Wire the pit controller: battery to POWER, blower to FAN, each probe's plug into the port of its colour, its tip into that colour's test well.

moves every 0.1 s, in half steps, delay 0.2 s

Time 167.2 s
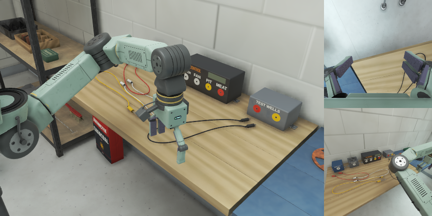C533 R507634400500600500457500590120e457595472

hold
B504500503
B515499511
B529499522
B542499531
B553499539
B558499543
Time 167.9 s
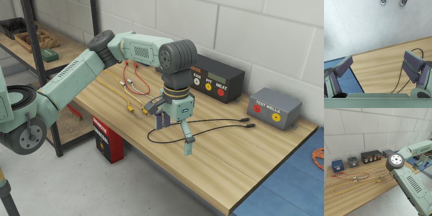C533 R514633410500600500453500588120e460595477

B562499546
B559500544
B555500541
B546499535
B533499525
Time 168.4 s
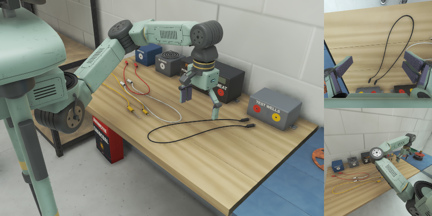C533 R536634450500600500439500579120e472595508

B519500514
hold
hold
hold
hold
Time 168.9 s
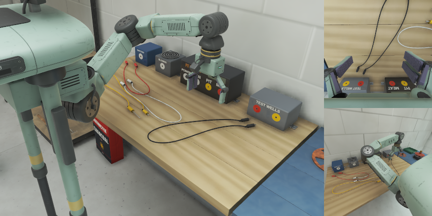C533 R543634468500600500434500575120e476595524

hold
hold
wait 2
R500502496498498500500
R499502490494496500500
R497504482488496501500e496504504
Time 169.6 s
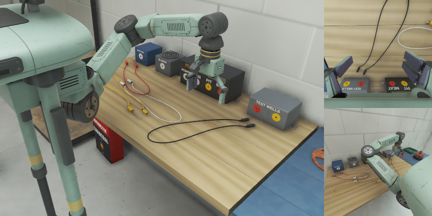C533 R542634468500600500434500575120e475595524

R496506474482492501500e492504506
R496508464476488501500e490506507
R495506456472486502500e491510509
R495502448466482504500e489512511
R494496440460478506500e487514513
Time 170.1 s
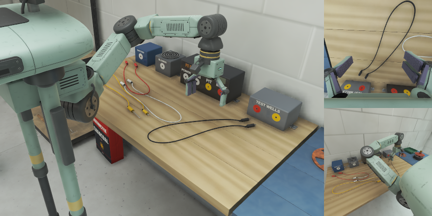C533 R542635462499599487429509570120e474596525

R494488434454472509500e481516515
R494480432451468513500e481518515
R496468430447466517500e481520515
R502456432441462522500e477524517
R508442435435456526500e473526520
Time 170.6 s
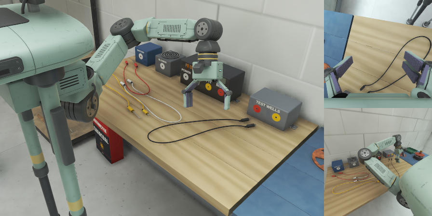C533 R540633446500588452415525546120e470600528

R515428445434452532500e471528520
R523414456428450539500e469530520
R535408476425448545500e467532520
R548402499421446551500e463532520
R558404522419446557500e465534518
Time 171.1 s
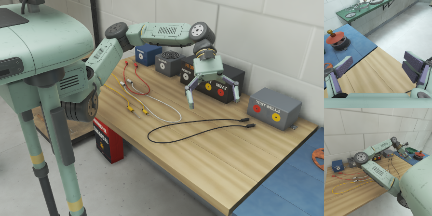C533 R543616430509549414401511496120e464605533

R567412548416446563500e465536516
R575428576414446567500e461538516
R578450599412446572500e459536515
R582474621407446576500e457540515
R577508636407448578500
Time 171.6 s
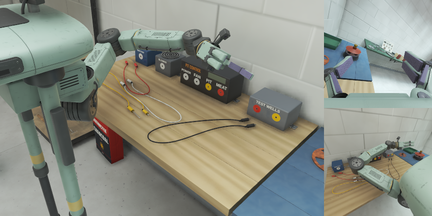C533 R559593438545496411426442466120e454613537

R567542648405448582500
R549574649405448582500
R529604650405448582500
R507622644407446578500e454538505
R487628643411444576500
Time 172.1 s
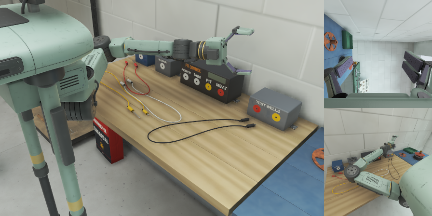C533 R577597473589488455497402521120e443621540

R465622644416442569500e458526499
R446604660422436563500
R427578675427430555500e460518498
R410546692433422544500e460510496
R387518707434416536500
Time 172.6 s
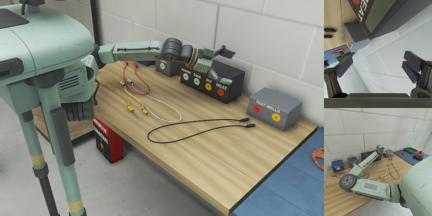C533 R572629513594533498516458589120e430629540

R367494709440414528500
R342480704441414522500
R331482677441416516500e463500492
R332486639443422514500
R340500602445430517500
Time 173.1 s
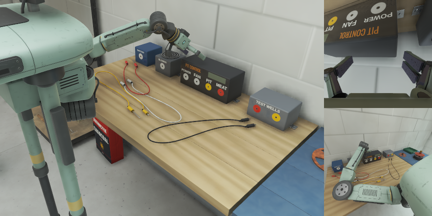C533 R541633565567569528451512586120e417627538

R352510575449436519500
R369518552455444523500e479458489
R388524535461450524500e490450493
R397524526466452526500e491448491
R411522518472456528500e500452492
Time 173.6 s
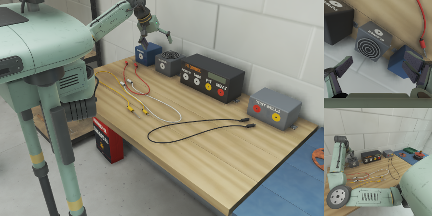C533 R501634591537590521409530529120e410623536

R419518513476460528500e503452492
R436510508481468521500e506460494
R446504507487474517500e504468494
R454502505491478515500e502476494
R466500504493482512500e504480494
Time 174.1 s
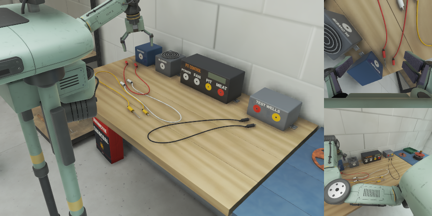C533 R478639595510599506402511486120e410610534

R476500501495488508500e504484496
R486498501496492504500
R492500500
R498500500500500502500
R500500500
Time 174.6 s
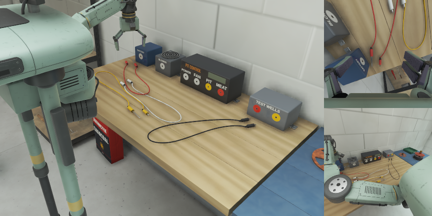C533 R469639596501600500404500471120e410606533

hold
R500500500500500500460
R500502500500500500460
R500506500500500500460
R502514502500500500460
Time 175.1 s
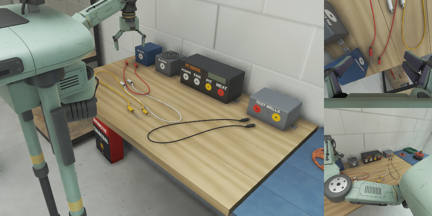C533 R469639596500600500404500471119e411606533

R502520502500500500460
R504526504500500500460
R506532508500500500460
R511532509500500500460
R513532511500500500460
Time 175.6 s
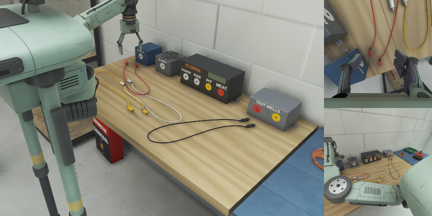C533 R469643597500600500404500471080e410608534

R513532511500500500464
R513530511e508508503
R513530511
R513528511502502500500
R513530511
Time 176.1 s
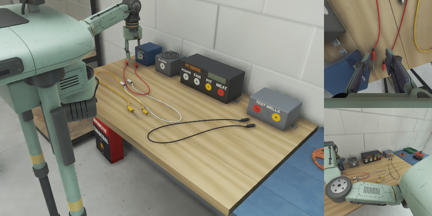C533 R472652600500600499404500471034e413612535

R511528509
R506528508
R504526504
R502524502
R502518500
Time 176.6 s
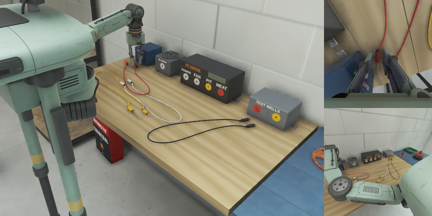C533 R475660602500600500404500472026e415616537

R500512500
R500508500500500500474
hold
hold
hold
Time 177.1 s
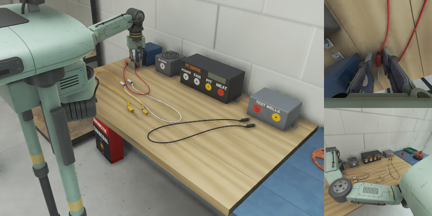C533 R476664602500600500404500472025e415618537

R498502500
hold
hold
hold
hold
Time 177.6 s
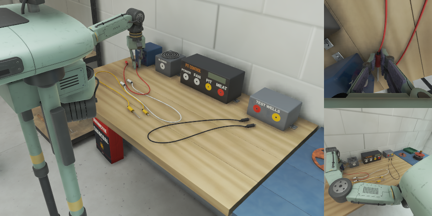C533 R476664602500600500404500472013e415618537

hold
R505494490
R513486477
R524482460e490484495
R531484446
R534492438
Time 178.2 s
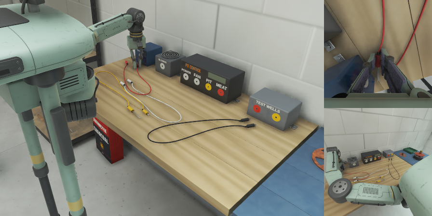C533 R477663600500600500404500472012e414618537

R534500438
R529512446
R525516454e496506500
R516514473498500498500e498500500
R507510490e498502500
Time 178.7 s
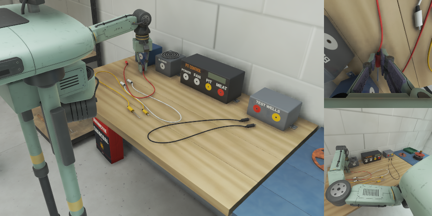C533 R485662585499600501404500472012e411617536

hold
hold
R500502500
hold
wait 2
R500502500500500500513
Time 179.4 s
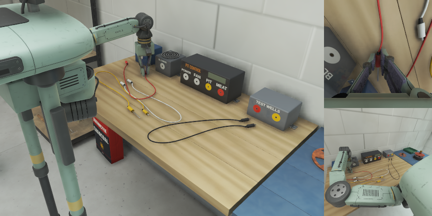C533 R487664581500600500404500472012e410618536

hold
hold
hold
hold
hold
hold
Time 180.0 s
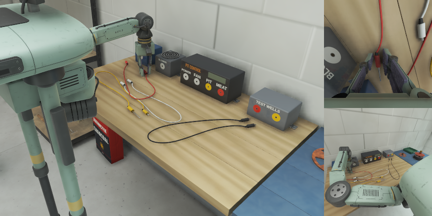C533 R487664581500600500404500472025e410618536

hold
R498490500500500500525
R498474500
R498446496
R495426490500496500500e503444490
R482422473500486502500e485426477
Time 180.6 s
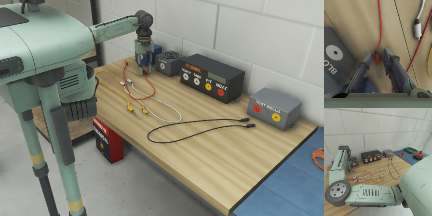C533 R487660581500600500404500472035e410617536

R469436452500478500500e462444472
R453466427500466500500e434468464
R444498411498460500500e419486459
R449518417498462500500
R460526436498470500500
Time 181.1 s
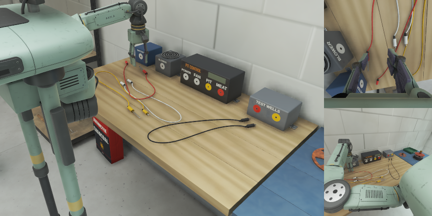C533 R479646569500600501411500454050e403603530

R478524463498482500500
R489516483
R496508494
hold
hold
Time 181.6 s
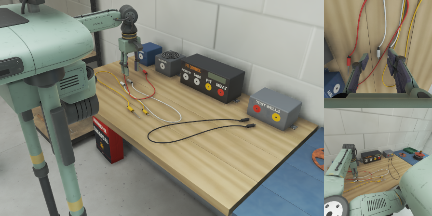C533 R472650557500600501421500438050e389604523

hold
R496510506500500500474
R493522512
R493534510
R496540504e494514500
R500538500
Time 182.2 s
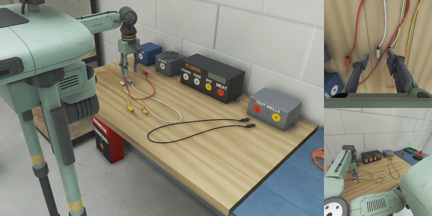C533 R471653558500600500421500438046e389606523

R500532500
R500522502
R500514502500500500492
R506506504
R513502509
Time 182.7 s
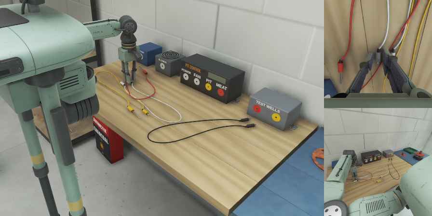C533 R470662559500600500421500438024e388610524

R517500513
R517498513500500500514
R511490509
R504478502500500500533
R503466492
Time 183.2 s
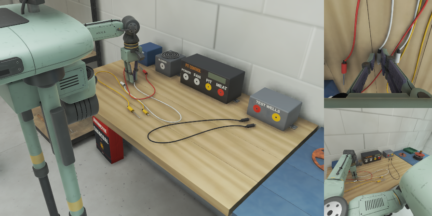C533 R473662561500600500421500438016e391610526

R507460488e504476496
R505474490e502480496
hold
hold
hold
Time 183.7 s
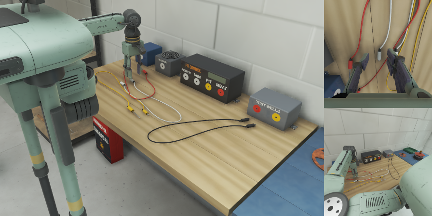C533 R475655560500600500421500438050e392606525

R498512498500504500481
R496526496500506500500
R498538498
R500540500500502500500
R500532500
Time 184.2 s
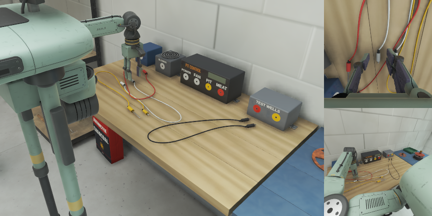C533 R474658559500600500420500440041e391608525

R500518500500500500470
R500508500
hold
hold
hold
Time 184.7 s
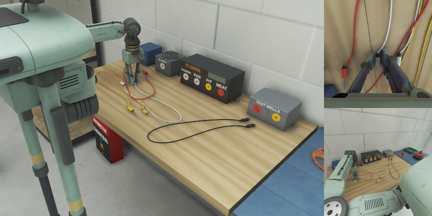C533 R474664559500600500420500441017e391611526

hold
hold
hold
hold
hold
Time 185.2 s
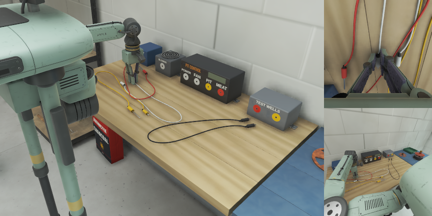C533 R474664559500600500420500441011e391611526

R498488500
R498472500e502482496
R500446502500502500500e504470494
R500430506500506500500e510466495
R497436518500520500500
R494452534500536500500
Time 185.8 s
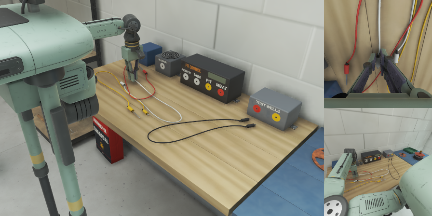C533 R474658560500600500419500441011e391608525

R493474553500554500500
R490492567500566500500e523512517
R488500573500574500500e523516517
R487500577502578500500e527500514
R489502579502580500500e529488510
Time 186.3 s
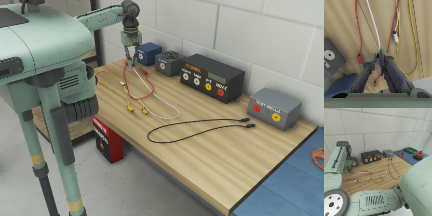C533 R473647570500600499403500475011e396607527

R489500577504578500500e531494512
R489502575504578500500e535508518
R490506571502574500500e537514518
R494512564502562502500e539510516
R499518550502544502500
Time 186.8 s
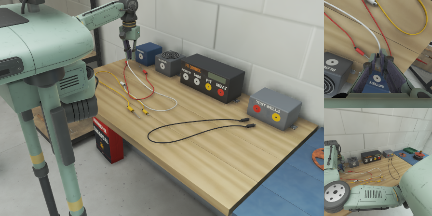C533 R470647591501600499411501545011e404607532

R506524534502526500500
R509528521502512500500
R509524513502504500500
R506514506
hold
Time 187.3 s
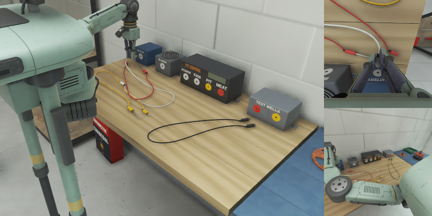C533 R470653602500600500432500574011e413611535

hold
hold
R506500506
R513500511
R515500513
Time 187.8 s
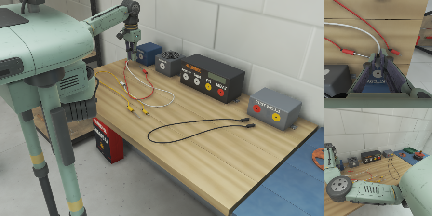C533 R471654603500600500433500574011e413612536

R511500511
R511500509
R511500509
R511500511
R513500511
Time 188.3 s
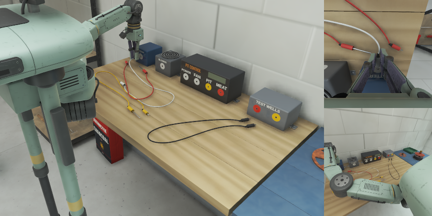C533 R474655606500600500433500574011e419612537

R515500513
R517502515
hold
hold
R504502504
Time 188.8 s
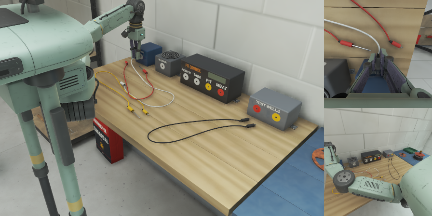C533 R476654608499600499433500574011e424612538

R500502500
R498500498
hold
hold
hold
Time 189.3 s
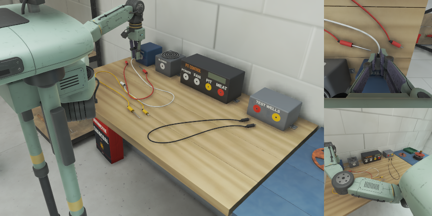C533 R476655608500600500433500574011e422613538

hold
R500500498500500500515
hold
hold
hold
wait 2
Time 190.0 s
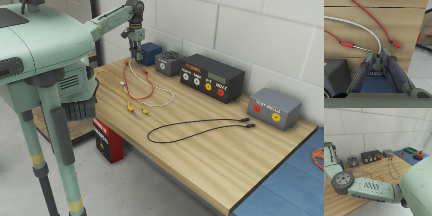C533 R476655607500600500433500574026e421613537

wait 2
R496490498500500500524
R494478494e494482494
R487462487500498500500
R483452477500494500500
R482458463500482500500
R485470449500466500500
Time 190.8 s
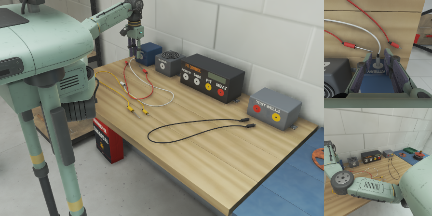C533 R474650606500600500432500573037e420610537

R486486429498446500500e436484476
R487496415498432500500e428486470
R486500405498424500500e428488466
R486500403498420498500e434484464
R486502399498418498500e435482460
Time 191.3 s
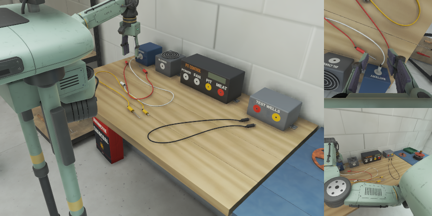C533 R470643590500600501410499543050e405605531

R486504399498418500500e443480459
R486512403498420500500e449480459
R486518409498426498500e453478457
R489524427496440498500
R493528444496454498500
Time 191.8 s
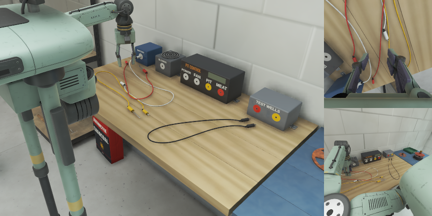C533 R466645564499600502404500471050e388600520

R498524466498472498500
R499514484498488500500
R500506496498496500500
hold
hold
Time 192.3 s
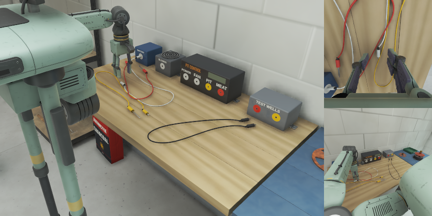C533 R464650551500600500421500439050e381598514

hold
R497500514500506500460
R492502529500514500460
R487510545500522500460
R484518557500526500460e505520514
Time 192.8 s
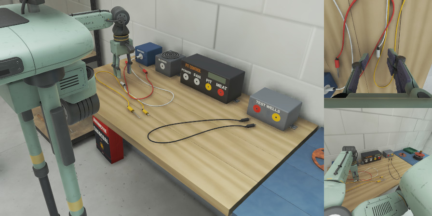C533 R463650552500600500420500440050e382599515

R482528561500528500461
R482536561502528500500
R485538551502524500500
R490534535502518500500
R495528518
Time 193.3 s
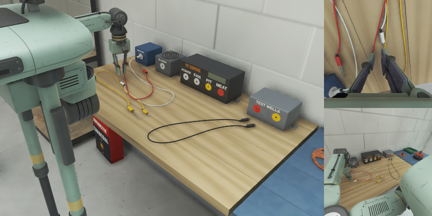C533 R459656567500600499408500460013e383606519

R498524506
R500518502
R500510498500498500525
R493504490500488500500e494492492
R487500481500478500500
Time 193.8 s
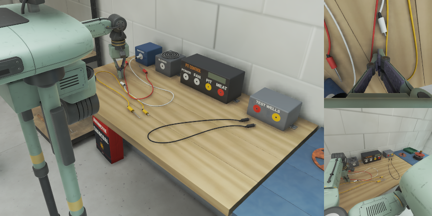C533 R458664572500600500405500467000e383611521

R482498471500468500500
R482500467500462500500
R488500467500466500500
R500502466498476500500
R514502465498488500500e498488494
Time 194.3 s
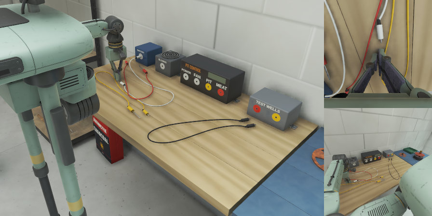C533 R455664566500600500415500448005e379609517

R524504462e504490500
R528504462e508492503
R530500464
R528500466
R524500472500500500490
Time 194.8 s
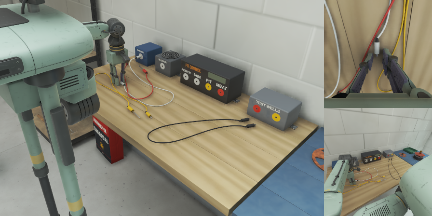C533 R458664557500600500421500438025e378606515

R517500485
R512502495500500500476
hold
hold
hold
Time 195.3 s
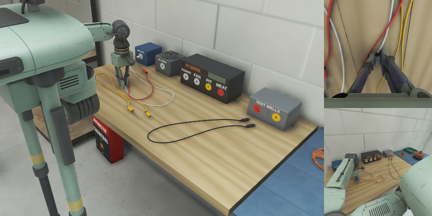C533 R463664551500600500421500438013e380605516

hold
hold
hold
hold
R500488500
R502470500
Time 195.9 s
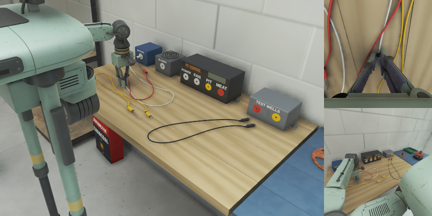C533 R464664551500600500421500438011e380605517

R504446500500502500500
R510430499500508500500e514468497
R526436496500520500500e527470508
R548452491500536500500e540482524
R573476487500554500500e557496541
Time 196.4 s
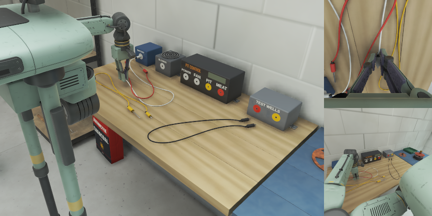C533 R465654551500600500420500440011e382601516

R593492486500568500500e575506551
R603500484500576500500e583512553
R607502481500578500500e591514550
R609500481502580500500e595516546
R607500483502578498500e595516538
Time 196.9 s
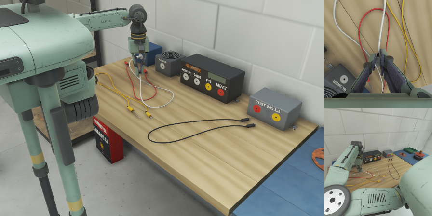C533 R485647548500600500401500488011e398600526

R607502483500578498500e594514530
R603504486500576498500
R586510491502560498500
R566518496502544498500
R544526503502526498500
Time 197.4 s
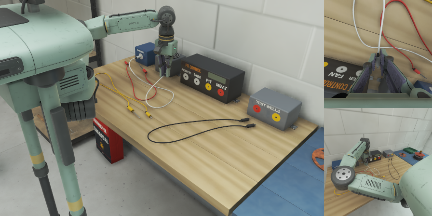C533 R513648543500600500418500557011e425604536

R527528508500512498500
R512522507
R506514506
R502506504502500500500
hold
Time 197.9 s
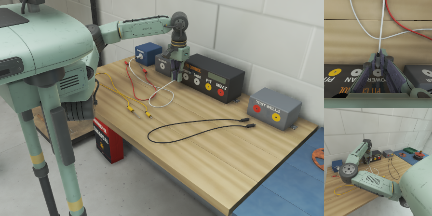C533 R524654543501600500433500574011e435609538

hold
hold
hold
R506500506
R511500511e512496499
R513502511e514494499
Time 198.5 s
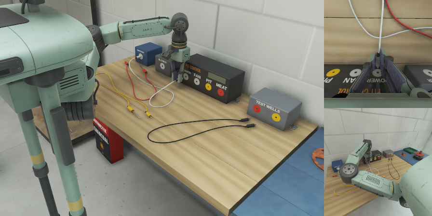C533 R525654544501600501433500574011e435609538

R513500511
R513500511
R511500509
R511500509
R513500511
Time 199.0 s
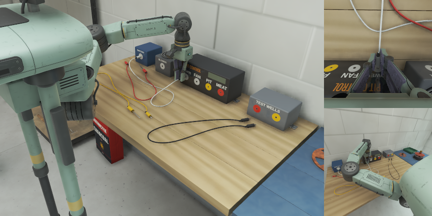C533 R528655547501600501433500574011e439609538

R515500513
R515500515
R513500511
R511500509
R504500506
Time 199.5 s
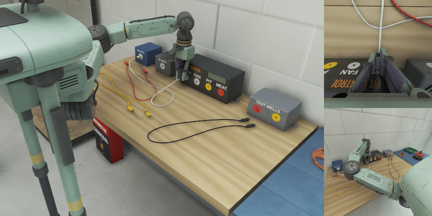C533 R530654548499600500433500574011e442609538

R498500500
R498500498
hold
hold
R500500500500500500515
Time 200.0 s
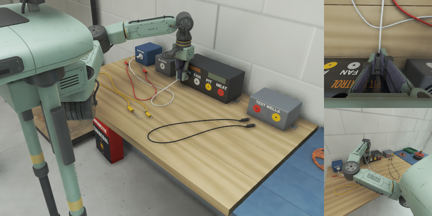C533 R530655548501600501433500574011e440609538

hold
hold
hold
hold
hold
hold
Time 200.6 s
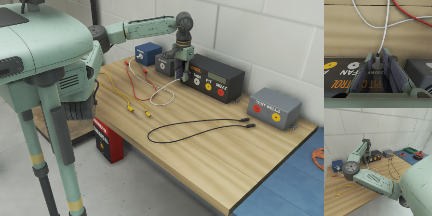C533 R529655548501600501433500574026e440609538

hold
R496490496500500500524
R492478493
R489462487e490474493
R491452479500502500500
R506458466498504500500
R525472452498508500500
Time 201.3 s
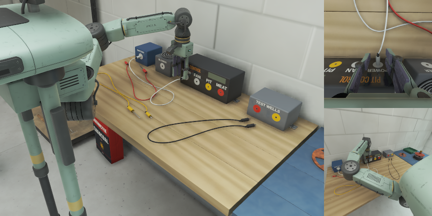C533 R528649546501600501433500574044e439607537

R548488437500512502500
R563496424500516502500e564488490
R571500415500516500500e571490488
R575500413500518500500e577492483
R577500413498518500500e583496479
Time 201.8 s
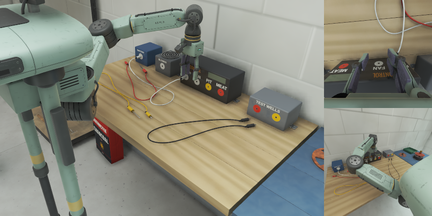C533 R538644530500600501441500581050e448603535

R577500411498518500500e584496473
R575500413500518500500e582500469
R575500413500518498500e586498463
R577502411500518498500e585500457
R575504415500516500500e579504453
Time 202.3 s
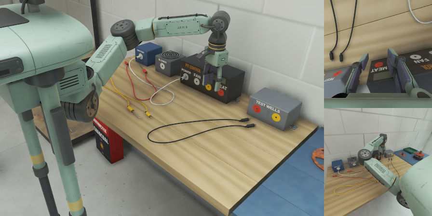C533 R558643506500600500455500589050e470601529

R575510415500518500500e583506447
R569518420500516500500e573510447
R558526432500514498500e557514456
R541528453500510498500
R524522472
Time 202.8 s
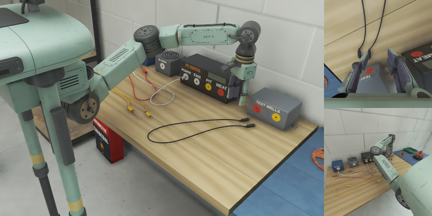C533 R578646484499600500470500595050e493602515

R511514489
hold
R500502500
hold
hold
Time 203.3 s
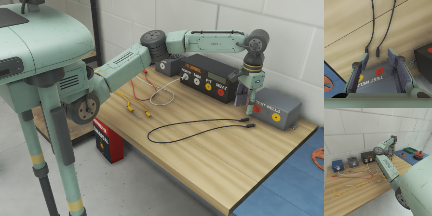C533 R582650479500600500473500596050e499605510

R500512500500502500480
R500526500
R500540502
R500546502
R500544500e497516508
R500538500
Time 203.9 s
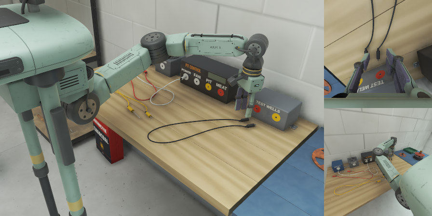C533 R582655478500600500473500596040e499608511

R500526500
R500516500500500500470
hold
hold
R500502500
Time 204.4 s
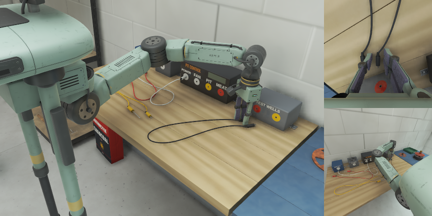C533 R582664479500600500473500596030e499611513

hold
hold
hold
hold
hold
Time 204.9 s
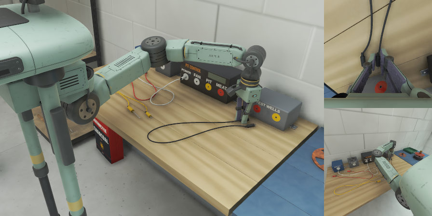C533 R582664478500600500473500596011e499611513

hold
R500488500
R498470500
R496446502
R494432506e492466495
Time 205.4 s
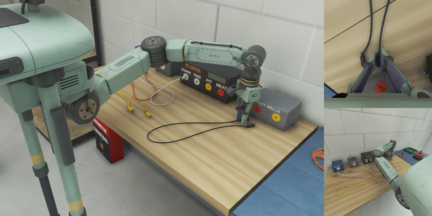C533 R582663479500600500473500596011e499611512

R481436521500496500500e480464505
R464450538500494500500e465472522
R443476558500492500500e445486544
R430492572498488500500e425494557
R423500581498488502500e415498557
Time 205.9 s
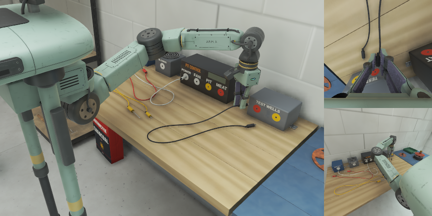C533 R578649483501600501471500596011e494604514

R419500585500488502500e413500551
R417500587500488502500e409502548
R419500583500488502500e412504540
R419500585500488502500e410504534
R419502585500488500500e410504528
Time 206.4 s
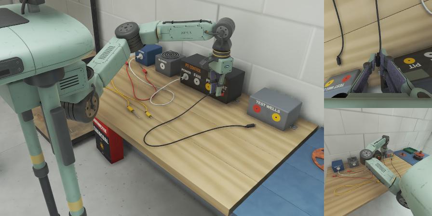C533 R558647504501600500461500592011e472603529

R419500585500486500500e411508524
R421500583500486502500e417508517
R419500585500488502500e419504511
R419500585500488502500e418502505
R419500583500488500500e424508503
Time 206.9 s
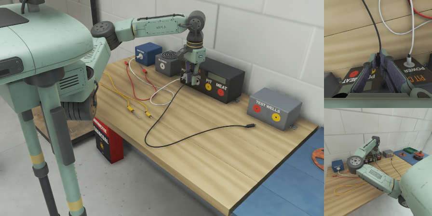C533 R536648527501600500450500587011e448605536

R421500583500488500500e428510500
R419500585502488500500e430506496
R421500583502488502500e437506494
R421502583500488502500e445508493
R427504579500488500500e453506493
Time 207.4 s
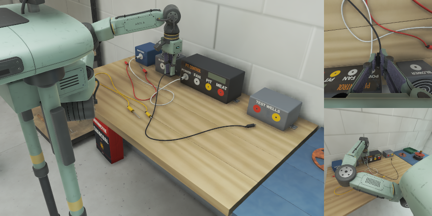C533 R514648550501600500441501581011e427607537

R442510568500490500500
R463518552502494502500
R484526537502496502500
R499528524
R507522512
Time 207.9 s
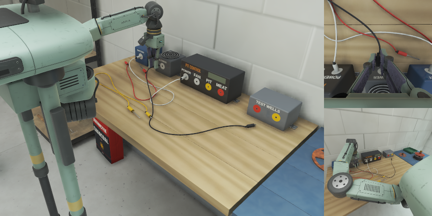C533 R498650569501600500434501575011e416609536

R506514506
hold
hold
hold
hold
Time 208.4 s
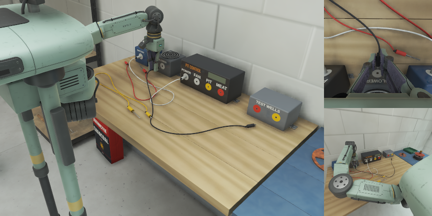C533 R498655573500600501433500574011e417612537

R506500506
R513500511500498500500
R515502513
R513500511
R513500509
R511500509
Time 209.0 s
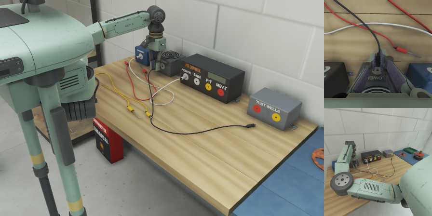C533 R501655575500600500432500574011e420612537

R511500511e514494501
R513500511e514492501
R515500513
R517500515
R513502513
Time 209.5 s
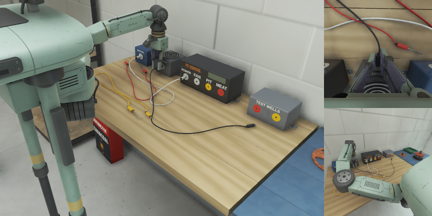C533 R503654577499600500432500574011e424612538

hold
R504502506
R498502500
R498500498
hold
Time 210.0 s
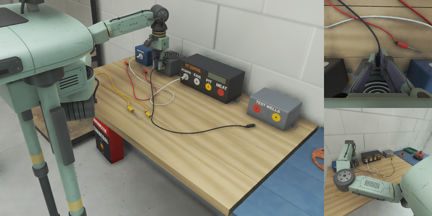C533 R503655577500600500432500574011e425612538

hold
R500500500500500500515
hold
hold
hold
hold
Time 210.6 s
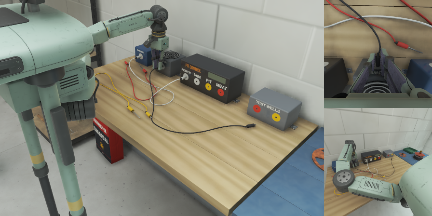C533 R503655577500600501432500573016e424612538

hold
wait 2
R496490496500500500524
R492478493
R489462487
R491454479500502500500
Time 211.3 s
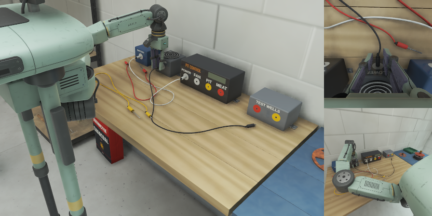C533 R503653577500600501432500574030e423611538

R506458464500504500500e498474492
R527472448498506500500e506478494
R552486431498508500500e526486500
R567496416500510500500e538492504
R578500405500512500500e552494505
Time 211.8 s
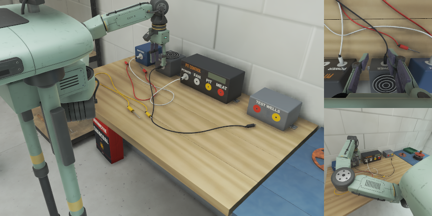C533 R505644567501600501435500576050e422606536

R580500403500512500500e558492502
R580500405498514500500e564492500
R580500403498514500500e570492498
R580500403498512500500e576492495
R580500403500512500500e578492491
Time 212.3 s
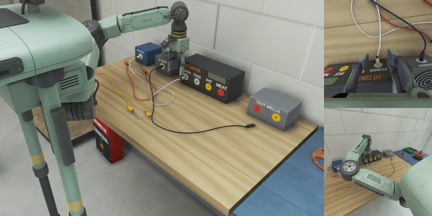C533 R526644542500600501444500583050e436604537

R580500403500514498500e583496487
R580500403500514498500e585494481
R580500405498512500500e587494475
R580500405498512500500e590494468
R580500403500512500500e590498462
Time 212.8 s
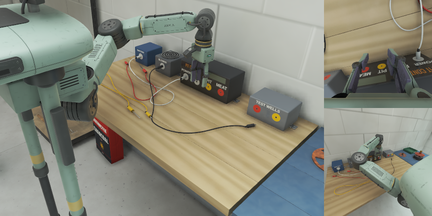C533 R547644515500600501454500589050e458602533

R578500405500512498500e589496456
R578502405500512498500e589498448
R578502405500512498500e589502442
R576510407500512498500e586506439
R573518413500512500500e578510437
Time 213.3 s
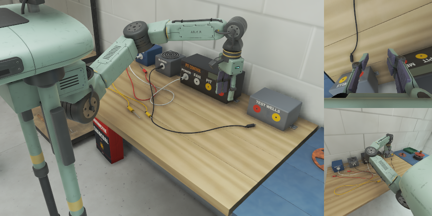C533 R568644489500600500465500594050e483600521

R562526426500510500500e565514444
R545528447500508498500
R526522470
R511514487
hold
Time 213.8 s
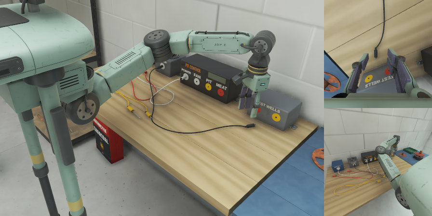C533 R584649470499600500473500596050e502603506

hold
R500500502
hold
R500502500500500500480
R500512500
R500524500
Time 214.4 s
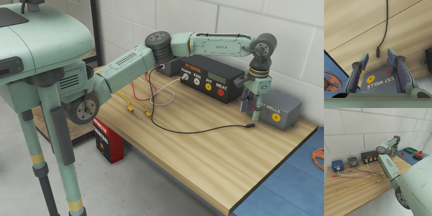C533 R585651469500600500473500596050e503605505

R500538500
R500546500
R500546500e497516508
R500538500
R500524500
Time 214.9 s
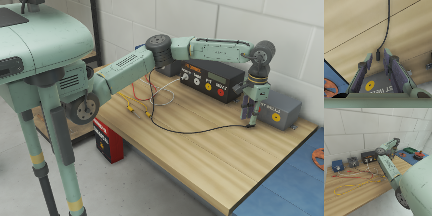C533 R585658469500600500473500596030e504609507

R500516500500498500470
hold
hold
hold
hold
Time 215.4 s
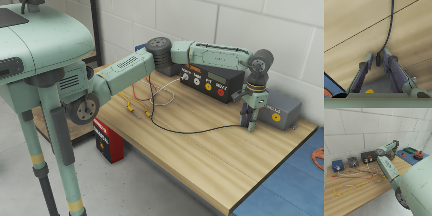C533 R585664469500600500472500596023e504611507

hold
hold
hold
hold
hold
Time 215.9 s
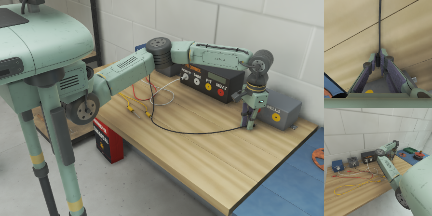C533 R585664469500600500472500596011e504611507

R500488500
R500472500
R498446502
R493430508e492462495
R479434523500496500500
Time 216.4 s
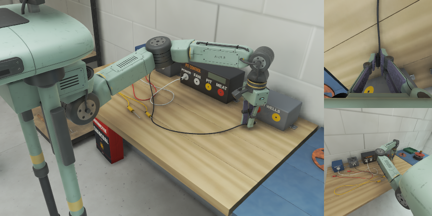C533 R585660469500600500472500596011e503610507

R462452540500490500500
R446476563500486500500
R431492578500484502500e426492563
R421498589498480502500e412492566
R420500591500480502500e410496560
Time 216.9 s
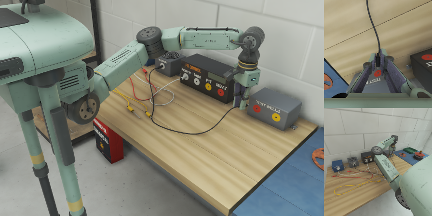C533 R576648480501600501465500594011e496603513

R418502591500480502500e407498554
R420500591500480502500e405502548
R420500591500480500500e406502540
R418500593500480500500e404502534
R421502589500480502500e411504526
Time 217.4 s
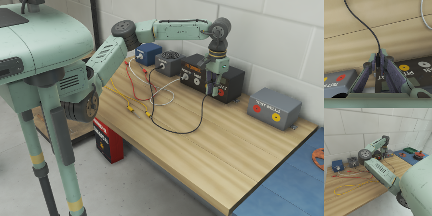C533 R554647504501600500448500586011e471602529

R427504587500482502500e419506519
R442510574500484502500e435508514
R462518558500488502500e456510509
R484526539
R499528524500498500500
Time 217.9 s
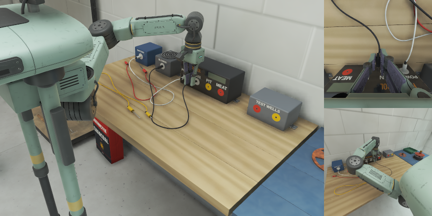C533 R536649526501600500435500576011e448603536

R505522512
R504514506
R504506502
hold
hold
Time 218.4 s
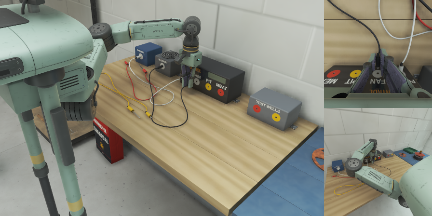C533 R535655531500600500433500575011e446607537

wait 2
R506500506500498500500
R513500511
R515500513
R513500511
R511500509
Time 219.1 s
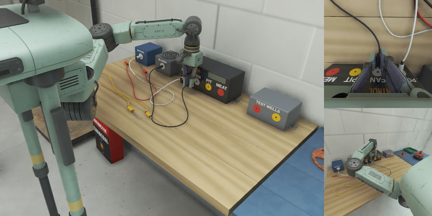C533 R537655533500600500433500574011e447607537

R511500509
R511500511
R513500513
R515502515
R517502515
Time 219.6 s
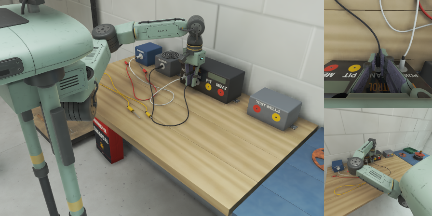C533 R539654535500600499433500574011e450608536

R515502513
hold
R506502506e492490499
R500502500e488492501
hold
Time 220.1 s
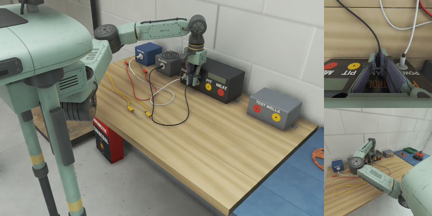C533 R540654536499600499433500574011e452608536

R500500500
R500500500
hold
R500500500500500500515
hold
hold
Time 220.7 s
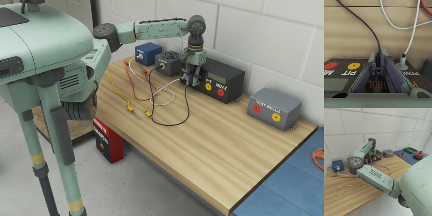C533 R540655536500600500433500574011e451607536

hold
hold
hold
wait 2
R496490496500500500524
R492480493
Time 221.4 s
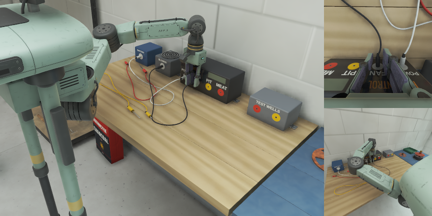C533 R540655536500600500433500574026e451607536

R485462487500502500500
R479452481500506500500
R470456472500520500500
R460472462500536500500e466490500
R447488453500556500500e456498503
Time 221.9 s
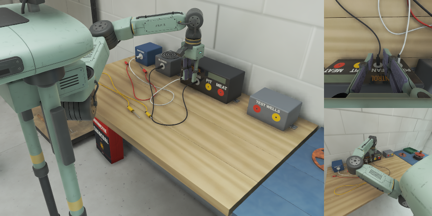C533 R536646532501600500435500576026e448604536

R439496446500570500500e450510505
R434500438500578502500e446508503
R430500436498582502500e444490495
R430500436498582502500e448500497
R428500434498584502500e448500495
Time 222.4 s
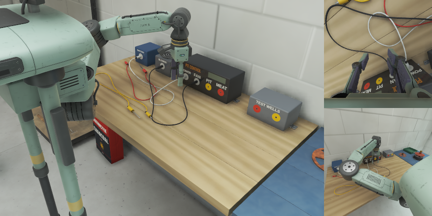C533 R521644519501600501488499599050e436604537

R430502434498584502500e448500495
R432504436498580502500e454508497
R432512436498580502500e451504493
R436518442498576502500e460510494
R447524451500564502500e468514498
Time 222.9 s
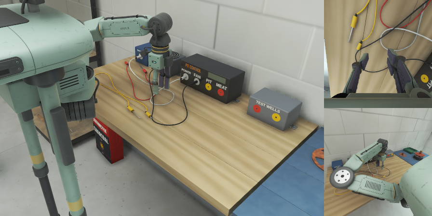C533 R502644501501600500560499580050e422604535

R462528464498546500500e470506494
R477522479498528500500e478500493
R489514491498512502500e490500499
R498506496
R500502498500500500500
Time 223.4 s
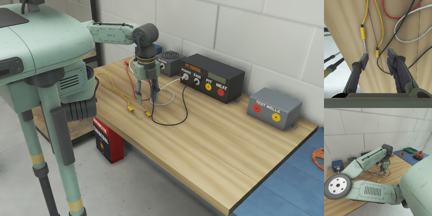C533 R491650492501600500589499546050e413605534

R500500500
R500500502500500500500
hold
R500500500500502500480
R497500508500514500500
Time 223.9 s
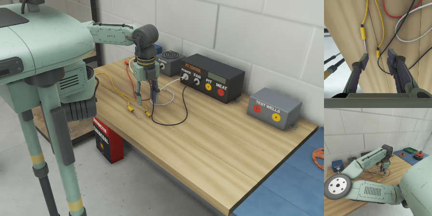C533 R491650492500600500589500546050e413605534

R493500518500528500500e490520503
R490500531500544500500e476508494
R488502537500554500500e465496486
R490512533500550500500e467494486
R494524524500538500500e480510495
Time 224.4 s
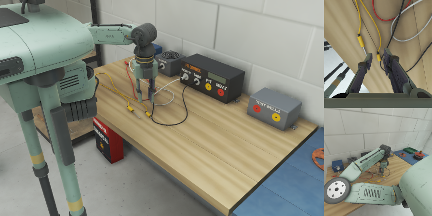C533 R489651496500600500597500523030e410608534

R495536512500522500500e490520501
R498546504
R500544500
R500536500
R500526500
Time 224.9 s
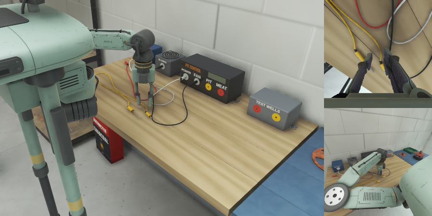C533 R488659501500600499600500500030e405611533

R500516498500496500500
R503506486500484500500
R504500476502470500500e512474499
R508500469500460500500e516464497
R510500469500456500500
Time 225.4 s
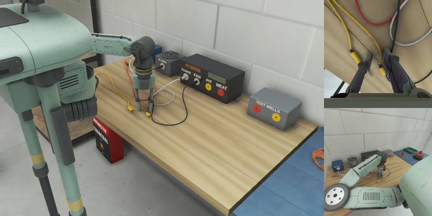C533 R489664499500600500600500508030e405613533

R510500475500456500500e522482503
R509500479500460500490e518496507
R505502486498474500500
R501502492500486500470
hold
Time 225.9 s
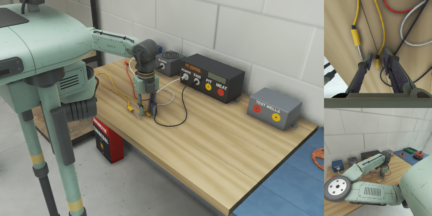C533 R491664492500600500590500544030e410607534

hold
R502502500
hold
hold
hold
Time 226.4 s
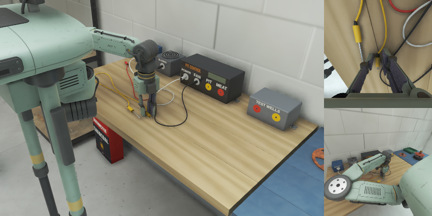C533 R491664492500600500588500547019e411606534

hold
hold
hold
hold
hold
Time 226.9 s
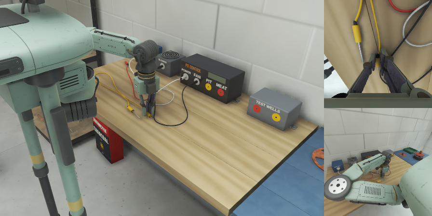C533 R491664492500600500588500547011e411606534

R500488500
R500470500
R502446502500498500500
R506432504498494500500e501468490
R519438509498480500500e511458487
R535454516500464500500e523454489
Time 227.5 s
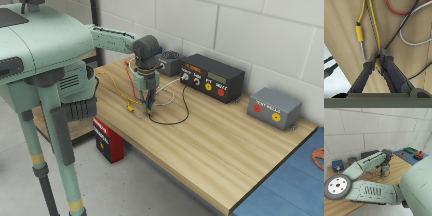C533 R491658492500600501588500547011e411604533

R556474527500446500500e546478503
R568492534500432500500e557488509
R576500537500424500500e565500514
R578500537502420500500e567496510
R578500537502420498500e567508510
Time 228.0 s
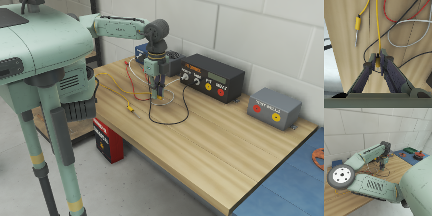C533 R502647497499600499564501577011e420596532

R581502539502416498500e566504506
R581502539502418498500e566502502
R581500539502418498500e568508502
R578502537502420498500
R574504535500426500500
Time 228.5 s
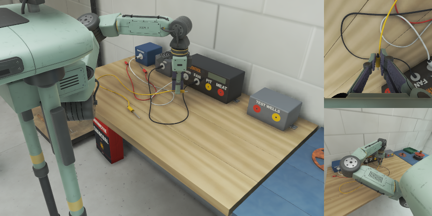C533 R524647507499600499494500600011e438597534

R566510534502438498500
R554518529502454498500
R535526522502474498500
R521528515500488498500e514506499
R511522509
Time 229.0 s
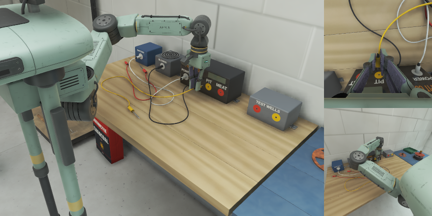C533 R542650516500600500438500578011e454597532

R506514506
hold
hold
hold
hold
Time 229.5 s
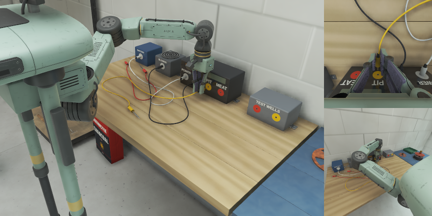C533 R545655518500600500433501575011e456599533

hold
R506500506500498502500
R513500511500496502500
R515502513
R513502511
R511500511
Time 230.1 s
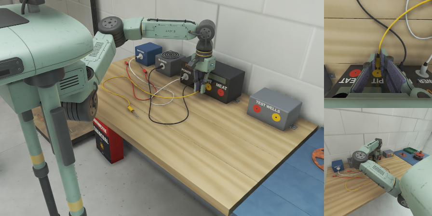C533 R547654520499600500432500574011e458599532

R511500511502500498500
R513500511
R515500513
R519500517
R519500517
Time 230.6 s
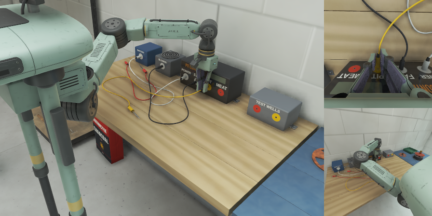C533 R550655522500600500432500574011e460600532

R517500517
hold
R504500506
R500500500
R498500498
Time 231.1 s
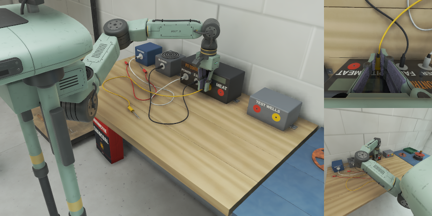C533 R551654523499600499432500574011e463601531

hold
R498500500500500500500
hold
R500500500500500500515
hold
hold
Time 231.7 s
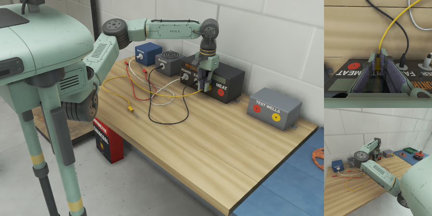C533 R551655523500600500432500574011e461601532

hold
hold
hold
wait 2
R496490496500500500524e498486496
R492478495
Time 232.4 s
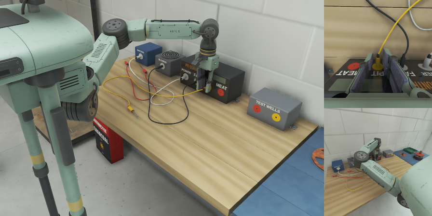C533 R551655523500600500432500574026e461601532

R485462491
R478454493500496500500
R464458508500490500500
R450470531500484500500e452480503
R435486558498474500500e436488508
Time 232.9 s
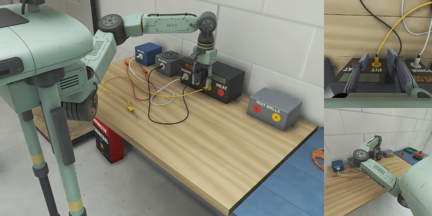C533 R547646522501600500431500572050e459597531

R423496579498468502500e424494509
R415500587500464502500e420500507
R415500589500462500500e422500503
R414500592500462500500e426500499
R414500592500462500500e434504498
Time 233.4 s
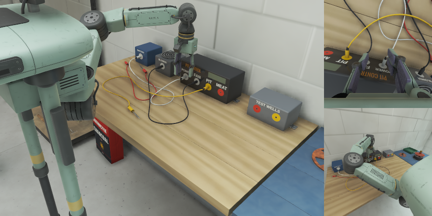C533 R528643540500600500414500551050e441594533

R414500592500462502500e437502494
R410500594500462502500e445500493
R410500594500462502500e451502493
R412502592502462500500e457504493
R415502589502464500500e466506494
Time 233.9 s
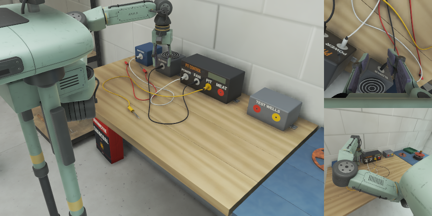C533 R505643565500600499402500518050e423595532

R413500590500462500500e474506496
R413500590500462502500e484506499
R412504592502462502500e492510502
R415510589502464500500e496514504
R419518583500466500500e502520508
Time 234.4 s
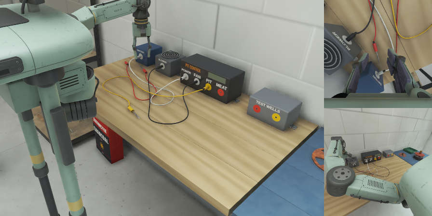C533 R481644590500600499402500483050e415597531

R436524568502472502500e507520510
R453528551502478502500e507520510
R476524530e504514506
R491514515502496500500
R498506504
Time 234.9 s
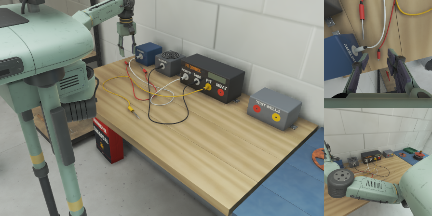C533 R464649608500600499410500457050e415602533

hold
hold
hold
R502512500500500500478
R502526500
R500540500
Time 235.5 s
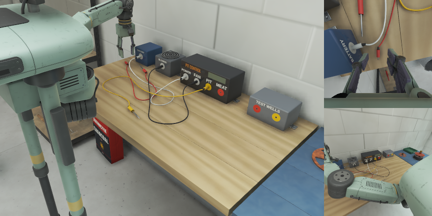C533 R463651609500600500410500457050e415603534

R500544500
R500544500
R500540500
R500528502
R498516500500500500472
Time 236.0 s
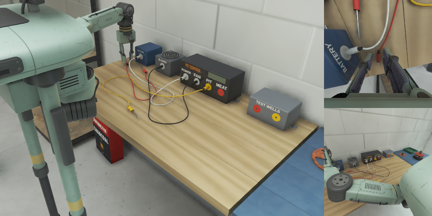C533 R463660609500600500410500457028e413607534

hold
hold
hold
hold
hold
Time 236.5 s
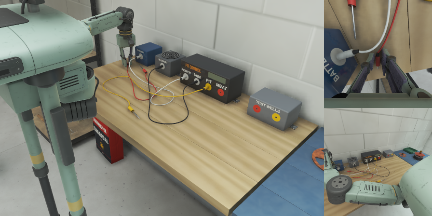C533 R463664609500600500410500457015e412609535

hold
hold
hold
hold
R498488498e502486498
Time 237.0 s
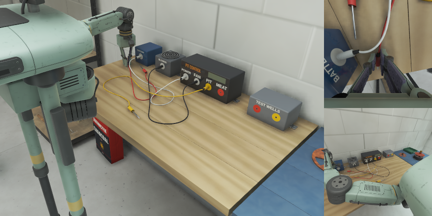C533 R463664609500600500410500457011e412609535

R496472494
R489448489
R485432485
R489434483500502500500
R501450478498504500500
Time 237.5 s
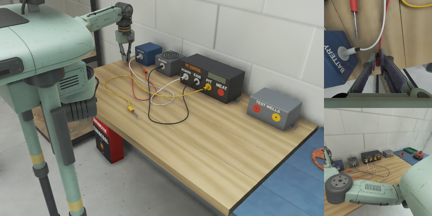C533 R462657608500600500410500457011e411606533

R524474462498512500500e493476490
R547490447500518502500e491478489
R566498430500526502500e491486491
R581500415500532500500e496490494
R587500410498534498500e504490498
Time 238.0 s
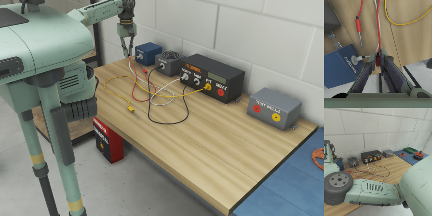C533 R467647598500600501406500466011e408599530

R586500408498534498500e512492501
R586500408498532500500e520492503
R588500406500534500500e528492506
R586500408500534500500e535506514
R588500406498534498500e543524521
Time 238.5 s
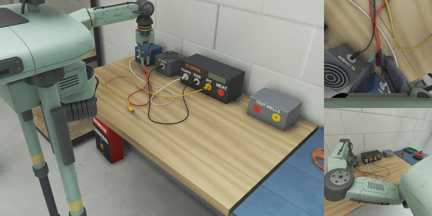C533 R490648573499600501400499496011e410596530

R588502408498534498500
R588500408500534500500
R586498408500534500500e567496510
R586500406498534500500e573496508
R586500408498534498500e576496503
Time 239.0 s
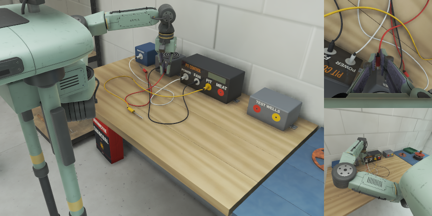C533 R513647548500600501404499528011e423599534

R586500408500534498500e582498501
R584500409500534500500e586500497
R586500408500534500500e594500490
R587502410500532498500e591500484
R581504419500530498500e585504483
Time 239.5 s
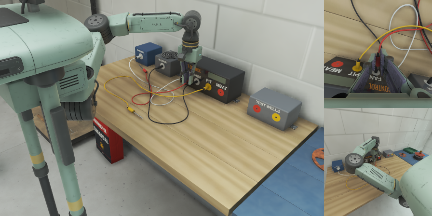C533 R536648523500600501418499557011e444597534

R568510434500526498500e575508483
R555518454500518498500e557512486
R539524480500510498500e538514492
R522528499
R512522505500502500500
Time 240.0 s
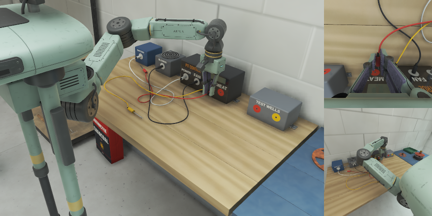C533 R554650505501600501433500574011e466599529

R506514506
hold
hold
hold
hold
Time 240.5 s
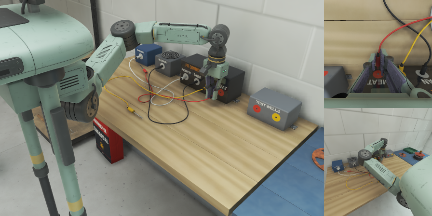C533 R557655506501600501434500575011e470602529

R506500506500498500500
R513500511
R515500513498498500500
R513500511
R511500509
R511500509
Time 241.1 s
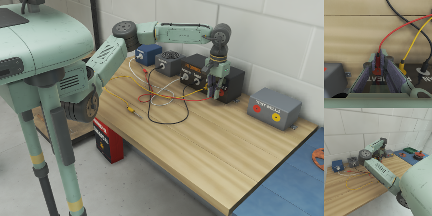C533 R559655508500600500433500574011e471602529

R513500511
R515500515
R517500515
R517500517502500498500
hold
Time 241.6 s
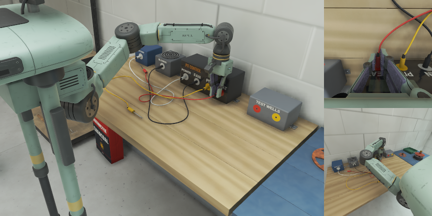C533 R562654511500600500433500574011e474603528

hold
R504502506e496492500
R500502500e492488500
R498500498e492496502
Re494500502
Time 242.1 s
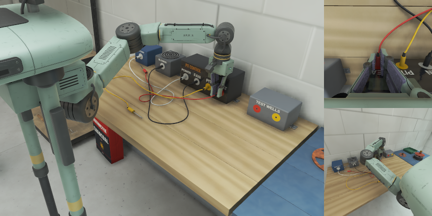C533 R563655512500600500433500574011e475603527

hold
hold
R500500500500500500515
hold
hold
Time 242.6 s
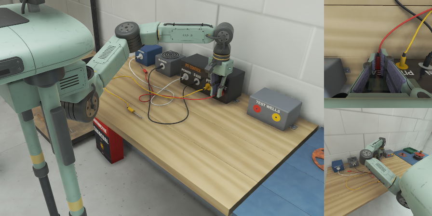C533 R563655512501600500433500574011e474603528

hold
hold
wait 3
R496490496500500500524
R492478495
R485462491500498500500
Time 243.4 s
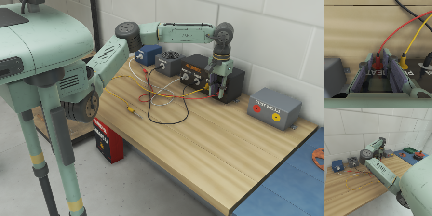C533 R563655512501600500433500574026e474603528

R477452491500496500500
R464458508500490500500e468472502
R454472531500482502500e454478509
R439486558500474502500e437488518
R428496575498468500500e423492521
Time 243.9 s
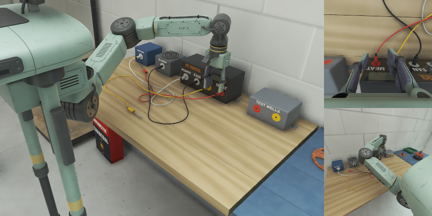C533 R557645511501600501430500572050e469598528

R419500585498462500500
R419500585500460500500
R419500587500460502500e420496509
R415502589500460502500e422496505
R417500589500460502500e426500503
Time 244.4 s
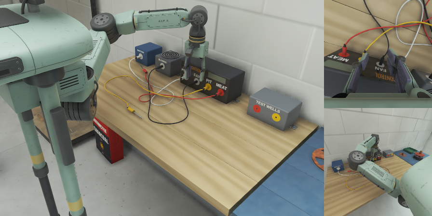C533 R539643530501600501412501547050e449596533

R417500589500460500500e432502500
R417500587500462500500e438500496
R417500587500462502500e443500493
R417500589500460502500e449502493
R417504587500460500500e456504495
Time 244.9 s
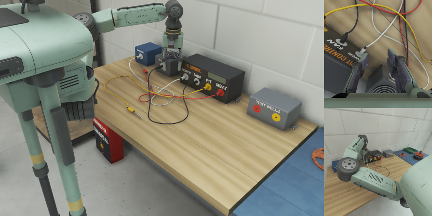C533 R516644554501600500401501512050e429596533

R417512587500460500500e458508495
R425518581500464500500e468510498
R438524566500470502500
R453528549502478502500
R474522528502488500500
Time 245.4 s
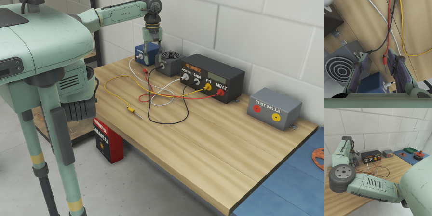C533 R495646577501600499403501476050e417598532

R489514513500494500500
hold
hold
hold
hold
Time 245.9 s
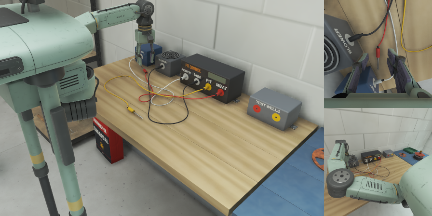C533 R488650585500600499406500465050e415601533

hold
R500512500500498500482
R502526500
R500540502
R500546500e494514502
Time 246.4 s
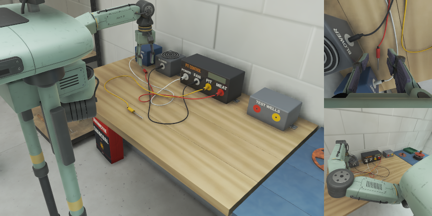C533 R488652585500600500407500464047e415601533

R500546500
R500538500
R500526500
R500516500502500500468
hold
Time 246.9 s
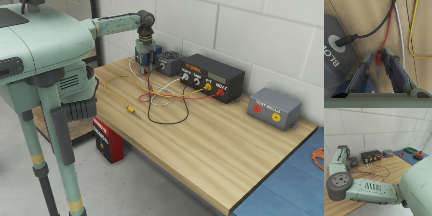C533 R488663585500600500407500464032e414606534

hold
hold
R500502500
hold
hold
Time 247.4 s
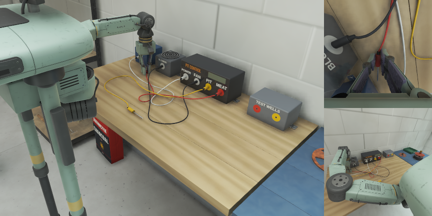C533 R488664585500600500407500464013e413607534

hold
hold
hold
R496490496
R489476491
R479452481
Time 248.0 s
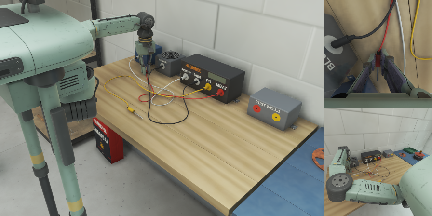C533 R488664585500600500407500464012e413607534

R472438474e475462480
R476436469
R490448465498504500500
R513470455498510500500
R537488444498516500500
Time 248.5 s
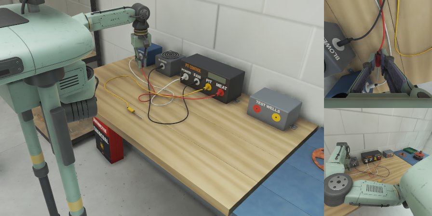C533 R483652580500600501407501464012e407600530

R558496426498522502500e520488503
R571498413500526500500e528486504
R577500409500528500500e535490508
R578502405498528500500e545494511
R578500405498528500500e551518521
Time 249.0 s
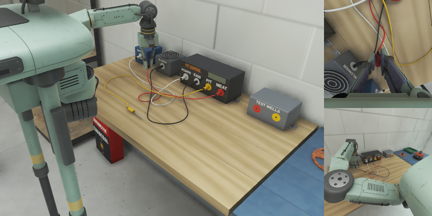C533 R493647563500600501402500480012e410596529

R580500403500530498500e560528524
R578502405500530498500e565514518
R577500409498528500500e571498510
R578500407498528500500e578494505
R576500407500528500500e582496501
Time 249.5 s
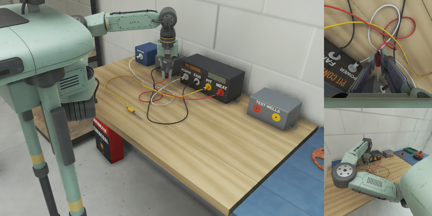C533 R514648537500600501400500507012e424598534

R576500405500528498500e586496497
R576498405498528498500e590496492
R576500407498528500500e593496486
R578500405500528500500e599500480
R576500407500528498500e597502474
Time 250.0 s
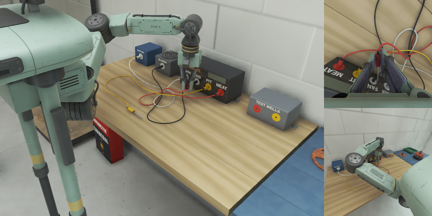C533 R534648511500600500405500532012e447597533

R576500407500528498500e596500466
R578500405500528498500e598504460
R576500407500528498500e593504454
R575502409500528498500e591506448
R571504415500526498500e585508445
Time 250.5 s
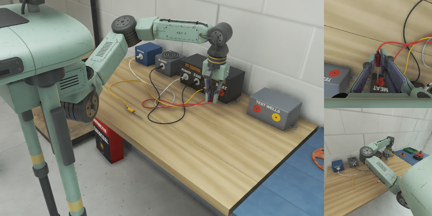C533 R555648486499600500417499556012e475597525

R562510434500522498500e569512452
R551516455500516498500e552514463
R535524482500508498500e531516480
R524528497498504498500e516516493
R512524505
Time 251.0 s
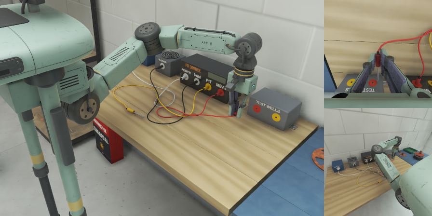C533 R572650466500600501431499573012e495599511

R504514506500500500500
R502506504
hold
hold
hold
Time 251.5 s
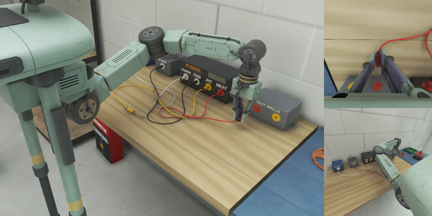C533 R576655466500600500433500574012e497602510

R511500509
R519500517
R519500517500502500500
R513500513
R511500511
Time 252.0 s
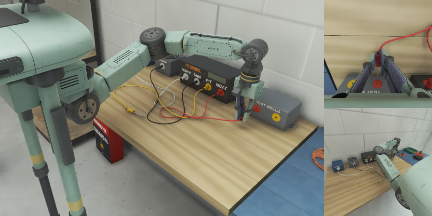C533 R578655468500600500433500574012e498603510

R511500509
R513500509
R511500511
R506500508
hold
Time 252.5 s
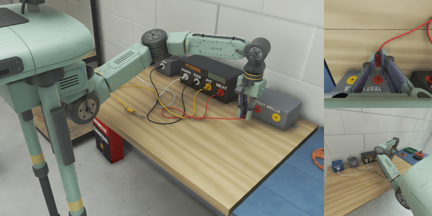C533 R582655471500600500433500574012e500604509

hold
hold
R511500509
R521500519
R526500524
R526500524e511500487
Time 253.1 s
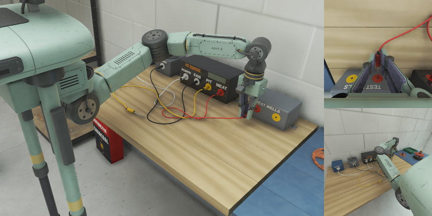C533 R583655473500600500433500574012e501604508

R528500526e511498485
R532502528
R530502528
R523502523
R519502521
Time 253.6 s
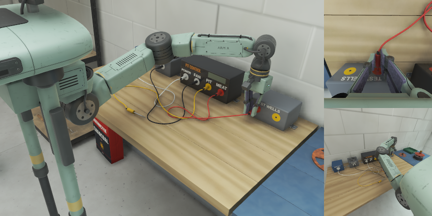C533 R589654477499600499433500574013e504605504

R519502519
hold
hold
hold
hold
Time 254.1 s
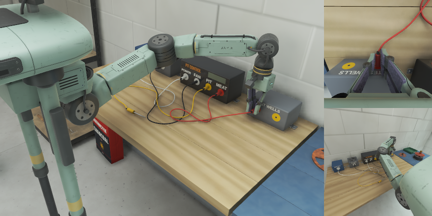C533 R591655480498600499433499575012e506606502

hold
hold
hold
hold
R506502508
R502502504502498496513
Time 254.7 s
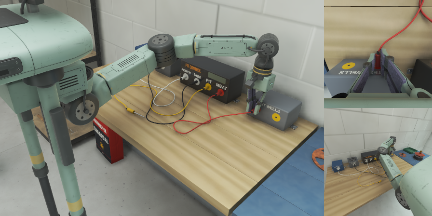C533 R591655480498600499433499574012e506606502

R500500502
hold
hold
R500500500
hold
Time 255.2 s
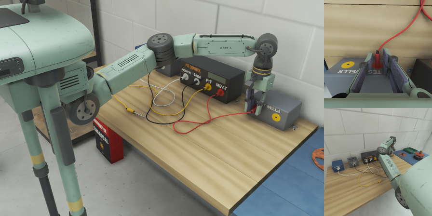C533 R591655480500600500432500574026e505606504

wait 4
R500500498
hold
hold
hold
R496492496500500500524
R492480495
R485460489500502500500
R475450488500504500500e484468505
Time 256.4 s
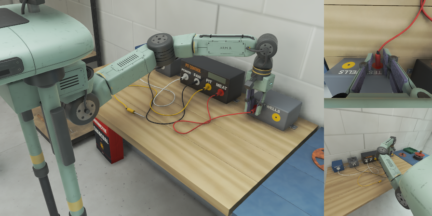C533 R591654480500600500433500574026e505606504

R457456491500510500500e467468522
R436470500500518500500e452476541
R415486511500530500500e435486558
R395496519500538502500e418494569
R383500521498542502500e408498570
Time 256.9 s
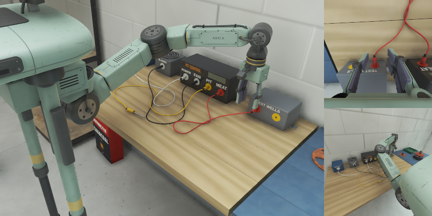C533 R582644478501600500438500579050e498599508

R383500519498542502500
R383500519500542502500
R379500520500544502500
R377502522498544502500e399516546
R377502522498544504500
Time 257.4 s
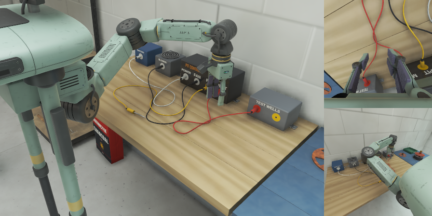C533 R552643483501600501471500596050e474599526

R381500521500542504500
R383500521500542502500e385504519
R379500522498544502500e374500510
R377500520498544502500e368496498
R379502522500544502500e363500488
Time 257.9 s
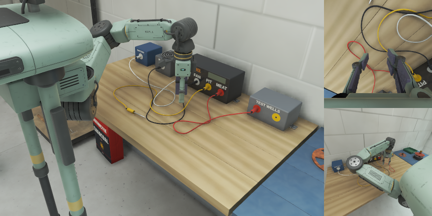C533 R520644489501600501510499600050e446603536

R381504521500544502500e360500477
R383510519498542504500e360508467
R387518519498540504500e361512455
R409524516500534502500e387520455
R433526510500526502500e413516459
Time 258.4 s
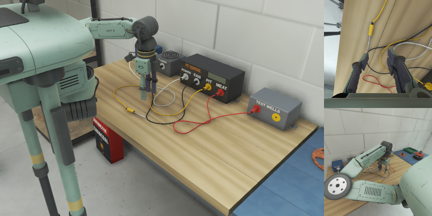C533 R488645494501600500548499588050e408604532

R460522506500514502500e446504469
R484514503500506502500e471492482
R496506502e489488491
hold
R500500500
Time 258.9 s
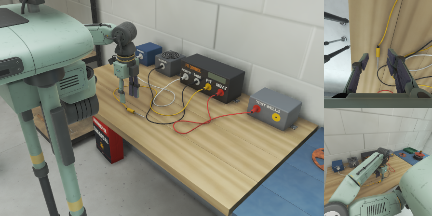C533 R473650497500600500564499577050e388607523

hold
R500502500498500500478
R500512502494500504500
R500524502489502509500
R502536500
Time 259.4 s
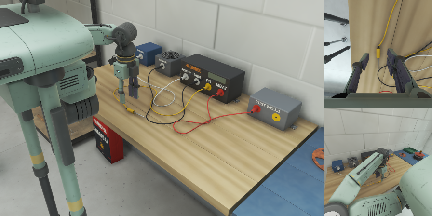C533 R473651497499600499564501577045e388606522

R502544500
R500544500e496516502
R498538500
R498526500
R500514500500500500490
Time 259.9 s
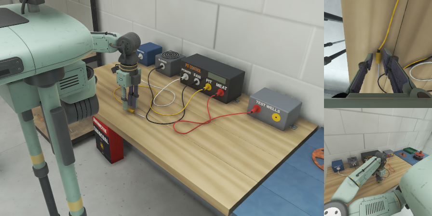C533 R473661497496600495565507576028e389610525

R500506500
hold
hold
R500502498500500500482
hold
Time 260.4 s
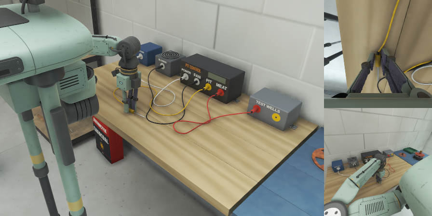C533 R473664498496600495565506576018e389612525

hold
hold
hold
hold
hold
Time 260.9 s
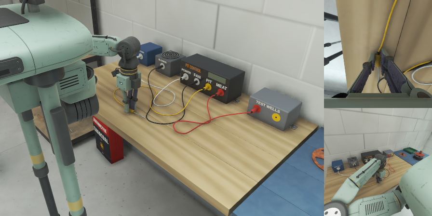C533 R473664497496600495565506576013e389612525

hold
R500488500
R500472500
R502448500500498500500
R510432495500496500500e516456495
R529436488500490500500e534444502
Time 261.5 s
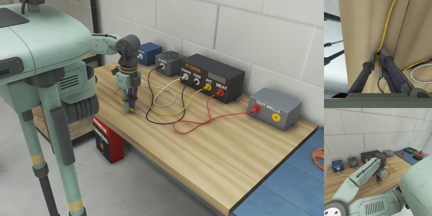C533 R473661497496600495565506576012e389611525

R553454479500482500500e557438510
R580476467500472500500e590442522
R600492458500464500500e619468539
R611500453502460498500e641492543
R615502451502458496500e650506535
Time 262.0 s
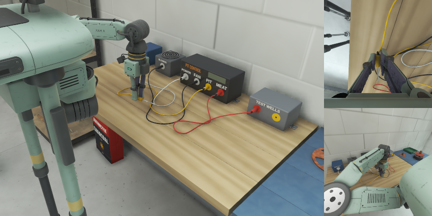C533 R484648493496600495554506584012e402597527

R617502451502456498500e652514525
R619500451502456498500e647508507
R621500448502456498500e646508493
R619500449502456498500e635502480
R621502448502456498500e633510472
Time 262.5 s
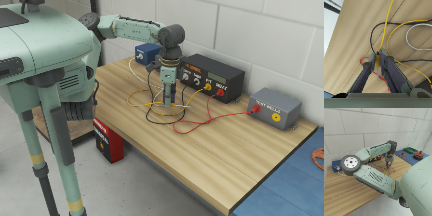C533 R514647480498600496518504598012e442596534

R619502451502458498500e622504458
R621502450502458498500e617504449
R619500451504456498500e613516445
R621500450504456498500e608514435
R619502451502456498500e596502426
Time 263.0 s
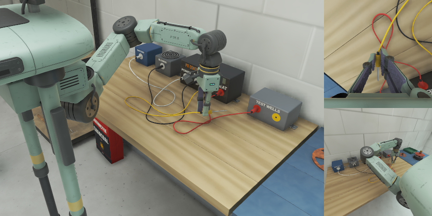C533 R546648466499600497479503598012e476597524

R615502453502458498500e587498418
R612504457502460498500e581504415
R596512468502466498500e566510426
R575520479502476498500
R550528495502486498500
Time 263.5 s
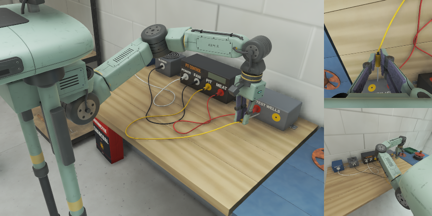C533 R576647453499600499444500583012e502599503

R528532506
R515526511500498498500
R506516508
hold
hold
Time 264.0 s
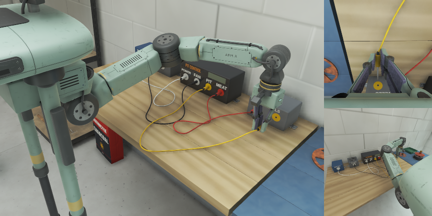C533 R589654451500600500434500575012e510603494

hold
hold
R511500509500498500500
R521500517500496500500
R521502517
R515500513
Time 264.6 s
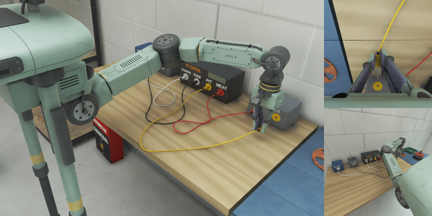C533 R590654452500600500433500575012e511604494

R511500511
R511500509
R511500509
R511500511
hold
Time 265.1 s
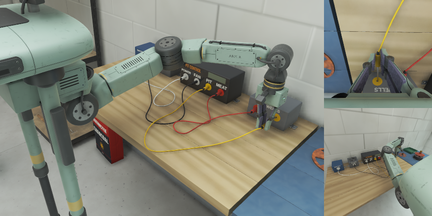C533 R594655455500600500433500574012e512605492

R502500502
hold
hold
R511500509e505494490
R521500521
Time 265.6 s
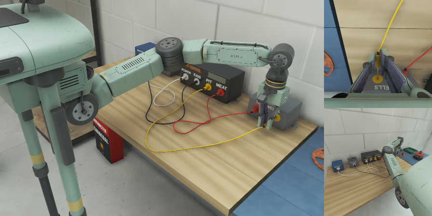C533 R595654457500600500433500574012e513605492

R526500524
R526500524
R530500526
R530502530
R530502528
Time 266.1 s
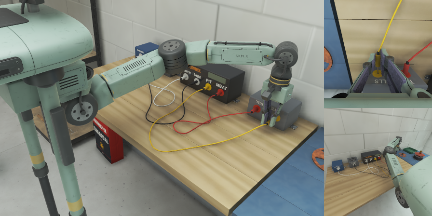C533 R600654460498600499433500574012e515606488

R523502523
R519500519
R519500519
hold
R511502513
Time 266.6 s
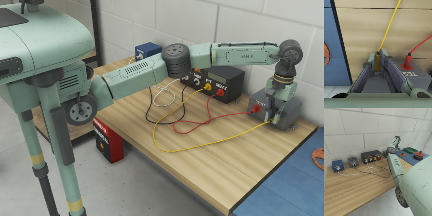C533 R605654465499600499433500574012e518608483

hold
hold
R504500508
R500502502502500496513
hold
R500500502
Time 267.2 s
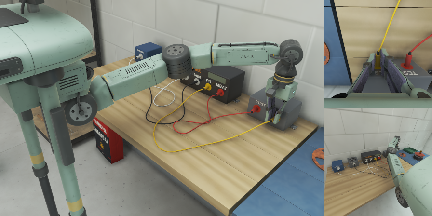C533 R605654465499600499433500574012e518608482

R500500500502500500500
hold
hold
hold
hold
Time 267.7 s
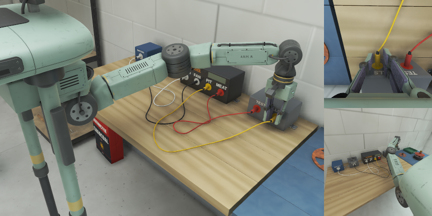C533 R605655465500600500433500574026e517608483

R498486496
R494470492500500500540
R485446487500500500540e492468497
R477430479500500500540e488456497
R462418466500500500540
R447418451500500500540
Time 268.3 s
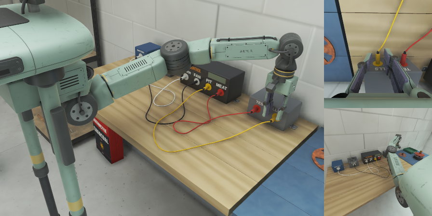C533 R602647463500600500433500574035e517605483

R432436438500500500540
R426460430500500500540e468462530
R430480434500500502540e471472524
R438494444498502502540e479482519
R455502459498502502537
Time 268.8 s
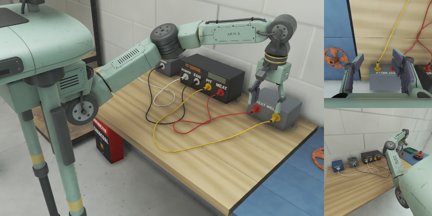C533 R586630448501600501433500574079e509593488

R473502478
R487500489
hold
hold
hold
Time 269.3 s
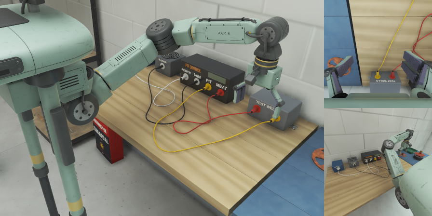C533 R578630441500600500433500574120e506590491

hold
hold
hold
hold
hold
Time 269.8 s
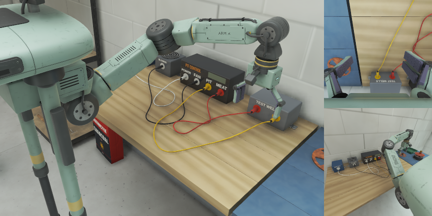C533 R578630441500600500433500574120e506590491

hold
hold
hold
hold
hold
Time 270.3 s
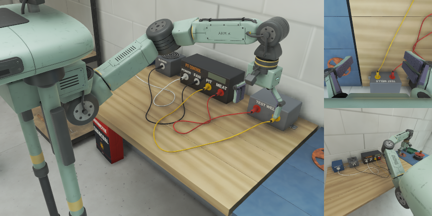C533 R578630441500600500433500574120e506590491

done
